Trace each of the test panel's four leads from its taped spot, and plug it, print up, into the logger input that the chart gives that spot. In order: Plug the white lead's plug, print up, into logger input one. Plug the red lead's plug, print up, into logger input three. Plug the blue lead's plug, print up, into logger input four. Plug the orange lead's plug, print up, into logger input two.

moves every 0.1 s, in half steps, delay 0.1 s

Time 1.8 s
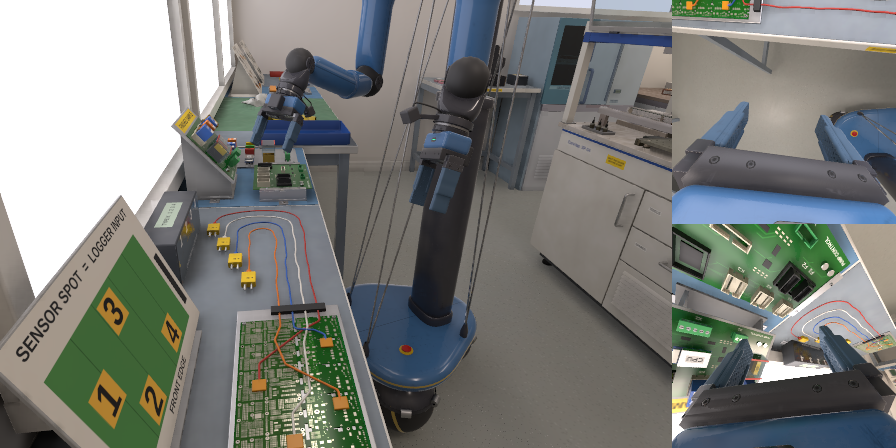C526 R461580510471582452585499447094e527548599 L543581423475592469485528595094e579548515

hold
B501503500
B502510500
B505520500
B507530500
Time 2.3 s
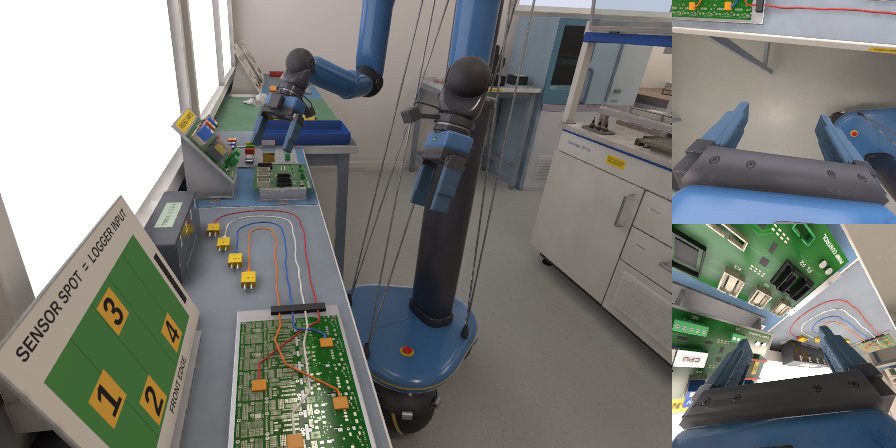C526 R461580508471582451585499447094e527548598 L544580421475592469486528595094e580548513

B510539500
B511546501
B513552501
B514556501
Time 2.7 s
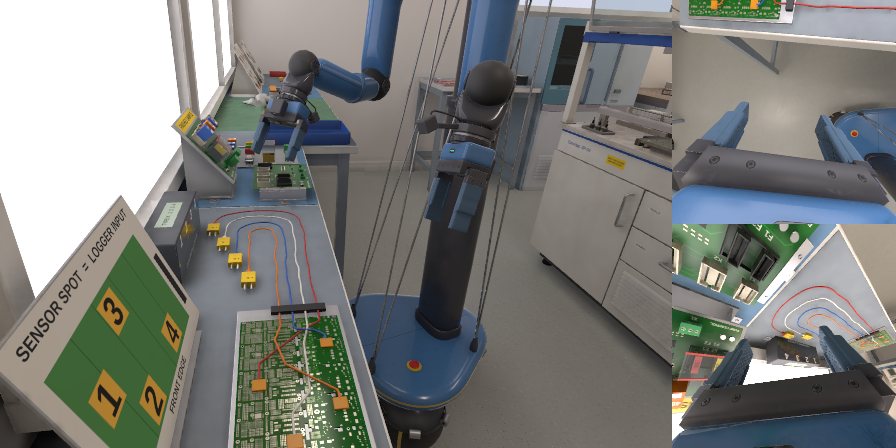C526 R465580489471582451585499447094e531548581 L548580402475592469485528595094e583548497

B515559500
B514560500
B514559500
B514557501
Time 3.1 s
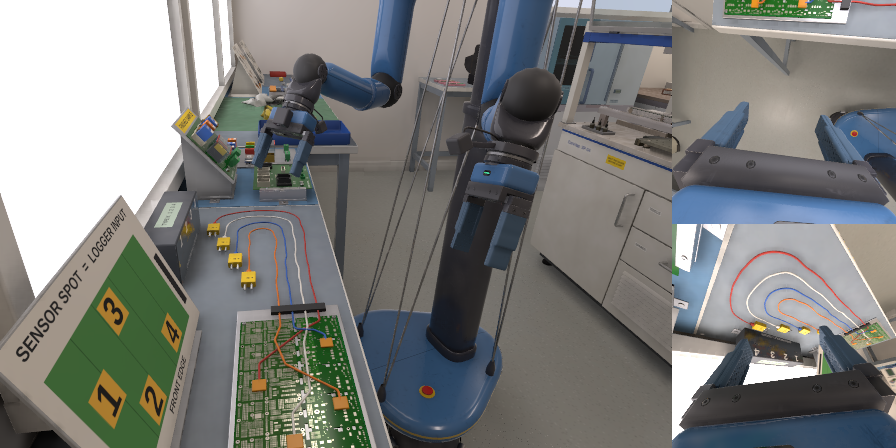C526 R470580462471582452585499447094e536548555 L553581375475592469485528595094e589548470

B514554501
B512549500
B510543500
B508535500
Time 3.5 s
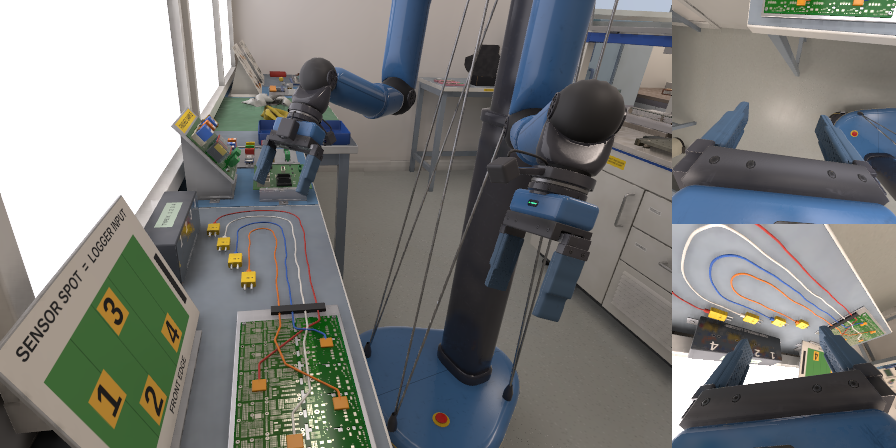C526 R475580438471583452585499447094e541548530 L558581350475592470485527595094e593548446

B506526500
B504516500
hold
hold
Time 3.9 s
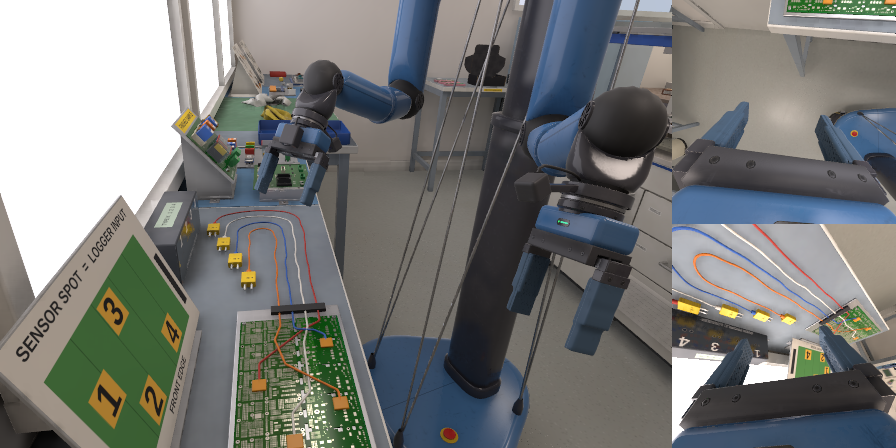C526 R478580427471583452585500447094e543548518 L561581340475592470485527595094e596548433

hold
hold
hold
hold
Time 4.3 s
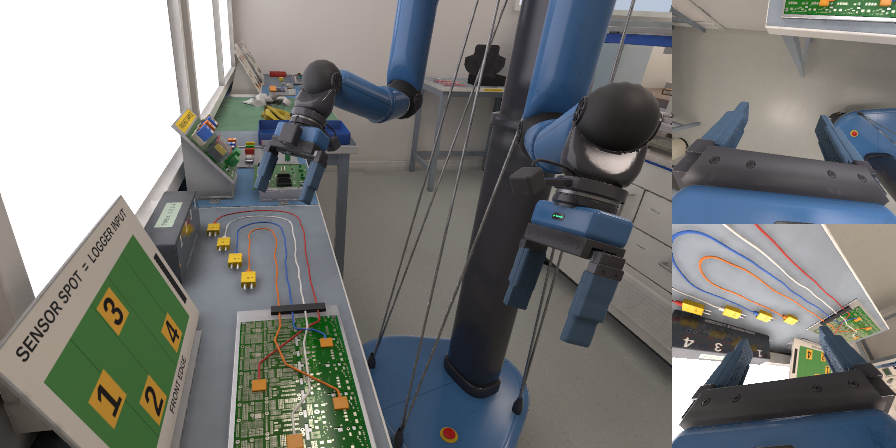C526 R477580429471582451585499447094e543548518 L560580342475592469485528595094e596548433

hold
hold
hold
hold
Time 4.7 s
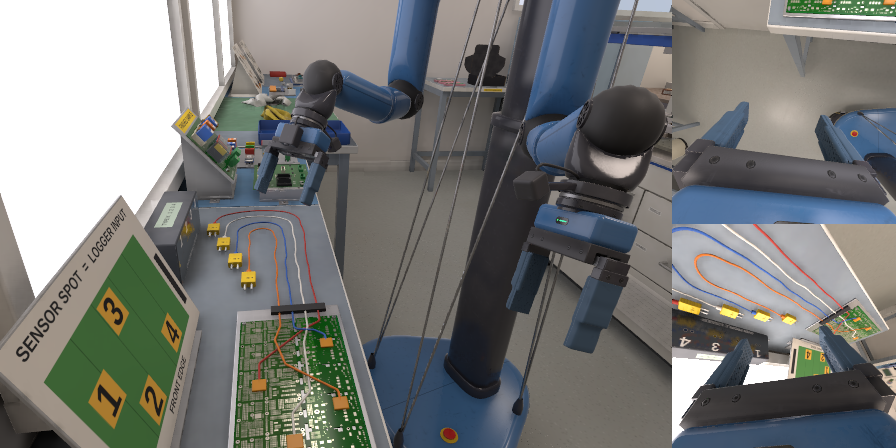C526 R477580428471583452585499447094e543548518 L561581341475592469485528595094e596548433

R482504512507488500460
R459510522513474498460
R438516533516460499460
R419520544516446499500
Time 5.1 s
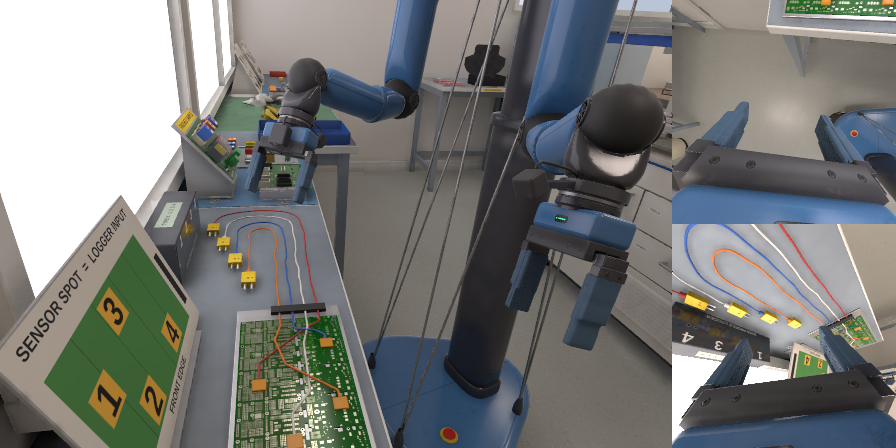C526 R471581432478586453591502460094e540548515 L561581341475592469485528595094e596548433

R409520547512440500500
R411520546504440499460
R418524539496450498465
R430530529491462494500
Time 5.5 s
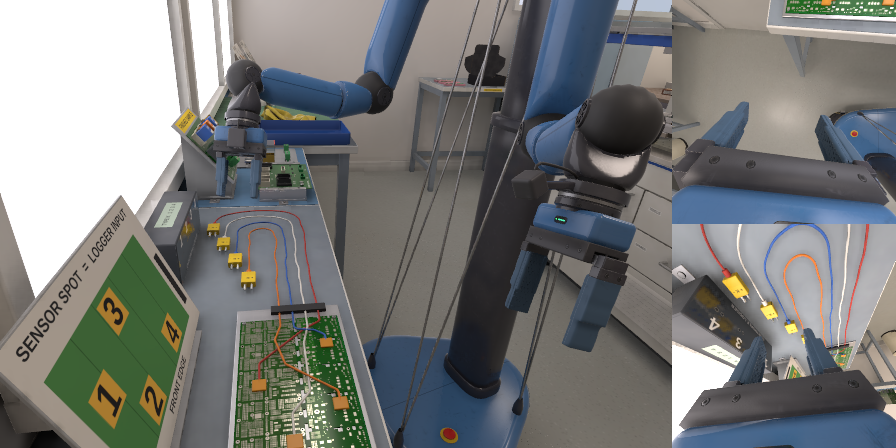C526 R452586441499588453600502503054e524544509 L560581341475592469485528595094e596548433

R461538506495480496500
R490540485
R505528485500500500500
hold
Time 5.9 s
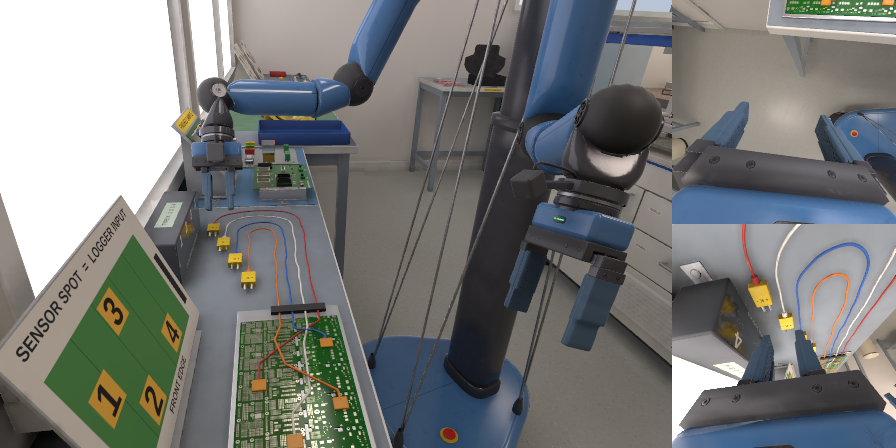C526 R445595442509587451599499516032e512539506 L560581341475592469485528595094e596548433

hold
hold
R500500500
hold
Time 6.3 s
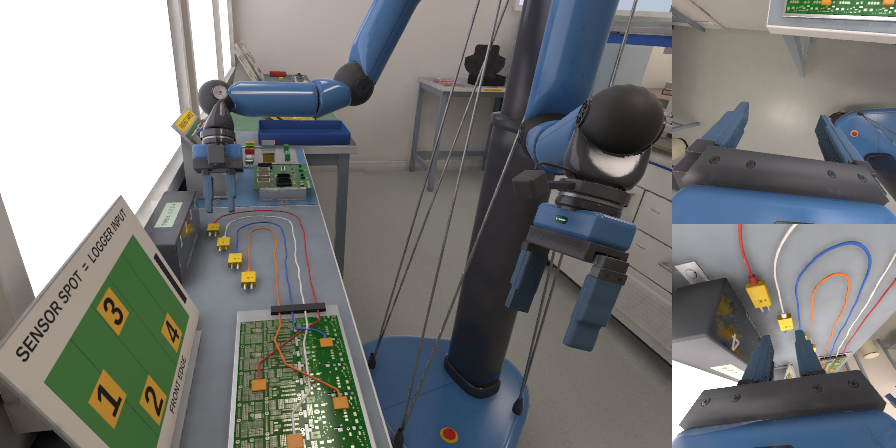C526 R445595442508586450599500516032e512539506 L561581341475592469485528595094e596548433

hold
hold
hold
R505518490501500502500
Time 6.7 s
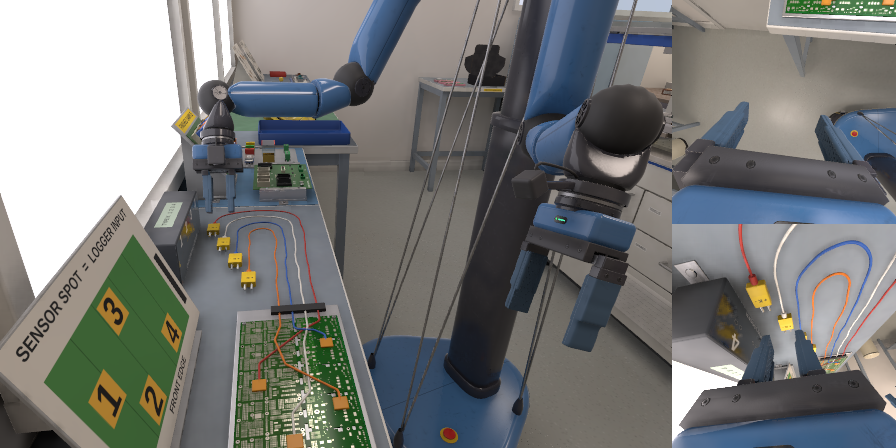C526 R445595442508586450599500516032e512539506 L560581341475592469485528595094e596548433

R509536480
R509542477
R505538478
R504534481
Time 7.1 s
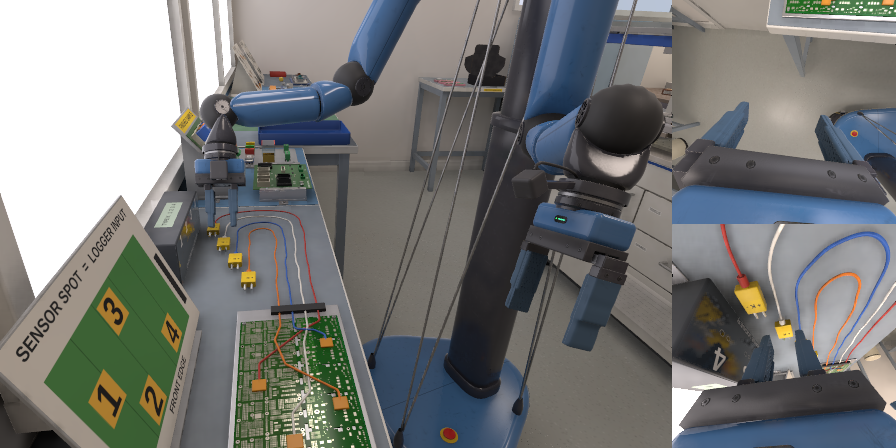C526 R446602438508587451599500516032e511538504 L560581341475592469485528595094e596548433

R505526485
R502516492
R499510496
R501504497
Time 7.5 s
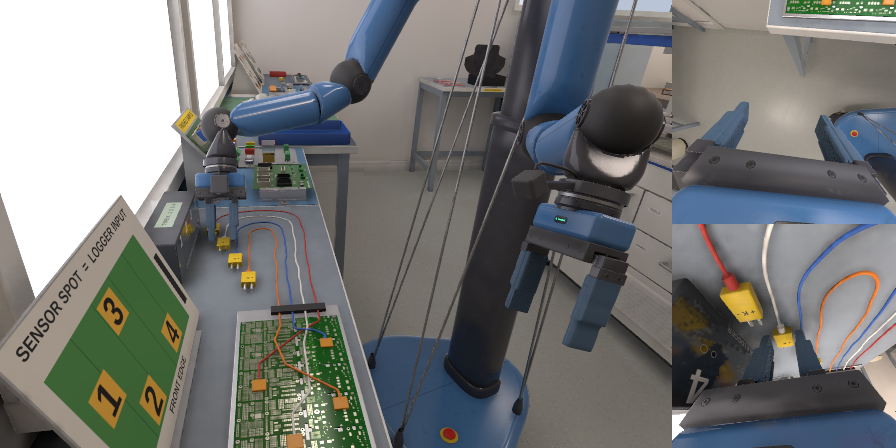C526 R447608435508587451599500516032e510537502 L560581341475592469485528595094e596548433

hold
R500500500500500500468
hold
hold
hold
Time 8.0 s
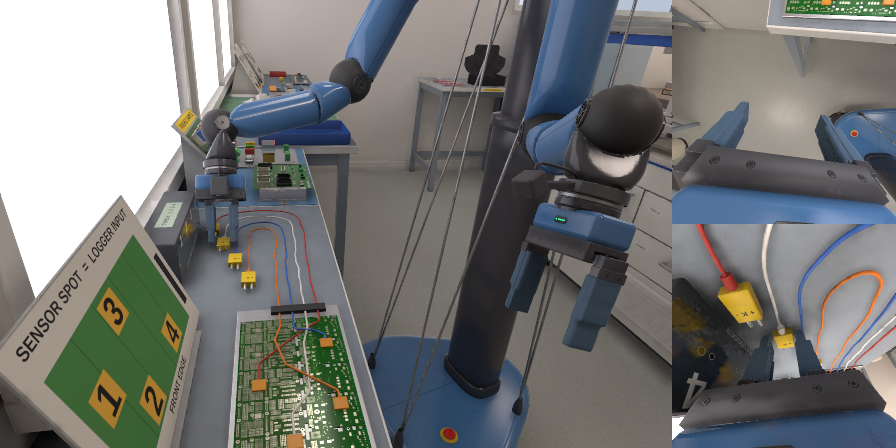C526 R447608434508587451599500516032e510537502 L560581341475592469485528595094e596548433

hold
hold
hold
hold
R502478496500510500500
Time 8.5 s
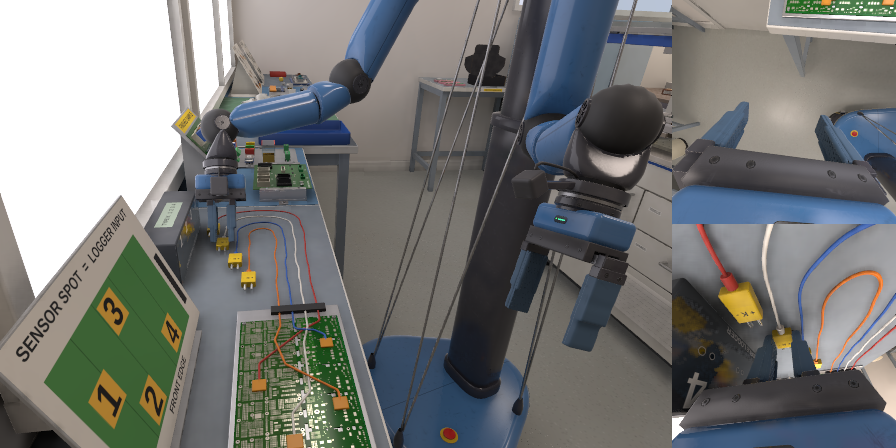C526 R447608434508587451599500516024e510537502 L560581341475592469485528595094e596548433

R503454491500524500500
R504444481500540500500
R505448471500552500500
R506468465500558500500
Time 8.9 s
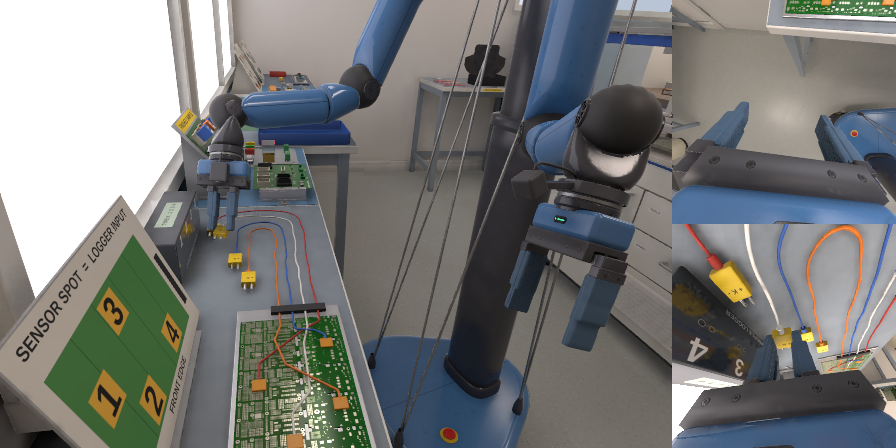C526 R447599431496587451600500493024e515540503 L560581341475592469485528595094e596548433

R505488461498560501500
R504498459498560501500
R506500462500560500500
R508500464500560500500
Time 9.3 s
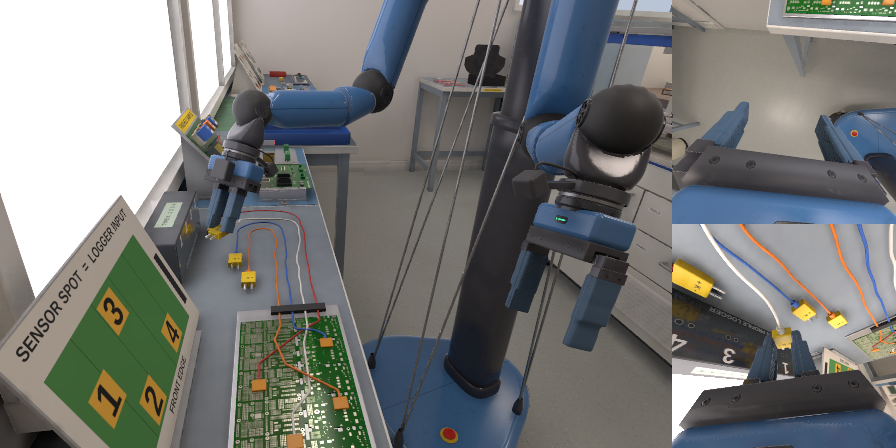C526 R449596423474587457586501449024e523542502 L561581341475592469485528595094e596548433

R509500463498560501500
R509500463497562499500
R508500464499562498500
R505500468500558500500
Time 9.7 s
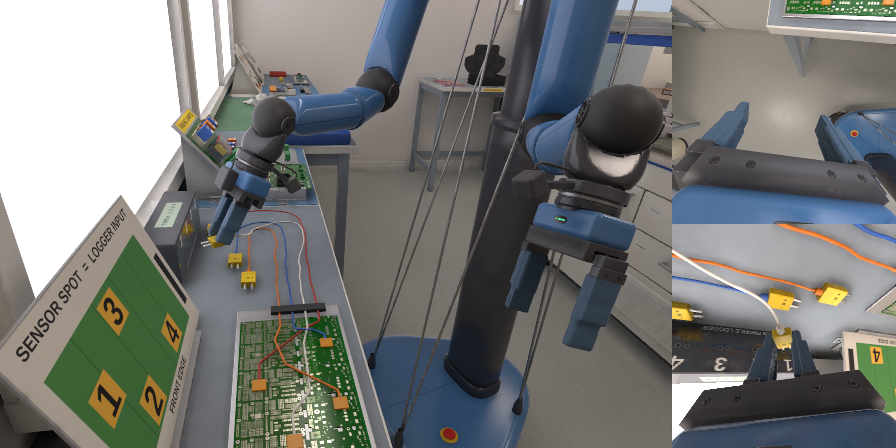C526 R450596415457586473554500416024e525540495 L561581341475592469485528595094e596548433

R501500473500554500500
R495500482499546498500
R491500487499534498500
R488504493500518500500
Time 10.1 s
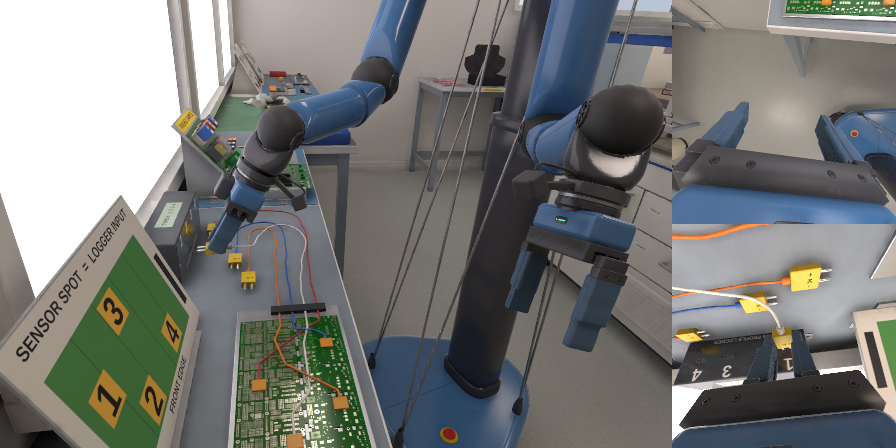C526 R450596409451586491519500402024e522534483 L560581341475592469485528595094e596548433

R489508498
R491508501
R493504500
hold
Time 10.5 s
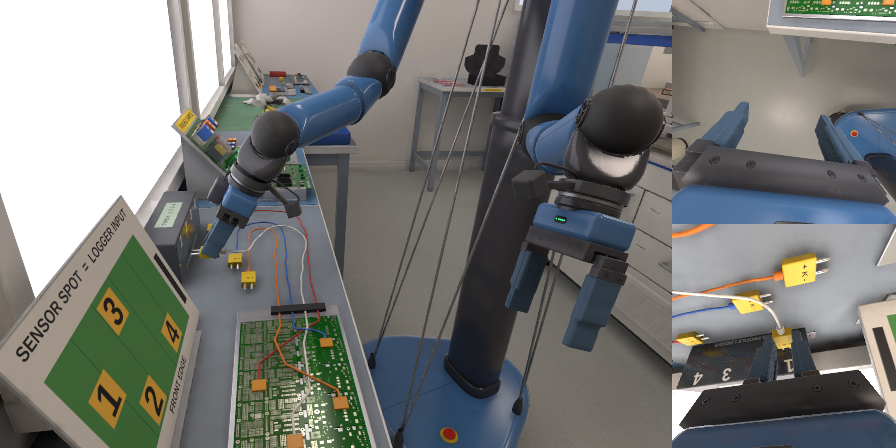C526 R448598408450586493514501401024e519531478 L560581341475592469485528595094e596548433

hold
R500500500
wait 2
R493500500
R486500500
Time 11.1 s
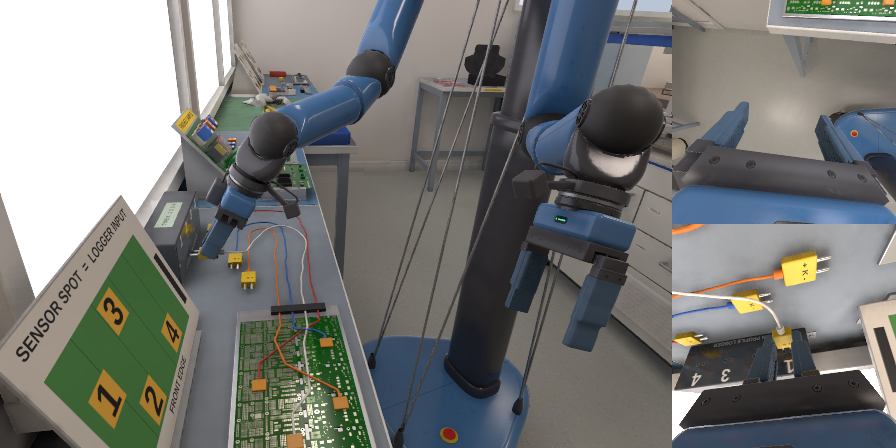C526 R447598408450586493515501401024e519531478 L561581341475592469485528595094e596548433

R482500498499500498500
R476500496
R472500497
R468500495499500503500
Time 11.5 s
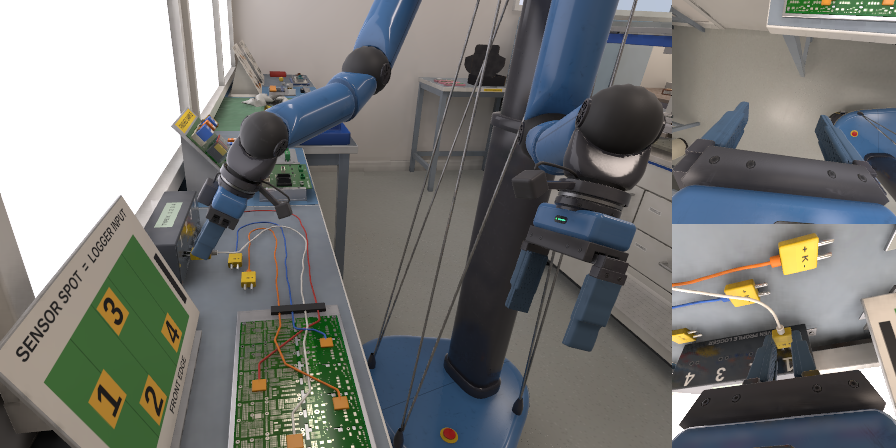C526 R443598408451587493514500401024e516528476 L561581341475592469485528595094e596548433

R465500494499500506500
R460498493
R463498495499498506500
R467498493
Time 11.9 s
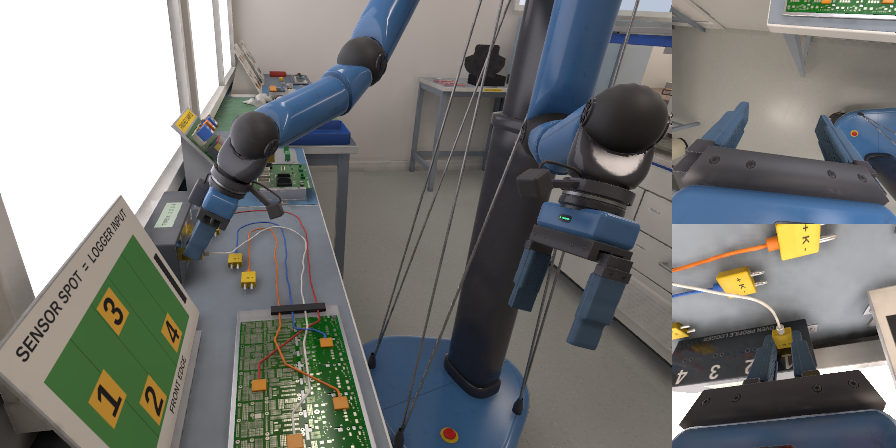C526 R441598407451587493515501401024e512524473 L562580341475592469485528595094e596548433

R478500495497500507500
R492500498498500504500
R500500500
R506500501
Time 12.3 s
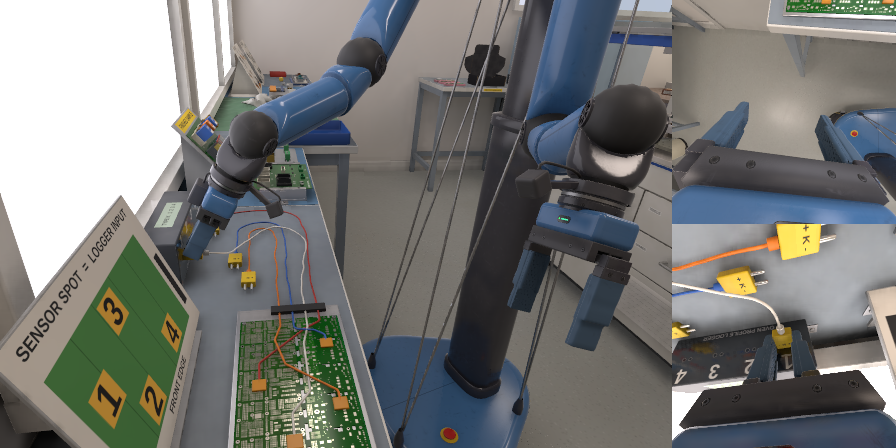C526 R441598407452587493515501401024e513525474 L561581341475592469485528595094e596548433

hold
R504498502500500500500
hold
hold
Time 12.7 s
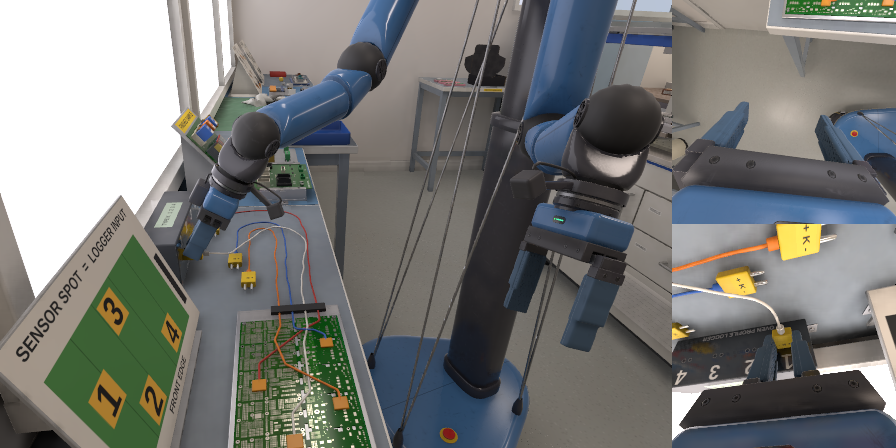C526 R441598407450587492515500401024e514527475 L560581341475592469485528595094e596548433

R506498501500500500510
R506498501500500500508
hold
hold
R506496501
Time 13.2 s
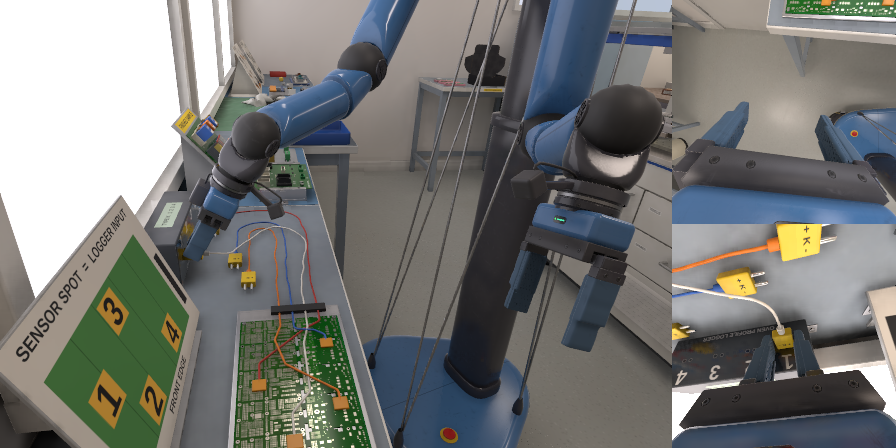C526 R441598408450587492515500401033e514527475 L560581341475592469485528595094e596548433

R511482502502494499500
R518468505503484501500
R518466520504470499500
R515472538507456500500
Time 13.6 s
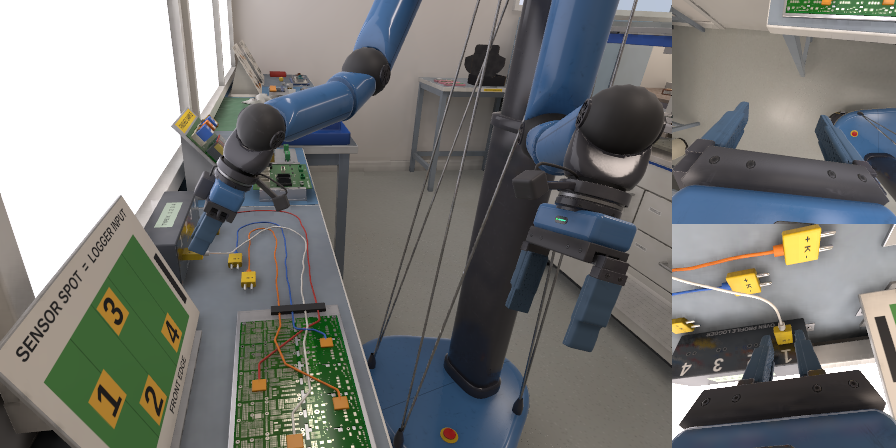C526 R444594408451587490521501402032e517530479 L561581341475592469485528595094e596548433

R508484549508450502500
R500498555508448502500
R496504555509448499500
R493504555509448499500
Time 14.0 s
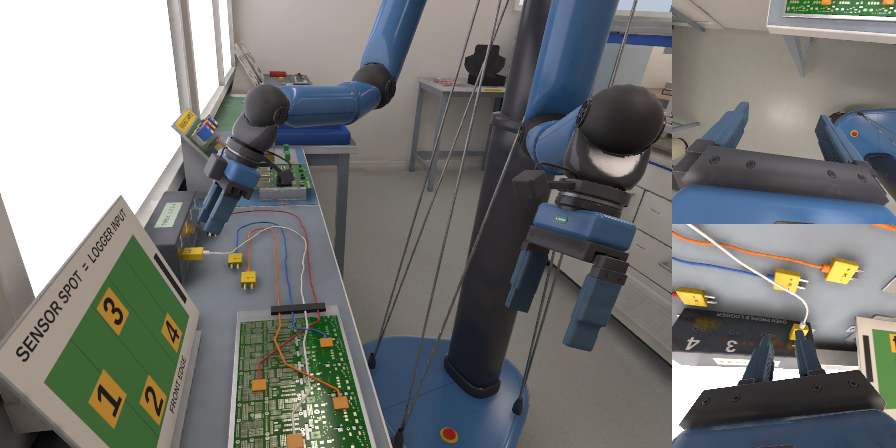C526 R446591418456587478554507416032e522539492 L561581341475592469485528595094e596548433

R491506556508448502500
R491506556508448502500
R489506557510446501500
R488506558509446499500
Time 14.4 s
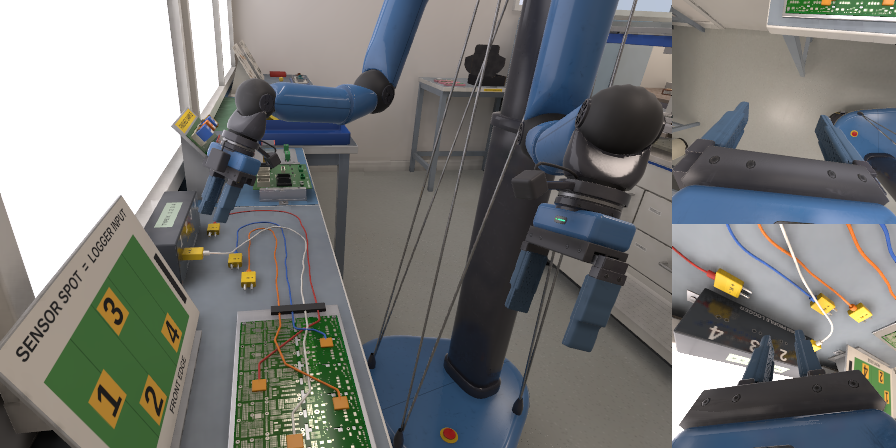C526 R444592430467589468583511445032e523542502 L560581341475592469485528595094e596548433

R486506559507448500500
R486508559508448502500
R485508558510448501500
R484506556510450501500
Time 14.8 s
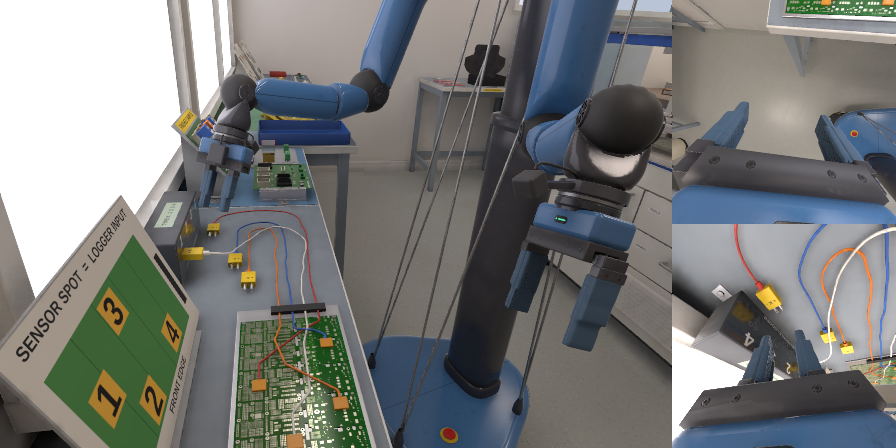C526 R441594444481591463598514483032e520542507 L560581341475592469485528595094e596548433

R487506546507460500500
R491506534504472499500
R494500516503486501500
hold
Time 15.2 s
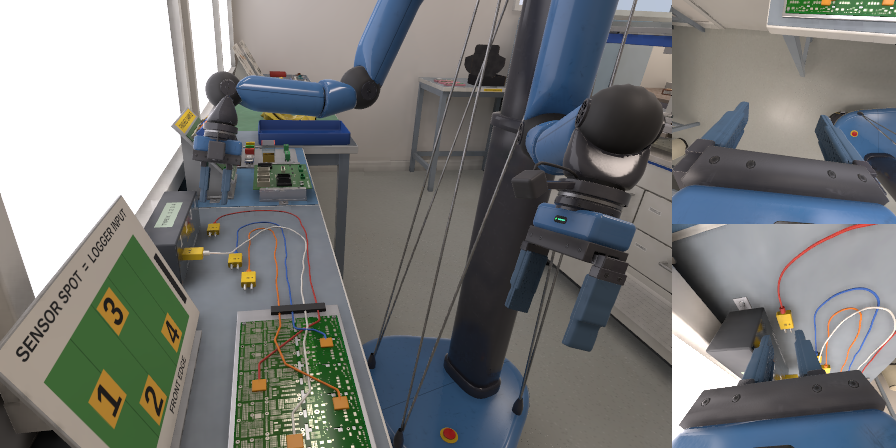C526 R438595454492593464598514514032e515541509 L560581341475592469485528595094e596548433

R502500499
hold
hold
hold
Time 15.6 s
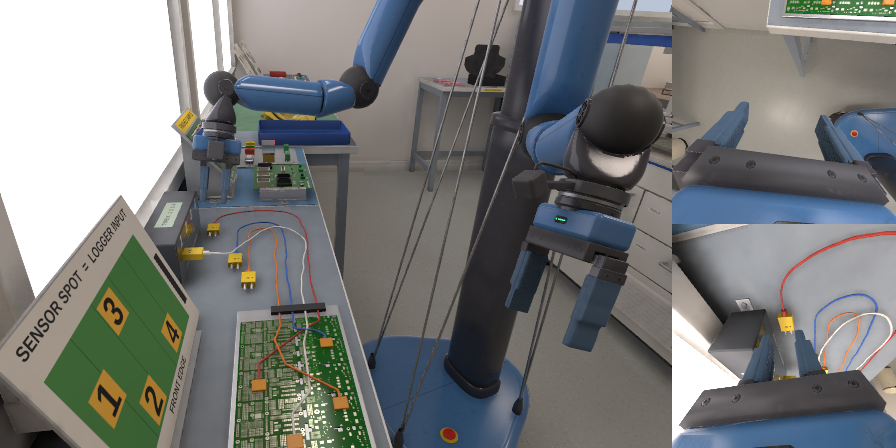C526 R438595454493593464598514515032e515541508 L561581341475592469485528595094e596548433

R504520495500500493500
R506538491503502486500
R502542489502502489500
R497538488501500494500
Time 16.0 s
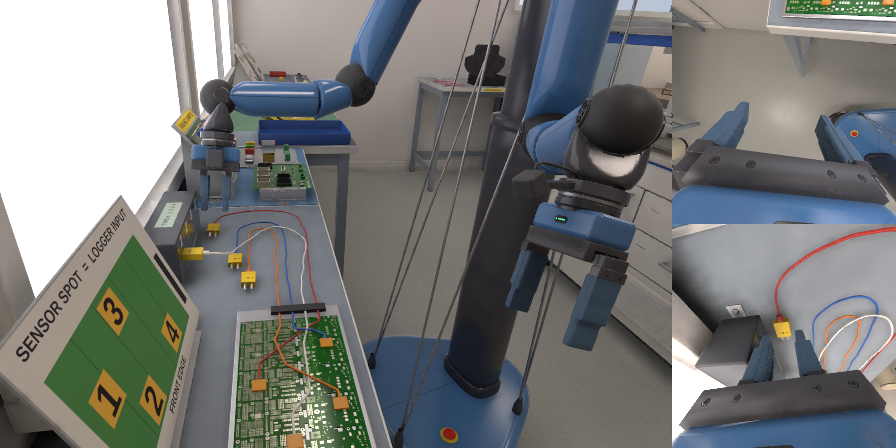C526 R439600453498594466599507515032e513540507 L561581341475592469485528595094e596548433

R498534489501500497500
R500528493
R502520496
R501510497
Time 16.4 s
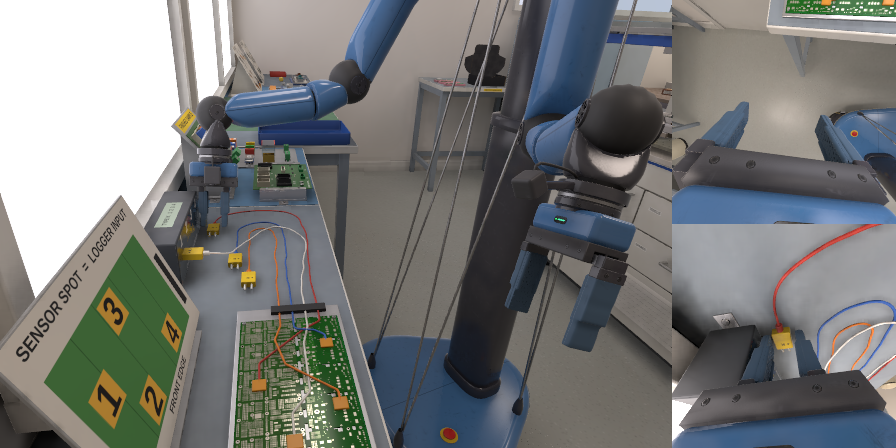C526 R438608451500594466599505515032e509538505 L560581341475592469485528595094e596548433

R502504499
R503502501499500498500
R508500502501500497500
R514500503501500497500
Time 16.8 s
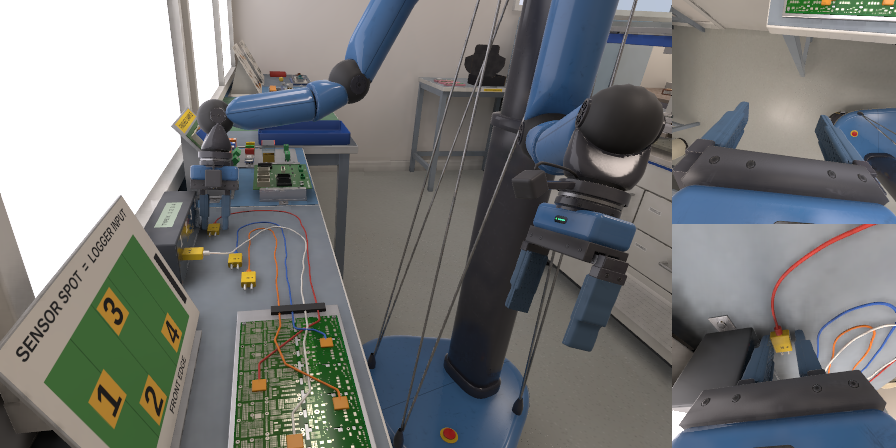C526 R439609451501594465599505515032e509537505 L560581341475592469485528595094e596548433

R517500504501500497500
R514498503
R511500502499500496500
R510500501501500494500
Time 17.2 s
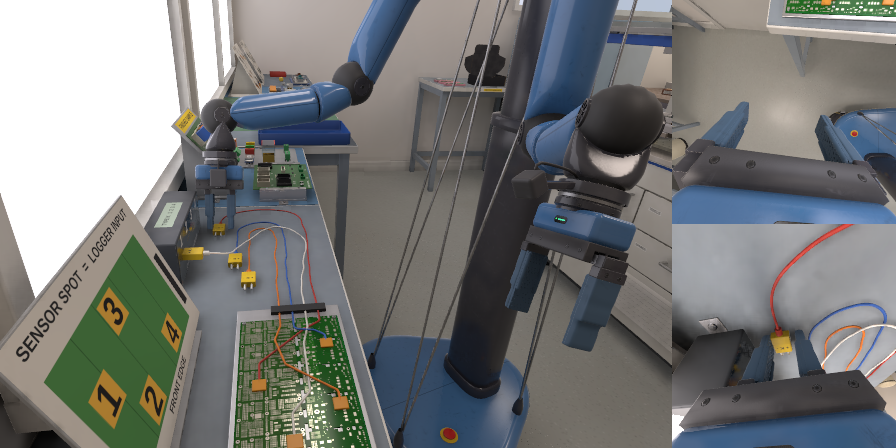C526 R442609451502594466599503515032e511539506 L561581341475592469485528595094e596548433

R504500499502500496500
hold
hold
R501498502500500500468
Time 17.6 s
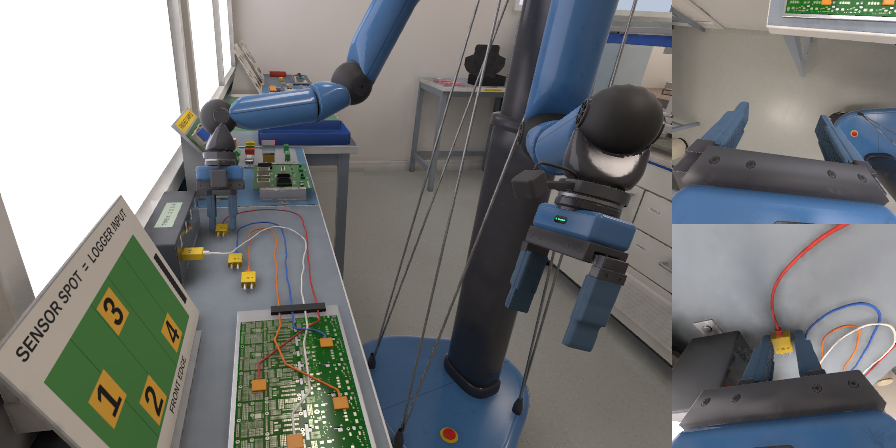C526 R443609451505594467599500515032e511538505 L560581341475592469485528595094e596548433

hold
hold
hold
hold
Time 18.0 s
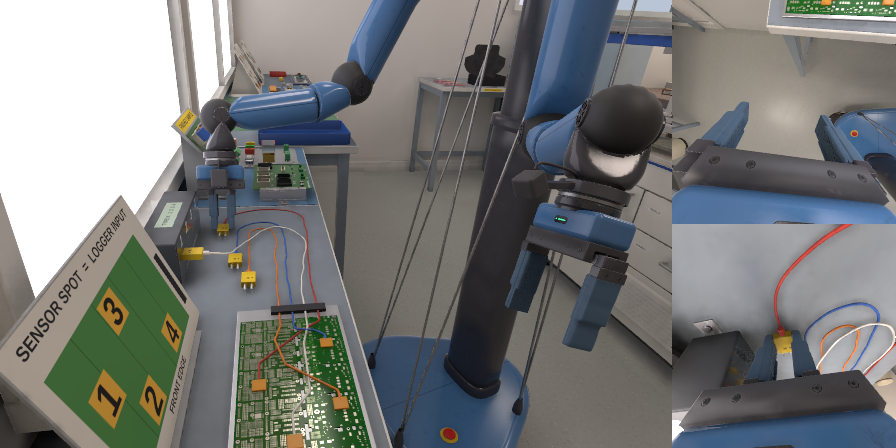C526 R443609451505594467599500515024e511538505 L561581341475592469485528595094e596548433

hold
R501478497500508500500
R501452494500520500500
R503434491500534500500
R506430484499548498500
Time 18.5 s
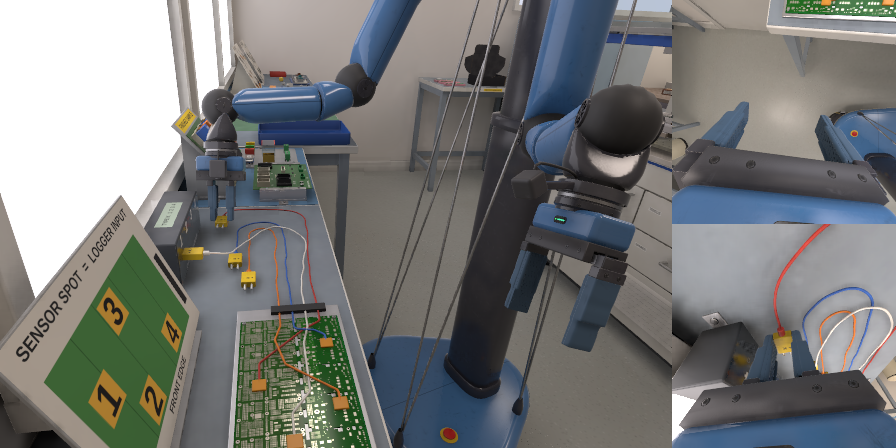C526 R443602451501594466600500504024e513540506 L560581341475592469485528595094e596548433

R507454478500556500500
R509484477500560500500
R508498476498562501500
R508502476498562501500
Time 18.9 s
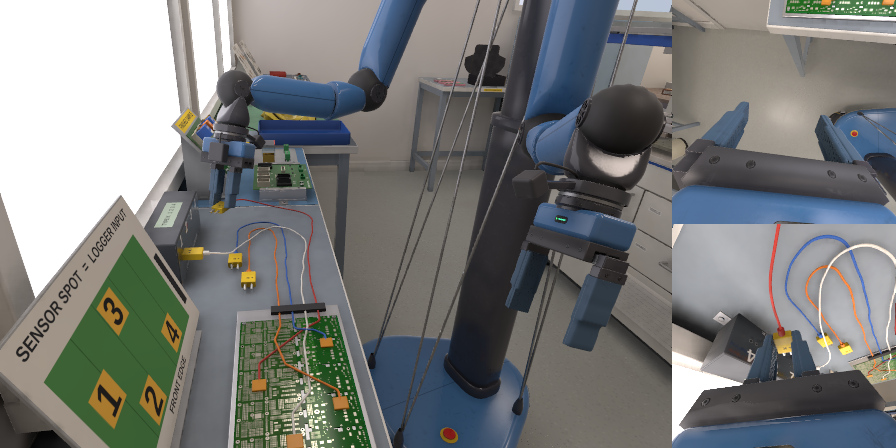C526 R445594446487594469592500461024e520542506 L561581341475592469485528595094e596548433

R508502476500560500500
R509502477499560498500
R510502479499562498500
R510502479500562500500
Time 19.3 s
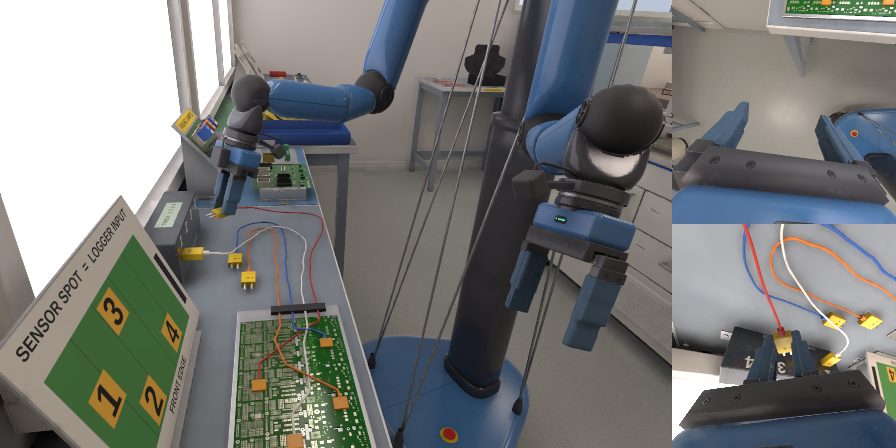C526 R447594441474594478565500424024e524543504 L560581341475592469485528595094e596548433

R507504481500558500500
R502508482498556501500
R496512486498546501500
R492516491500532500500
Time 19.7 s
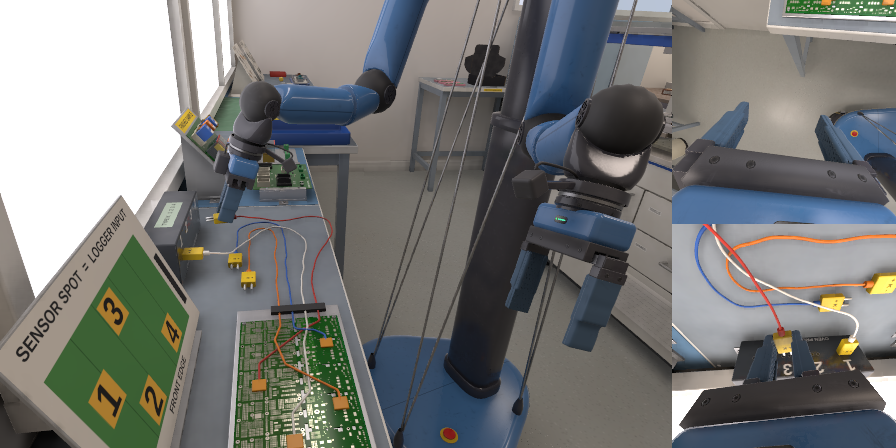C526 R448596437467594491526500403024e524542499 L561581341475592469485528595094e596548433

R488514493500518500500
R489510498
R490506499
R493506500
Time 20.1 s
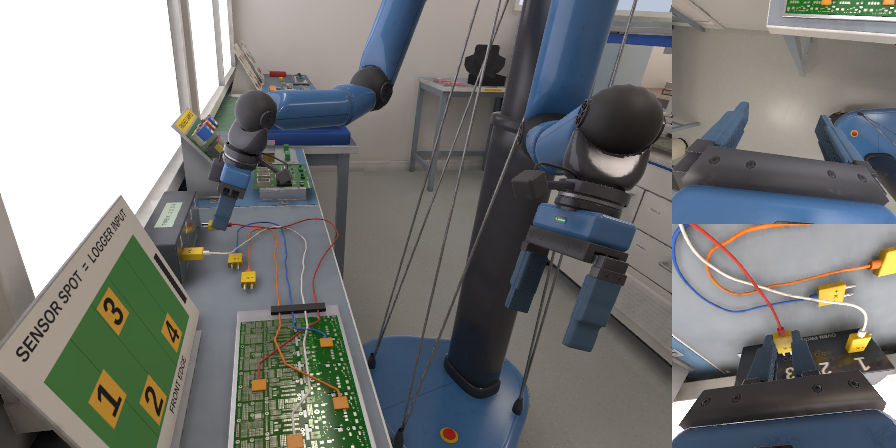C526 R445599435466594495515500401024e521540496 L560581341475592469485528595094e596548433

hold
hold
hold
R493498500
R483498499
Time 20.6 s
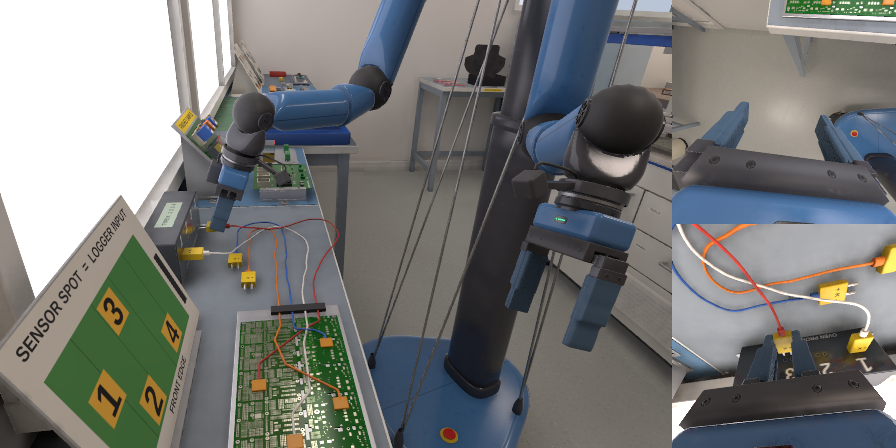C526 R444599435466594495515500401024e520539495 L560581341475592469485528595094e596548433

R477498498499500498500
R476498496
R473500496
R468500495499500503500
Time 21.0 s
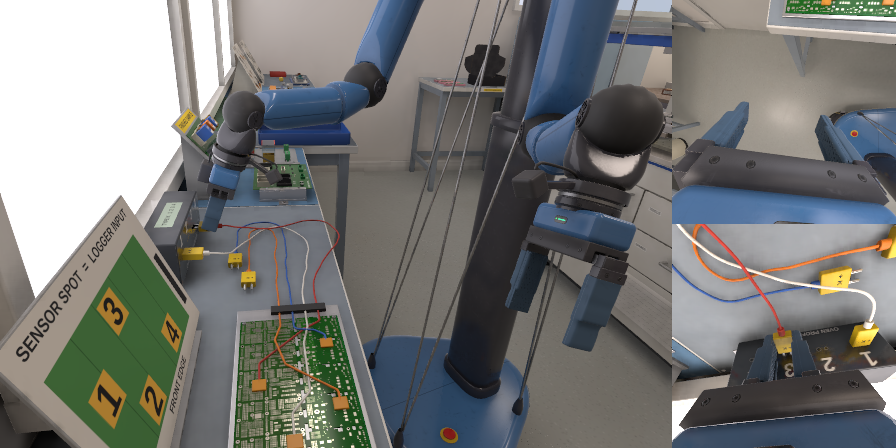C526 R440599435467594495515500401024e517537493 L561581341475592469485528595094e596548433

R462500494501500504500
R455500493500500507500
R461500495
R465500494
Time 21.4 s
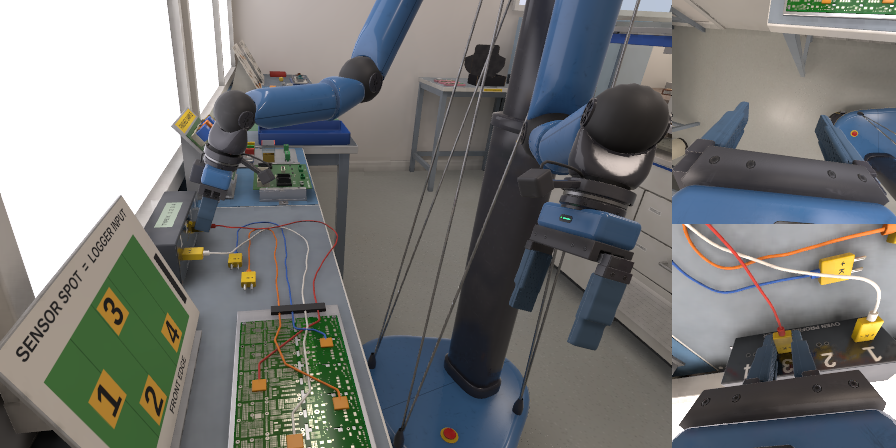C526 R438599434467594496515501401024e513535491 L562580341475592469485528595094e596548433

R476500496497500507500
R489500498
R498500501498500504500
R504500502499500503500
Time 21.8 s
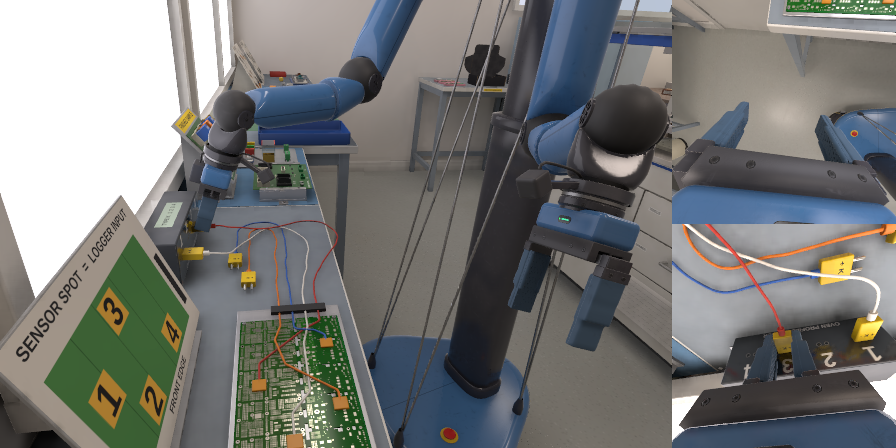C526 R438599434467594495515500401024e514535492 L561581341475592469485528595094e596548433

R504500502
hold
hold
R504500502500500500510
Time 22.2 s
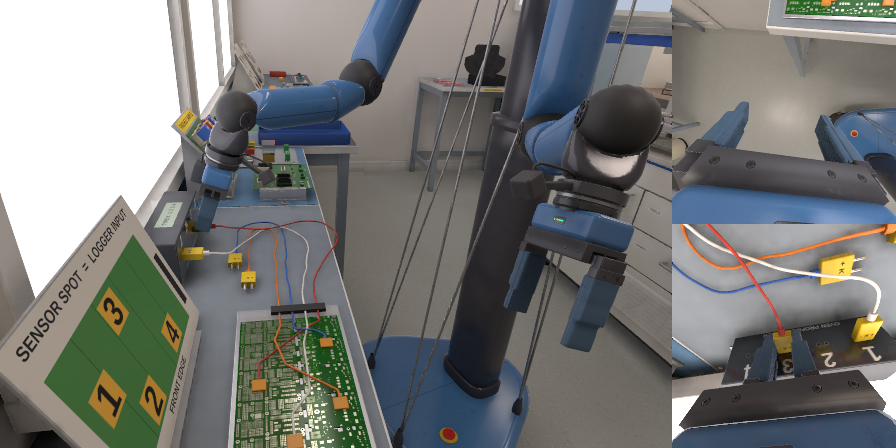C526 R438599434466594495515500401024e515536492 L560581341475592469485528595094e596548433

R504500502500500500508
hold
hold
R504488499500498500500
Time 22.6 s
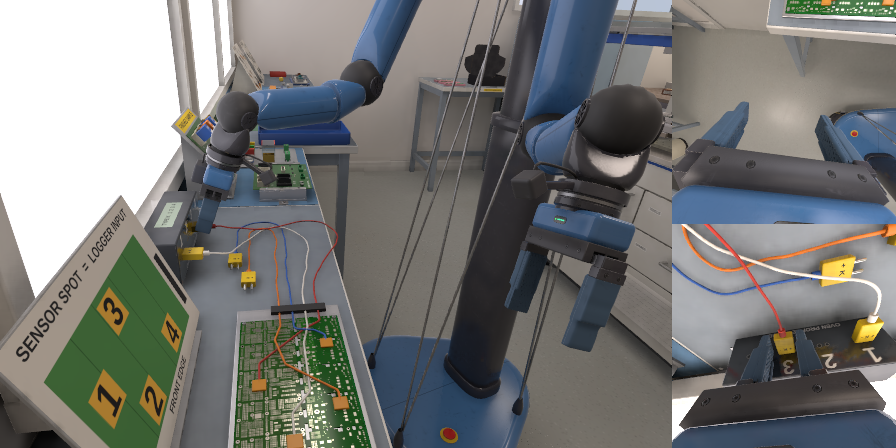C526 R438599435466594495515500401033e516537493 L560581341475592469485528595094e596548433

R512470500500490500500
R516462499498476501500
R518466495497462502500
R516476492495452503500
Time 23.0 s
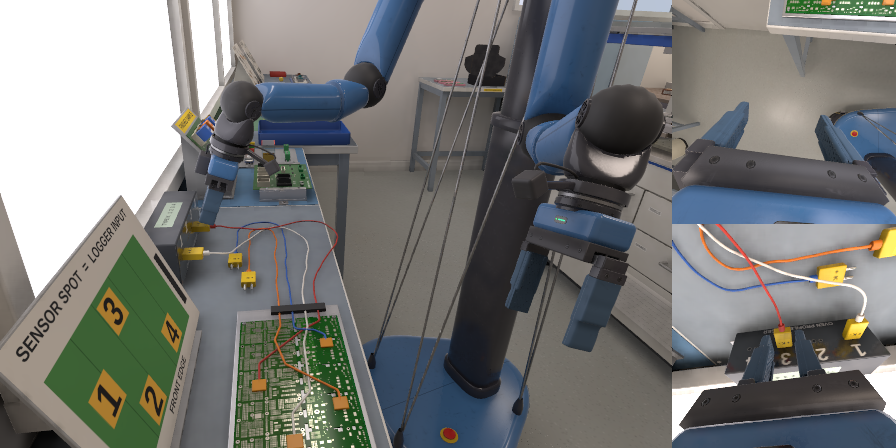C526 R440594434467594491524499403032e518538495 L560581341475592469485528595094e596548433

R512490490493448504500
R511500488495448503500
R508504487495448503500
R508504487495448503500
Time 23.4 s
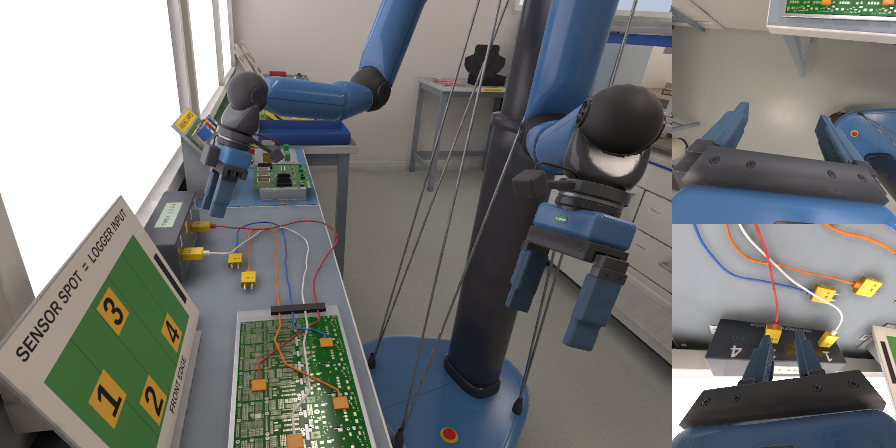C526 R444591432471592475559497419032e521541499 L561581341475592469485528595094e596548433

R508504487493446504500
R507504488493446504500
R508504490495448503500
R507504488495448503500
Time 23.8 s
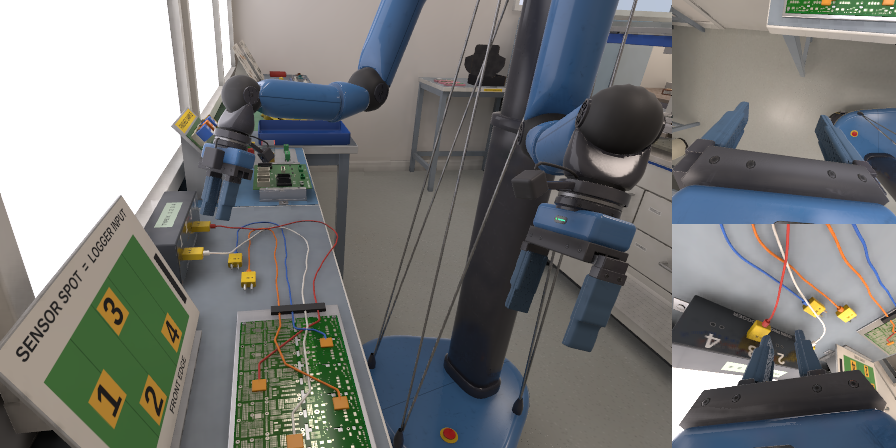C526 R445592429481590461586496450032e519541501 L560581341475592469485528595094e596548433

R507506488495446503500
R505506490493446504500
R503506491493448504500
R503504493496456505500
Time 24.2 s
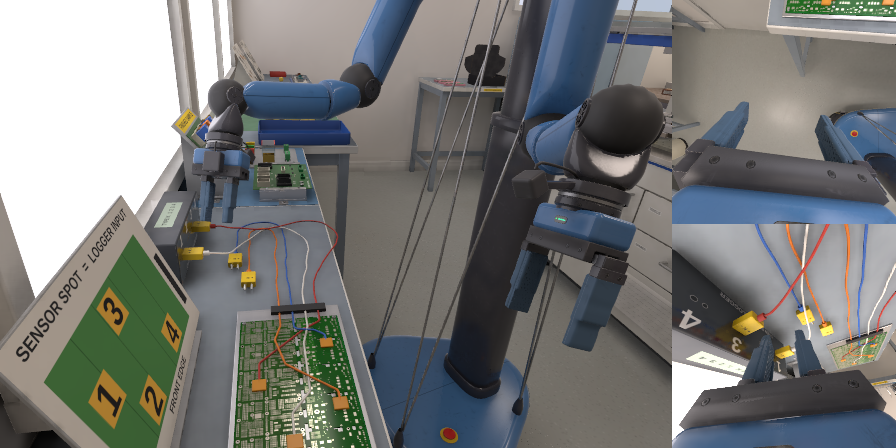C526 R447594427497588452599497488032e514539500 L560581341475592469485528595094e596548433

R504504495498466504500
R502502496498478501500
R502500499
hold
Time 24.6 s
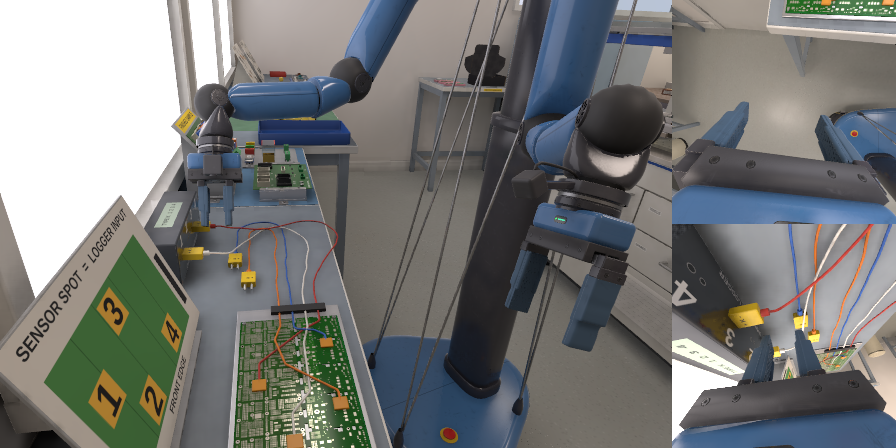C526 R447595425508587451599500515032e509536498 L560581341475592469485528595094e596548433

hold
hold
hold
R503518486
R506538472
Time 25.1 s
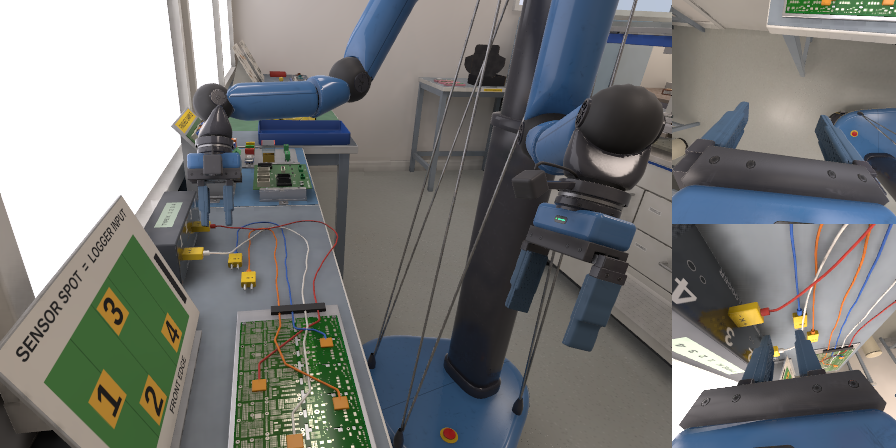C526 R447595425508587451599500515032e509536498 L561581341475592469485528595094e596548433

R506542470
R505536475
R506524484
R507512493
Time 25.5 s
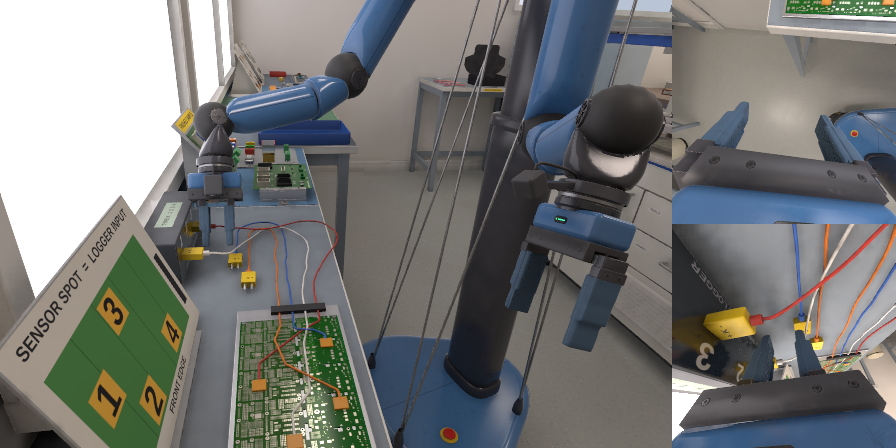C526 R449603420508587451599499515032e507533494 L560581341475592469485528595094e596548433

R517506501
R525502505
R527498504
R527498504
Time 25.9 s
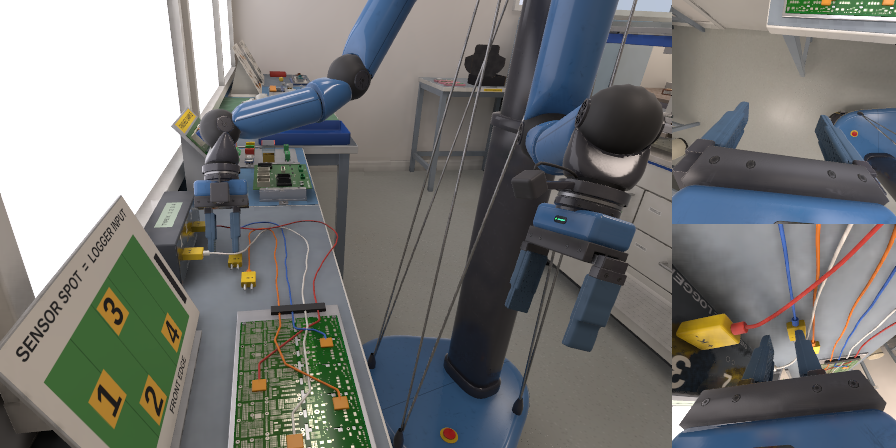C526 R452605419508587451599500515032e509534494 L560581341475592469485528595094e596548433

R518502502
R510506501
R503508498
R502514499
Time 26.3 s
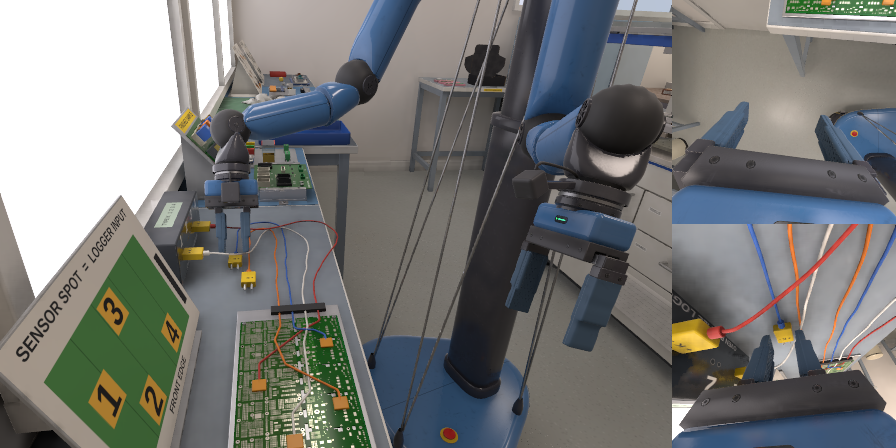C526 R456605419508587451599500515032e513537496 L561581341475592469485528595094e596548433

R501512497
R501510497
hold
hold
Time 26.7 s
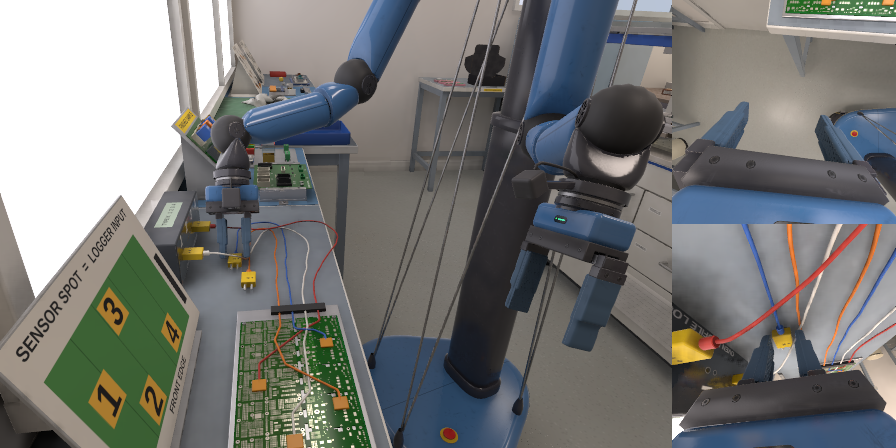C526 R456608419508587451599500515032e512536495 L560581341475592469485528595094e596548433

R500502500501500502468
hold
hold
hold
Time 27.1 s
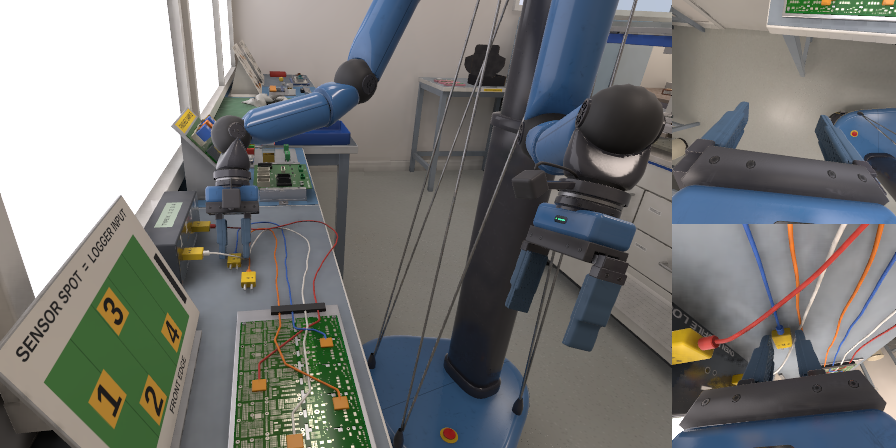C526 R456608419507587451599500515029e512536495 L560581341475592469485528595094e596548433

hold
hold
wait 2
R501478504500508500500
R498452508500520500500
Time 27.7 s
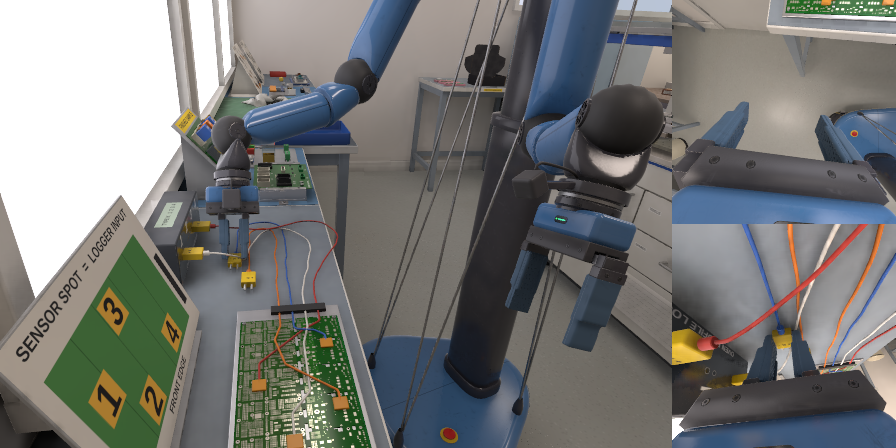C526 R456608419507587451599500515024e512536495 L561581341475592469485528595094e596548433

R495434518500534500500
R492430529500548500500
R488454536498558501500
R483482540498562501500
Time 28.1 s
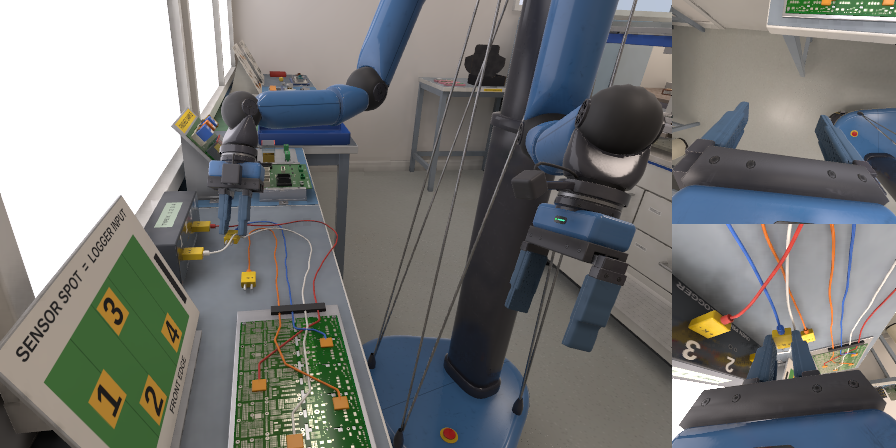C526 R455595423495587451600500490024e520541502 L560581341475592469485528595094e596548433

R481498544500562500500
R481502544500560500500
R483502544500560500500
R483502544500562500500
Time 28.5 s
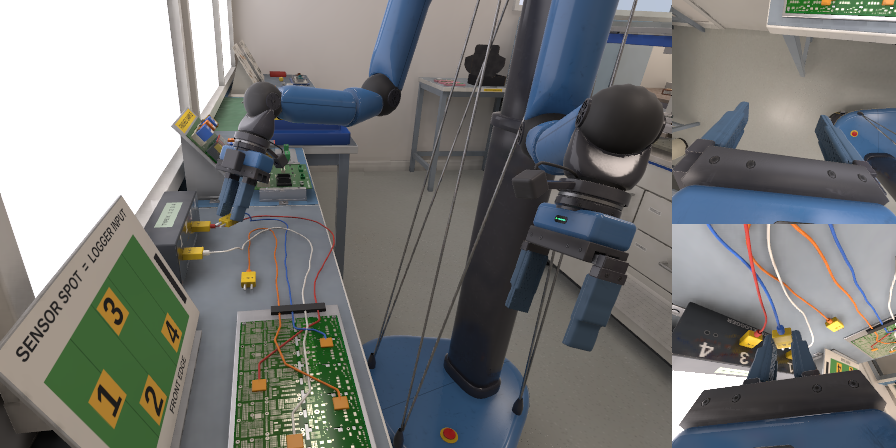C526 R451593432473587458584501446024e529545508 L561581341475592469485528595094e596548433

R485502546500562500500
R485502546500562500500
R483504544500560500500
R484510537500556500500
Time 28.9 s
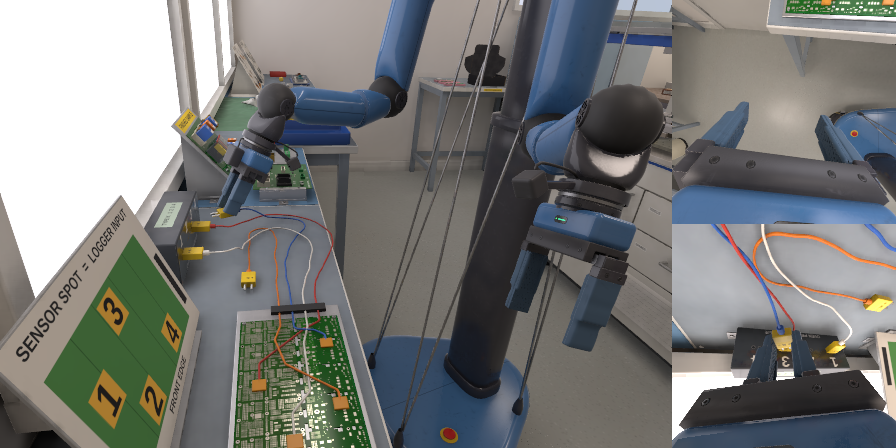C526 R448594442457587475550500413024e533546510 L561581341475592469485528595094e596548433

R483514525500546500500
R485514514500534500500
R486512504500518500500
R488512500
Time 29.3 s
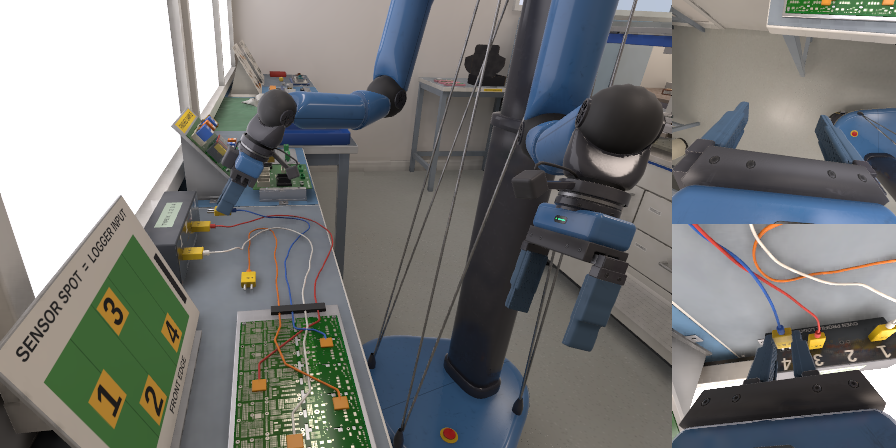C526 R444596449451587492517500401024e531545508 L560581341475592469485528595094e596548433

R490508499
R492504498
hold
R500500500
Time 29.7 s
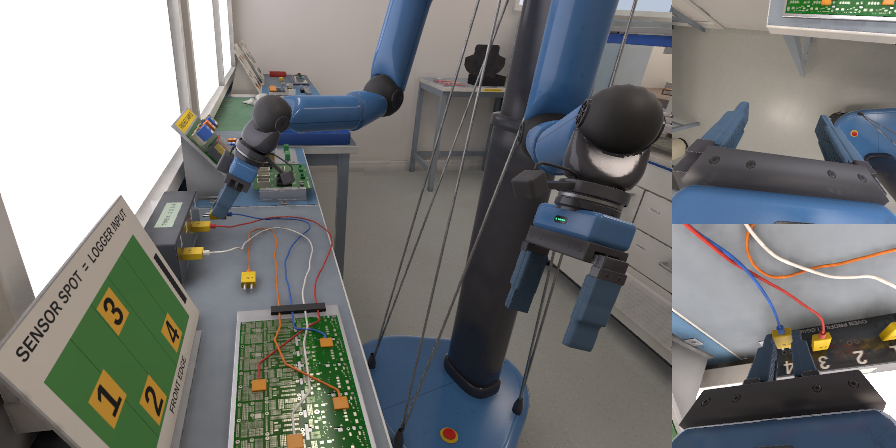C526 R441598448450587493515500401024e529545507 L560581341475592469485528595094e596548433

hold
hold
R493500500
R486500500
R480500499
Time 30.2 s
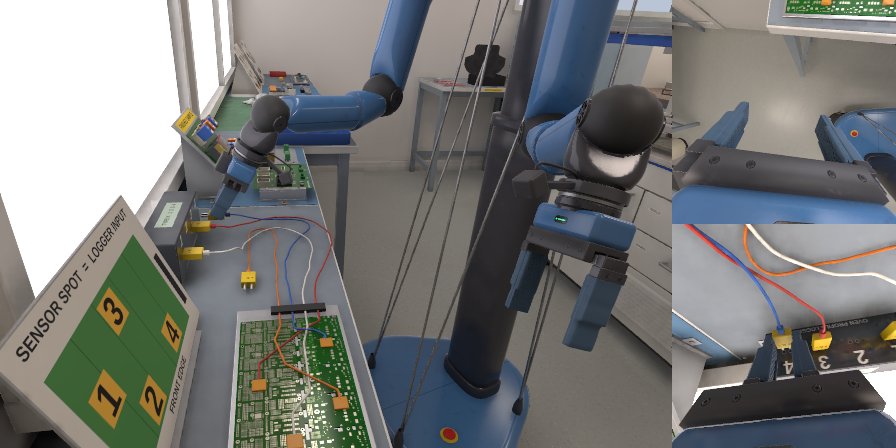C526 R440599448450587493515500401024e529545506 L561581341475592469485528595094e596548433

R476498496
R471498495
R463500495499500503500
R462500494499500506500
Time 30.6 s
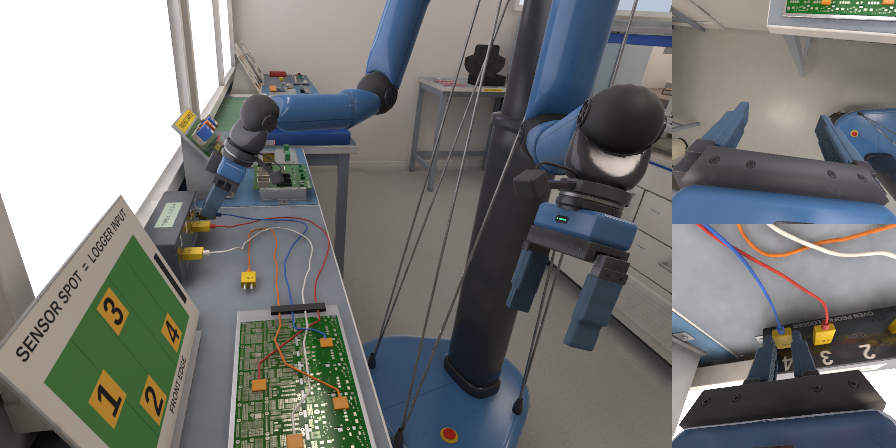C526 R436598448451587493515501401024e525543504 L561581341475592469485528595094e596548433

R457500492
R462500494
R465500494
R476500496
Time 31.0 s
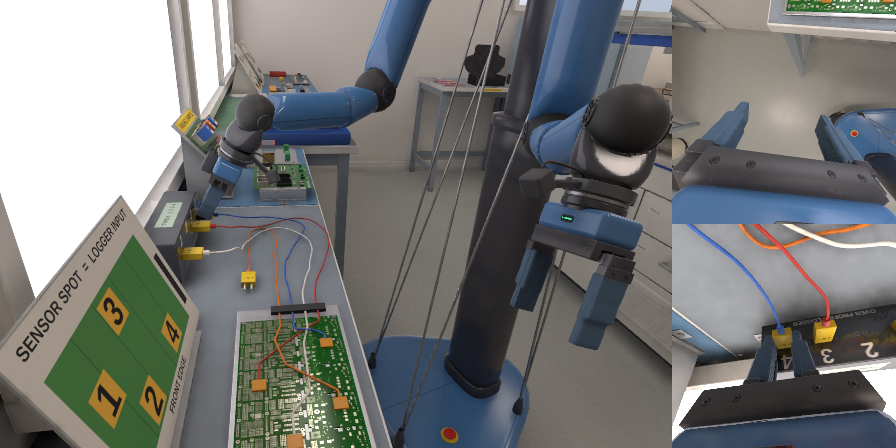C526 R435598448452587493515501401024e523542502 L562580341475592469485528595094e596548433

R489500498499500506500
R497500499498500504500
R506500501
hold
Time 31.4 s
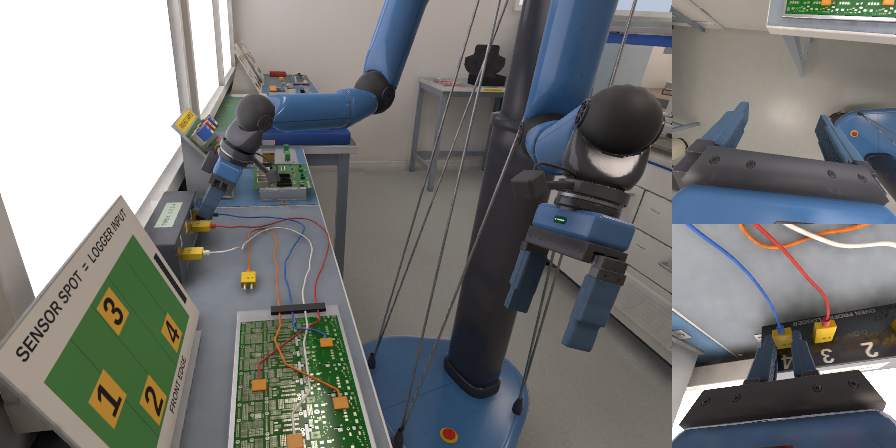C526 R435598448451587493515500401024e524543503 L560581341475592469485528595094e596548433

hold
hold
hold
R504500502502502499510
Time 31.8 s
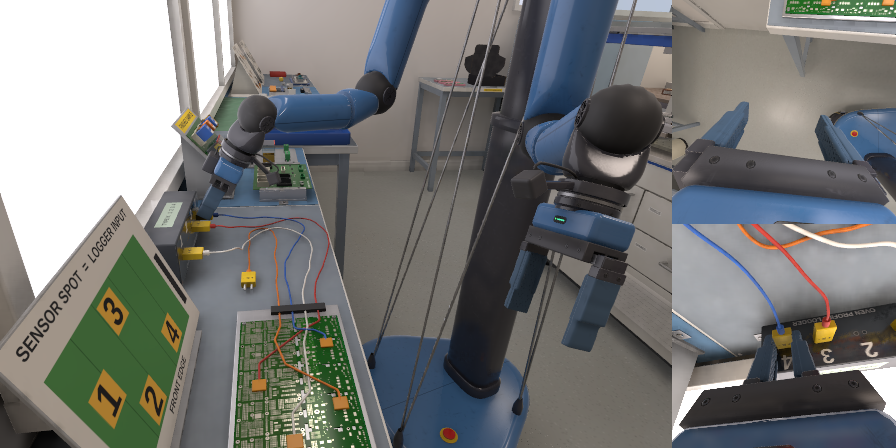C526 R435599448450586492515500401024e525543504 L560581341475592469485528595094e596548433

R506500501502502499508
R506500501500500500500
hold
R503494501
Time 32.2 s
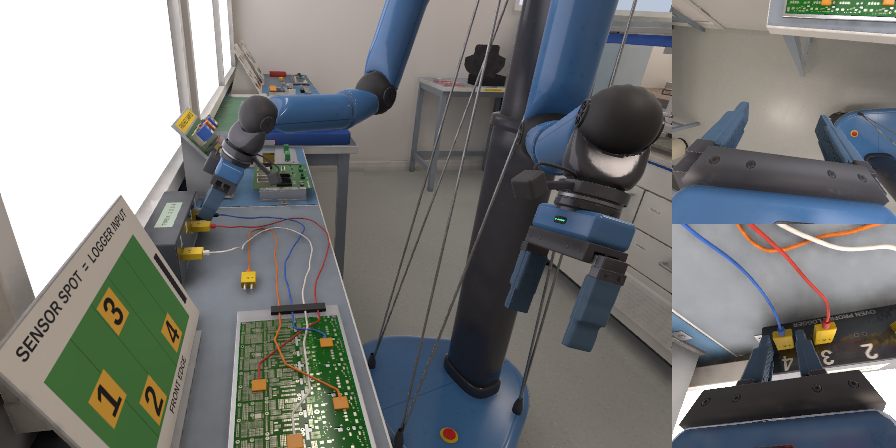C526 R435599448450587493515500401032e525543504 L560581341475592469485528595094e596548433

R512480500500494500500
R522466497500484500500
R528466484500468500500
R532474469500456500500
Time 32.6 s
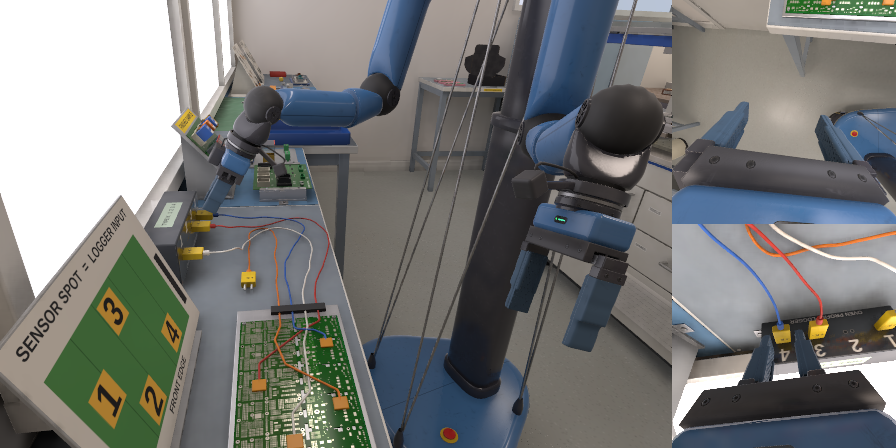C526 R439594447451586488524500403032e527544506 L560581341475592469485528595094e596548433

R533486459500450500500
R530496454499448498500
R526500452497446499500
R526502452498446501500
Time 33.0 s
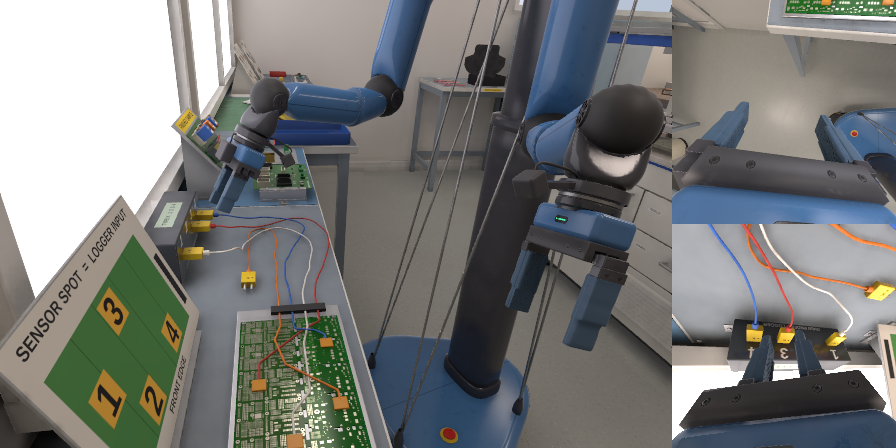C526 R446591438459587471559500419032e530545507 L561581341475592469485528595094e596548433

R529504453500448500500
R530504451500446500500
R532504453500446500500
R532504453500448500500
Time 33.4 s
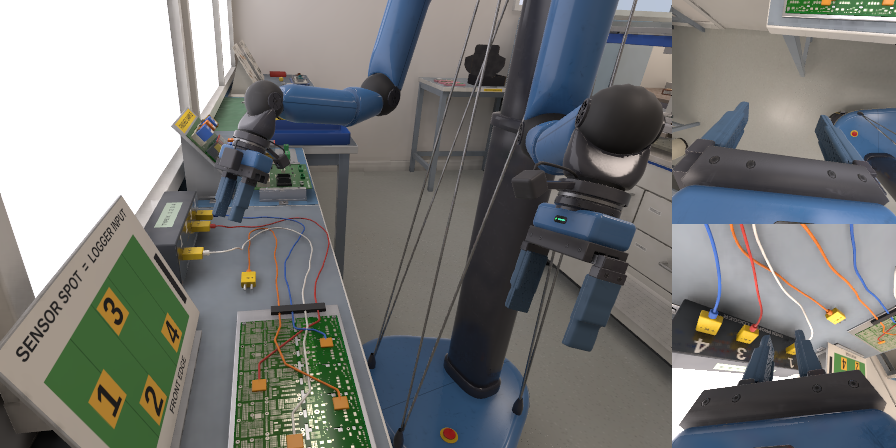C526 R452592427474586456586500449032e527544506 L560581341475592469485528595094e596548433

R532506453498446501500
R533506455498446501500
R534506457499448498500
R530506459500450500500
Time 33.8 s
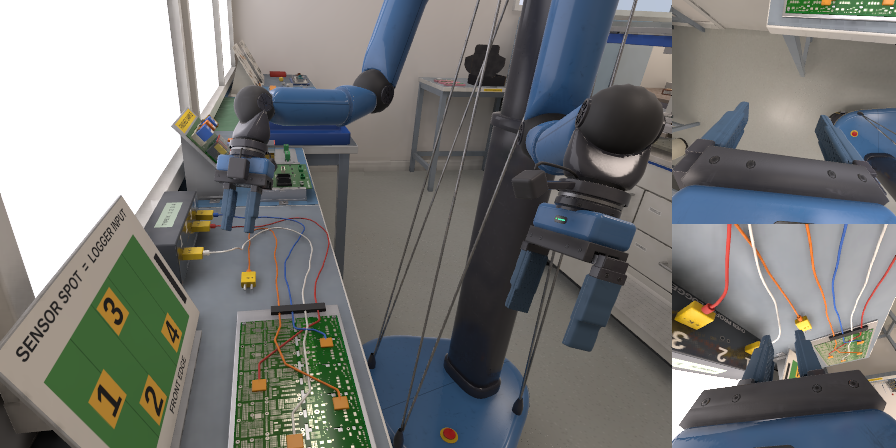C526 R459593417494586449599500488032e523542501 L560581341475592469485528595094e596548433

R523506466500460500500
R518504476500472500500
R510500489500486500500
hold
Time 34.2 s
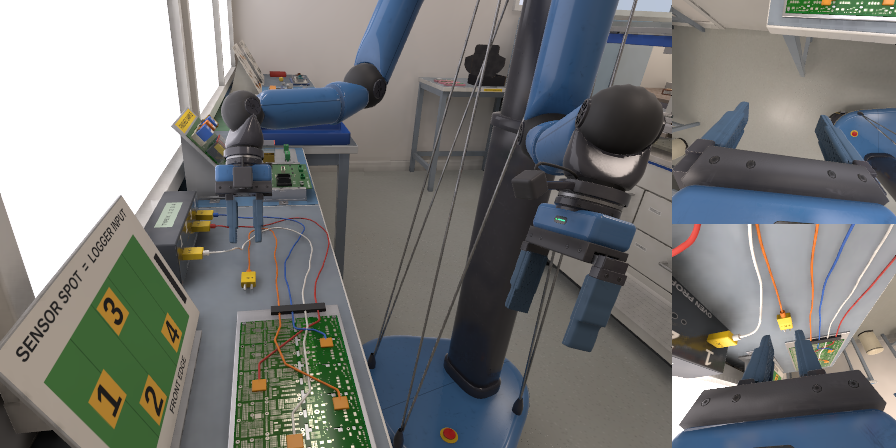C526 R464595410508586449599500515032e518538495 L560581341475592469485528595094e596548433

hold
hold
R500500500
hold
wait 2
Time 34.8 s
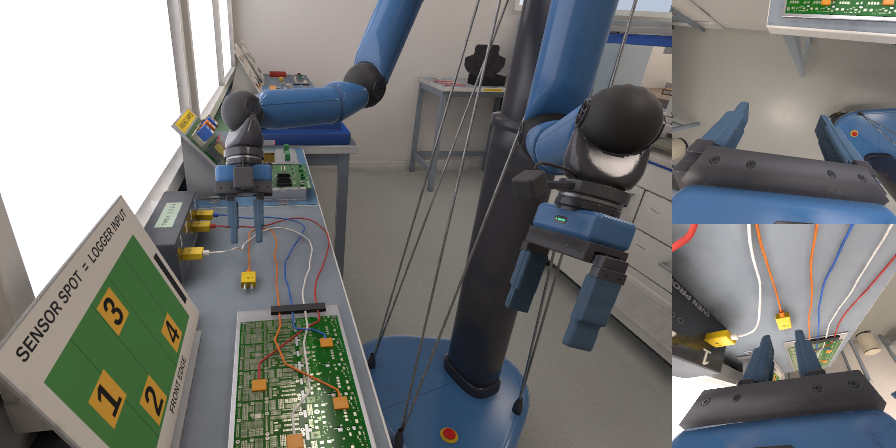C526 R464595410508586449599500515032e517538494 L560581341475592469485528595094e596548433

R502520492
R504538483
R503544479
R503540479
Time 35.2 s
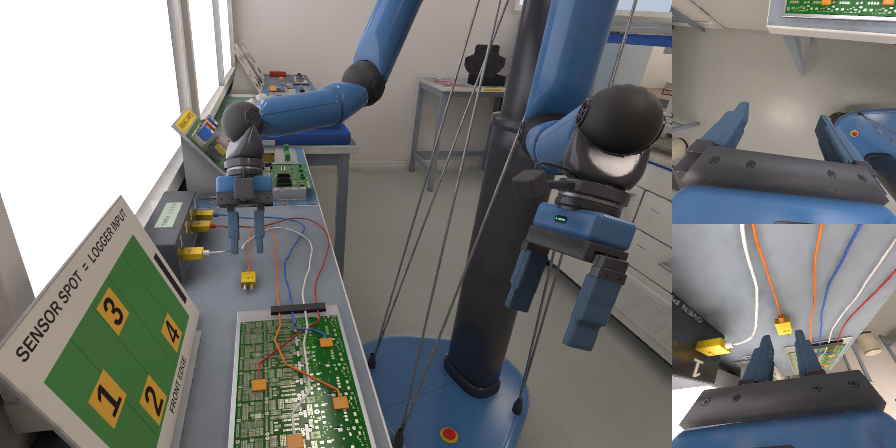C526 R464600407508586449599500515032e516537493 L561581341475592469485528595094e596548433

R504534481
R504526483
R501516490
R501508494
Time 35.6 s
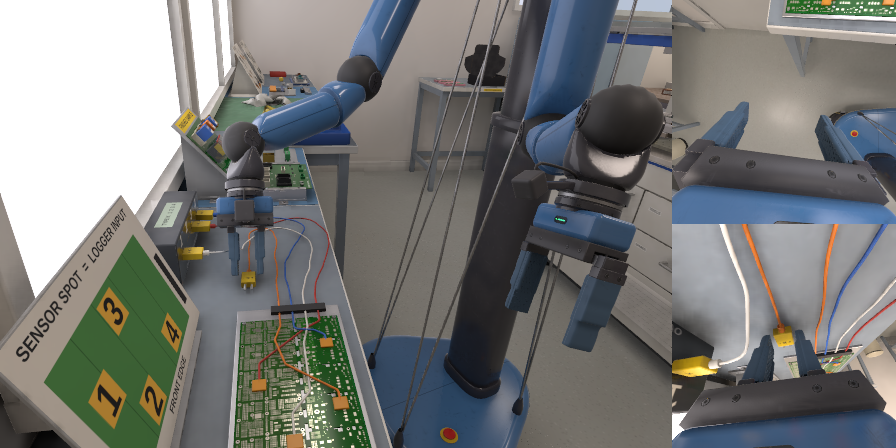C526 R465607403508586450599500515032e514534488 L560581341475592469485528595094e596548433

R502504499
hold
R500500500500500500468
hold
hold
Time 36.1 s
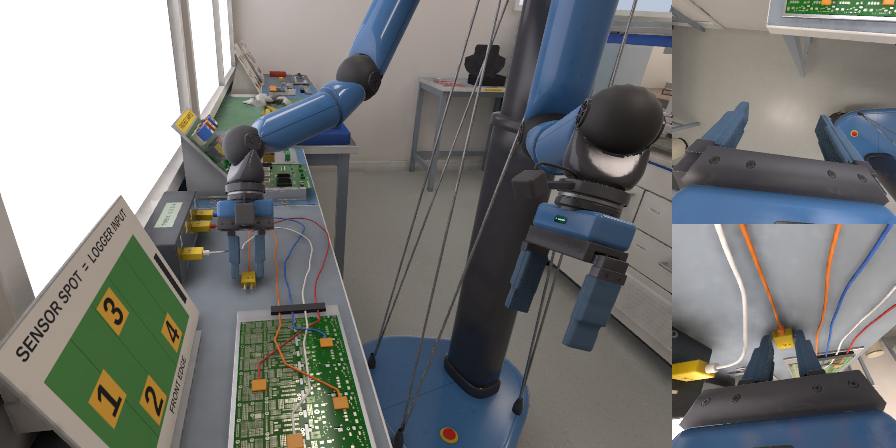C526 R465608403508586449599500515032e513533487 L560581341475592469485528595094e596548433

hold
hold
hold
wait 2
R499476503500508500500
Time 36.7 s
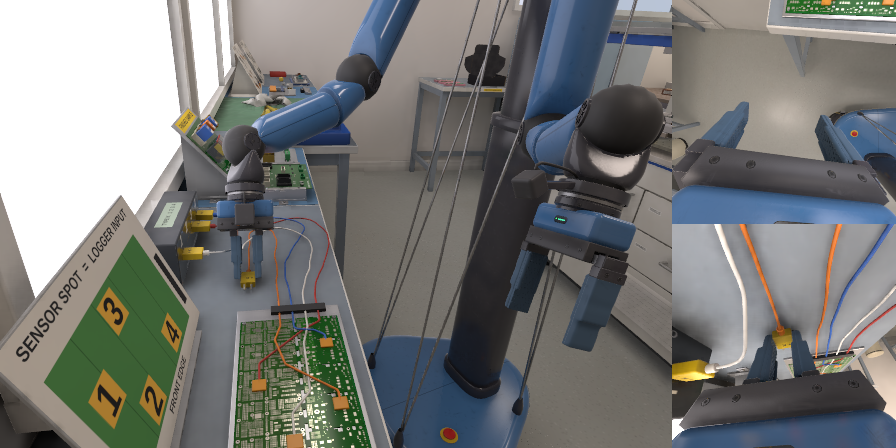C526 R465608403508586449599500515024e513533487 L560581341475592469485528595094e596548433

R497450507498518501500
R494434513498534501500
R490432518500550500500
R484456523500558500500
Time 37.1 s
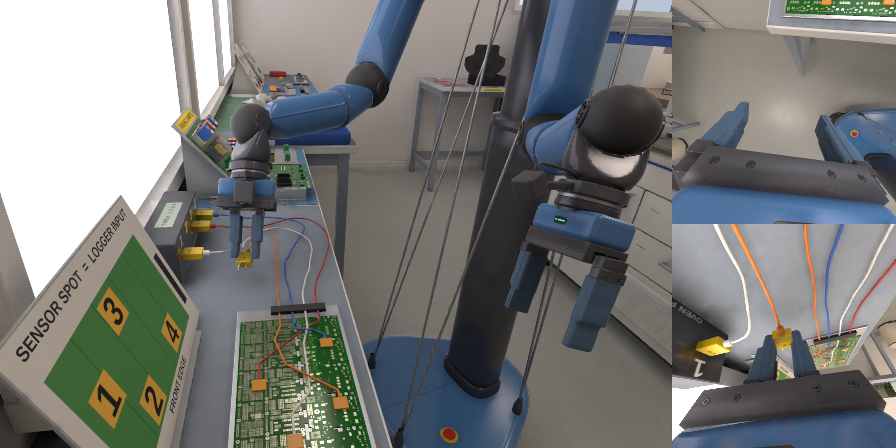C526 R464597405497586449600501495024e519538492 L560581341475592469485528595094e596548433

R476484525499560498500
R473498527499562498500
R473502527500562500500
R473502527500562500500
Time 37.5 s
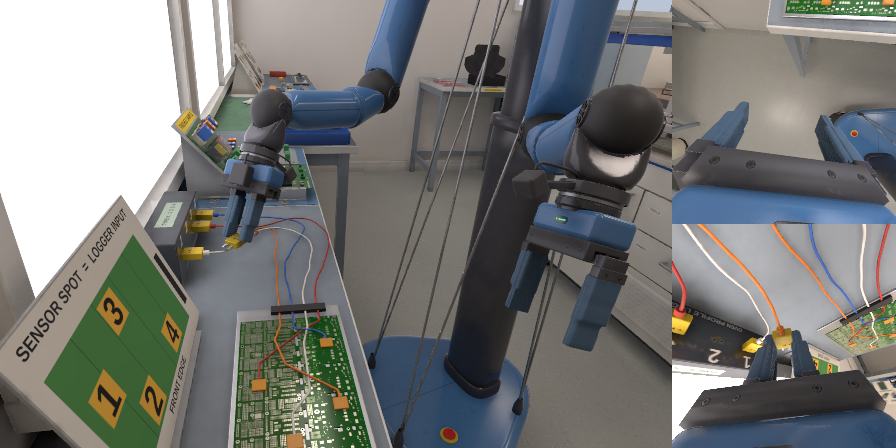C526 R459593411475586455587500451024e525541497 L561581341475592469485528595094e596548433

R474502529500562500500
R476502530500562500500
R477502531500560500500
R475506528500560500500
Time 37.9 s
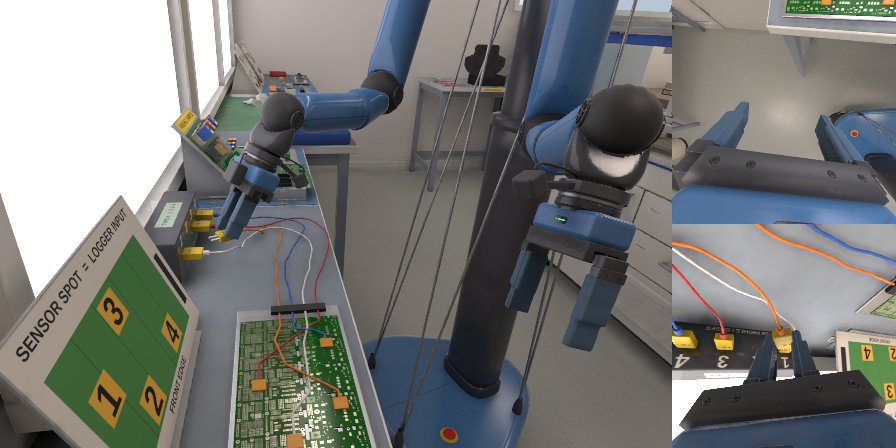C526 R453594417457586471555500417024e527542497 L561581341475592469485528595094e596548433

R478510524500556500500
R480512518500546500500
R484514508500534500500
R488514503500518500500
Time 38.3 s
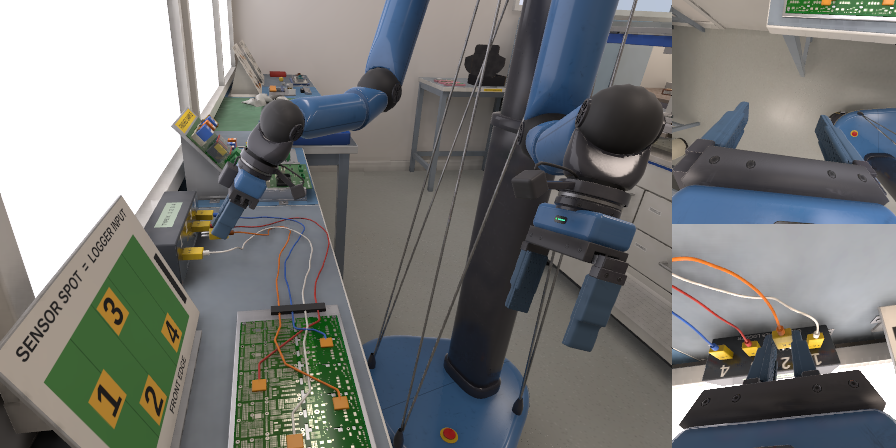C526 R448596422449586490520500402024e526540493 L560581341475592469485528595094e596548433

R488510500
R490506499
R494504499
R497504499
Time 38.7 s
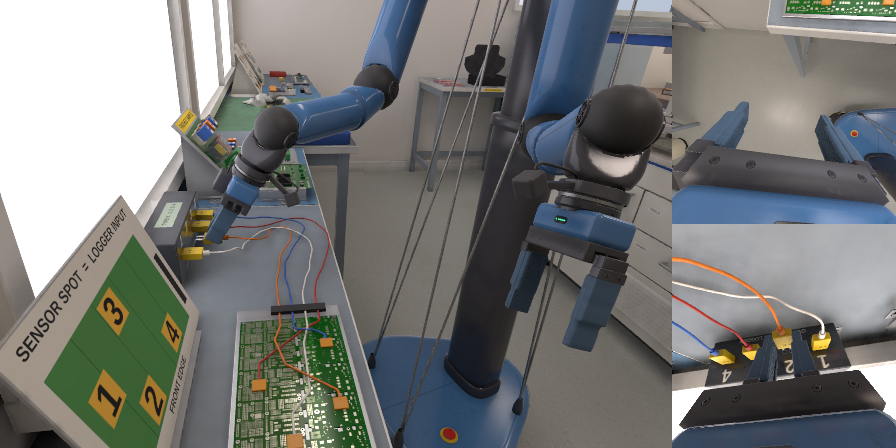C526 R446598422449586492515500401024e523538490 L560581341475592469485528595094e596548433

hold
hold
R500498500
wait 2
R493498500502500499500
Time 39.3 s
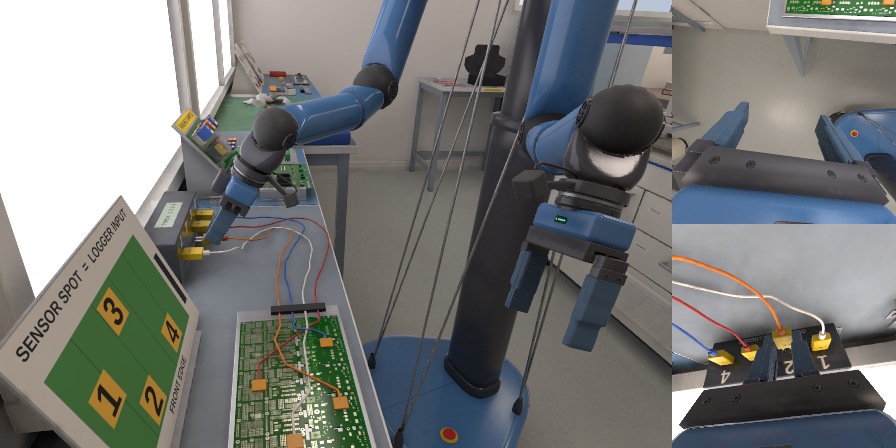C526 R445599422449586492515500401024e523538490 L560581341475592469485528595094e596548433

R486498500
R480498499
R475500498
R471500495
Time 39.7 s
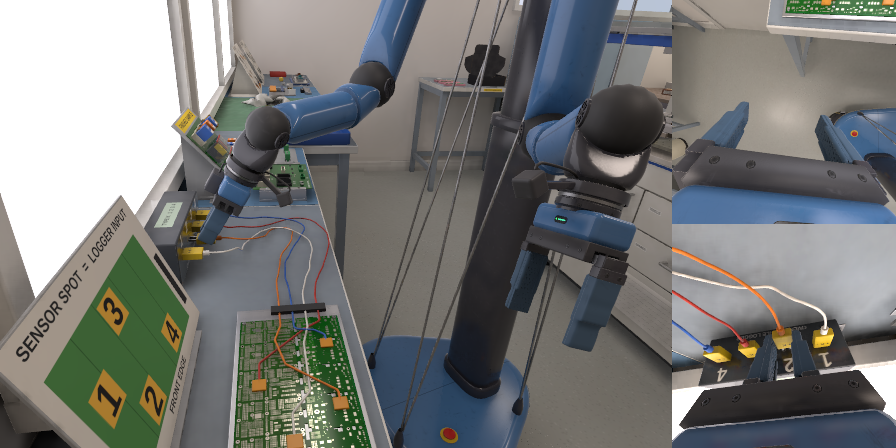C526 R442599421449586493515500401024e521537489 L561581341475592469485528595094e596548433

R468498495499500503500
R465498494
R461498495499502506500
R463498495498500508500
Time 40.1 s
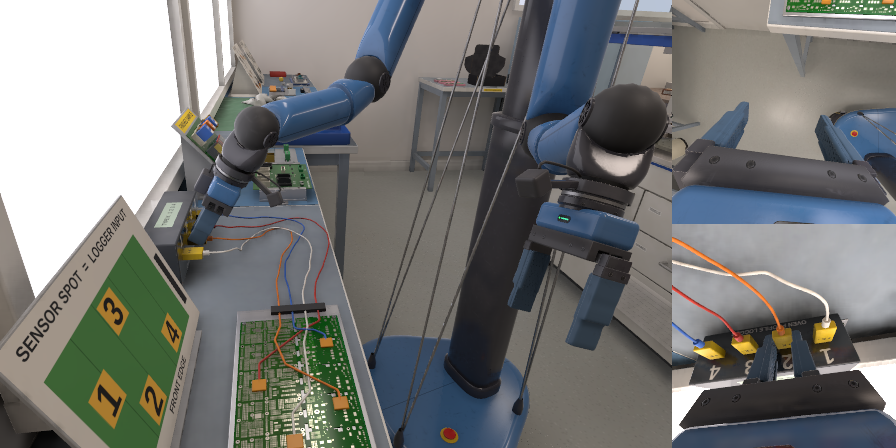C526 R439599421450586493515501401024e517534486 L562580341475592469485528595094e596548433

R465498494
R478498495499500506500
R489498498
R498498501499500503500
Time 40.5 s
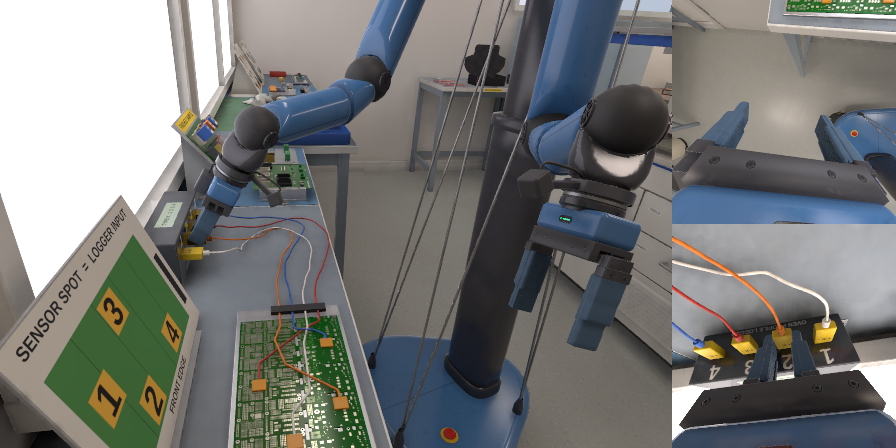C526 R439599421450586493515501401024e517534486 L561581341475592469485528595094e596548433

R504498502
R504498502
hold
hold
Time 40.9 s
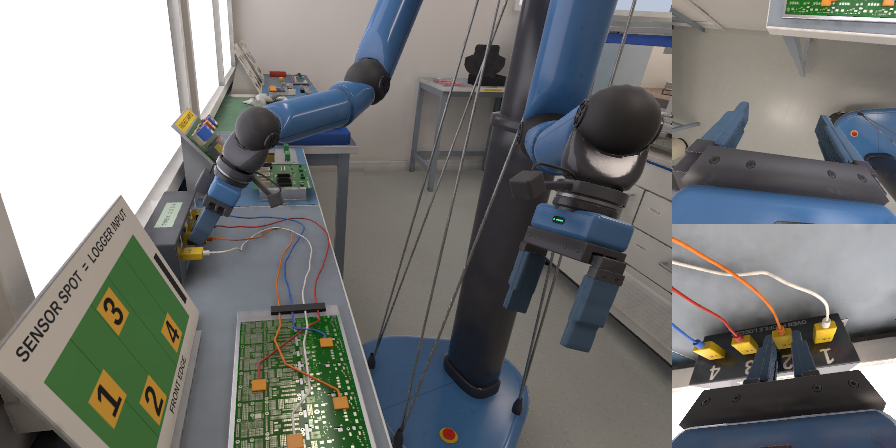C526 R439599421449586493515500401024e518535487 L560581341475592469485528595094e596548433

hold
R504498502500500500510
R504498502500500500508
hold
hold
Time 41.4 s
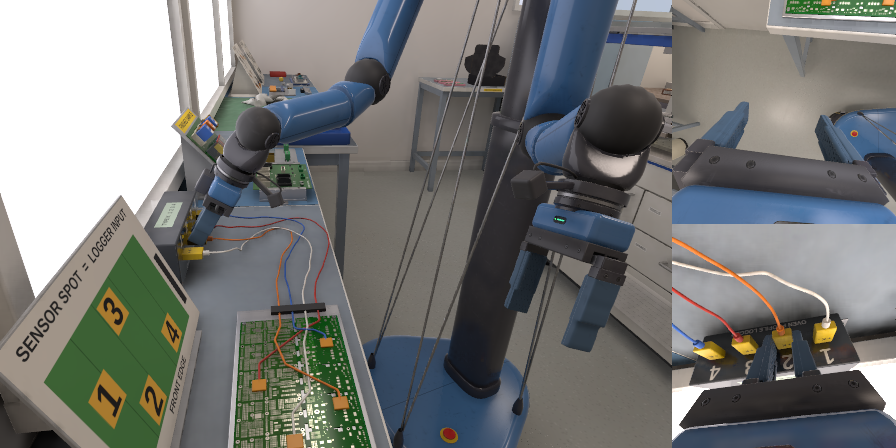C526 R439599421449586492515500401032e518535487 L560581341475592469485528595094e596548433

R503496501
R511482502
R524464504502500499540
R542444506500500500540
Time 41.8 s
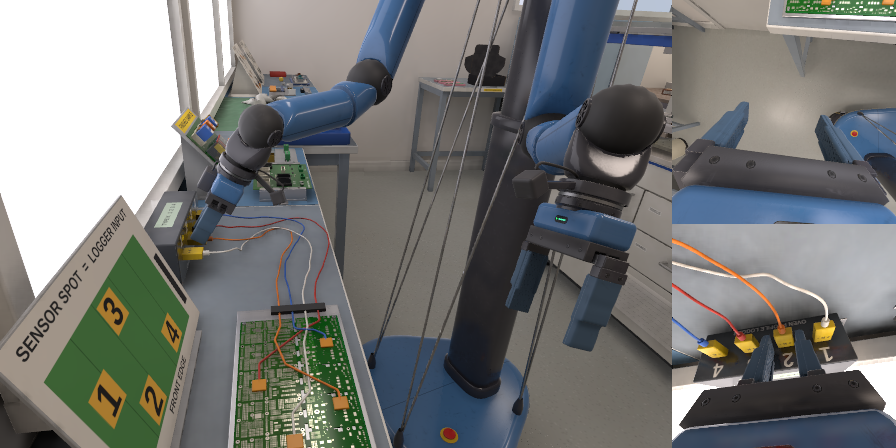C526 R440597421449586493515500401032e520536488 L561581341475592469485528595094e596548433

R559430507500500500540
R571430511500500500540
R574438511500500500540
R561452510
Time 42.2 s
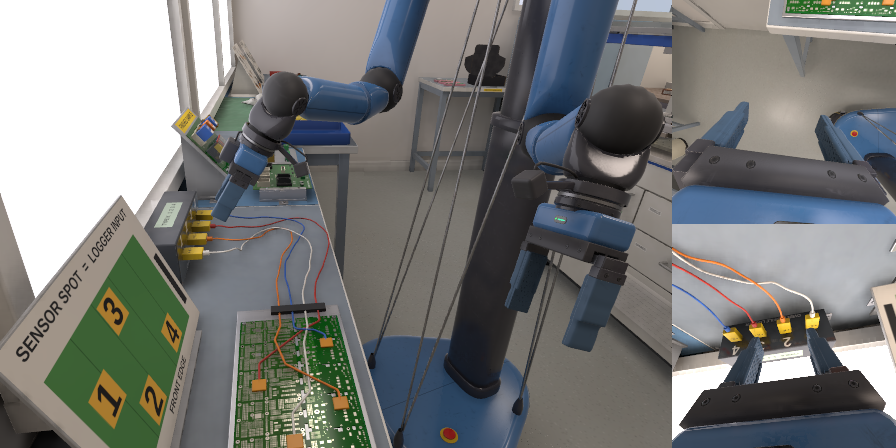C526 R452583423449586492515500401069e527540493 L560581341475592469485528595094e596548433

R542466506
R521484503
hold
hold
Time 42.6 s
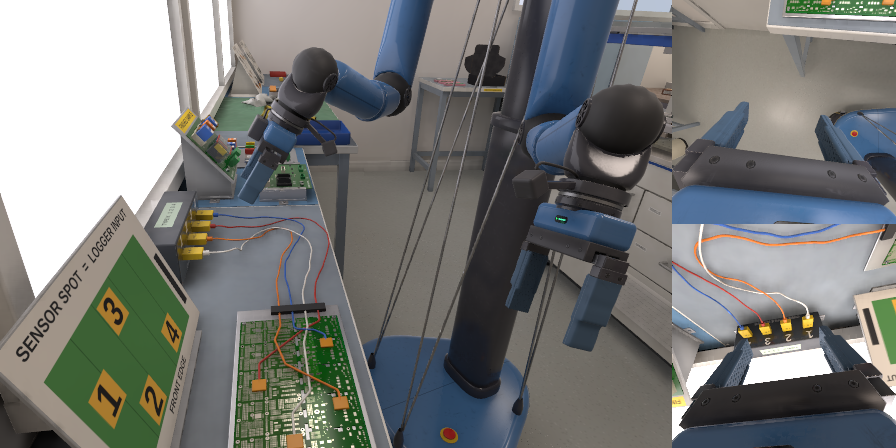C526 R462575424449586492515500401094e532543496 L561581341475592469485528595094e596548433

hold
hold
hold
hold
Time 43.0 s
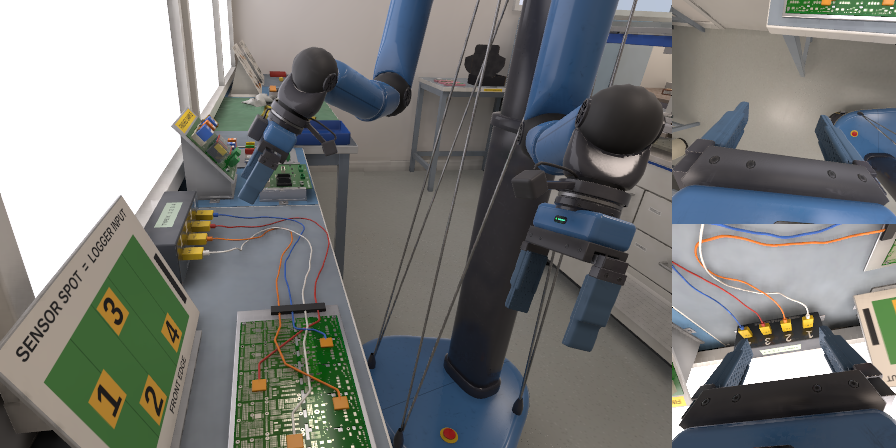C526 R462575424449586493515500401094e532543496 L560581341475592469485528595094e596548433

hold
hold
hold
hold
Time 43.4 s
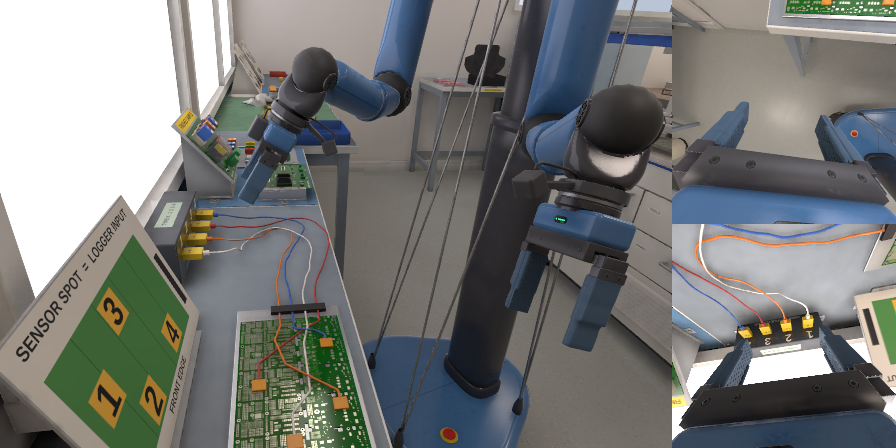C526 R462575424449586493515500401094e532542496 L560581341475592469485528595094e596548433

done
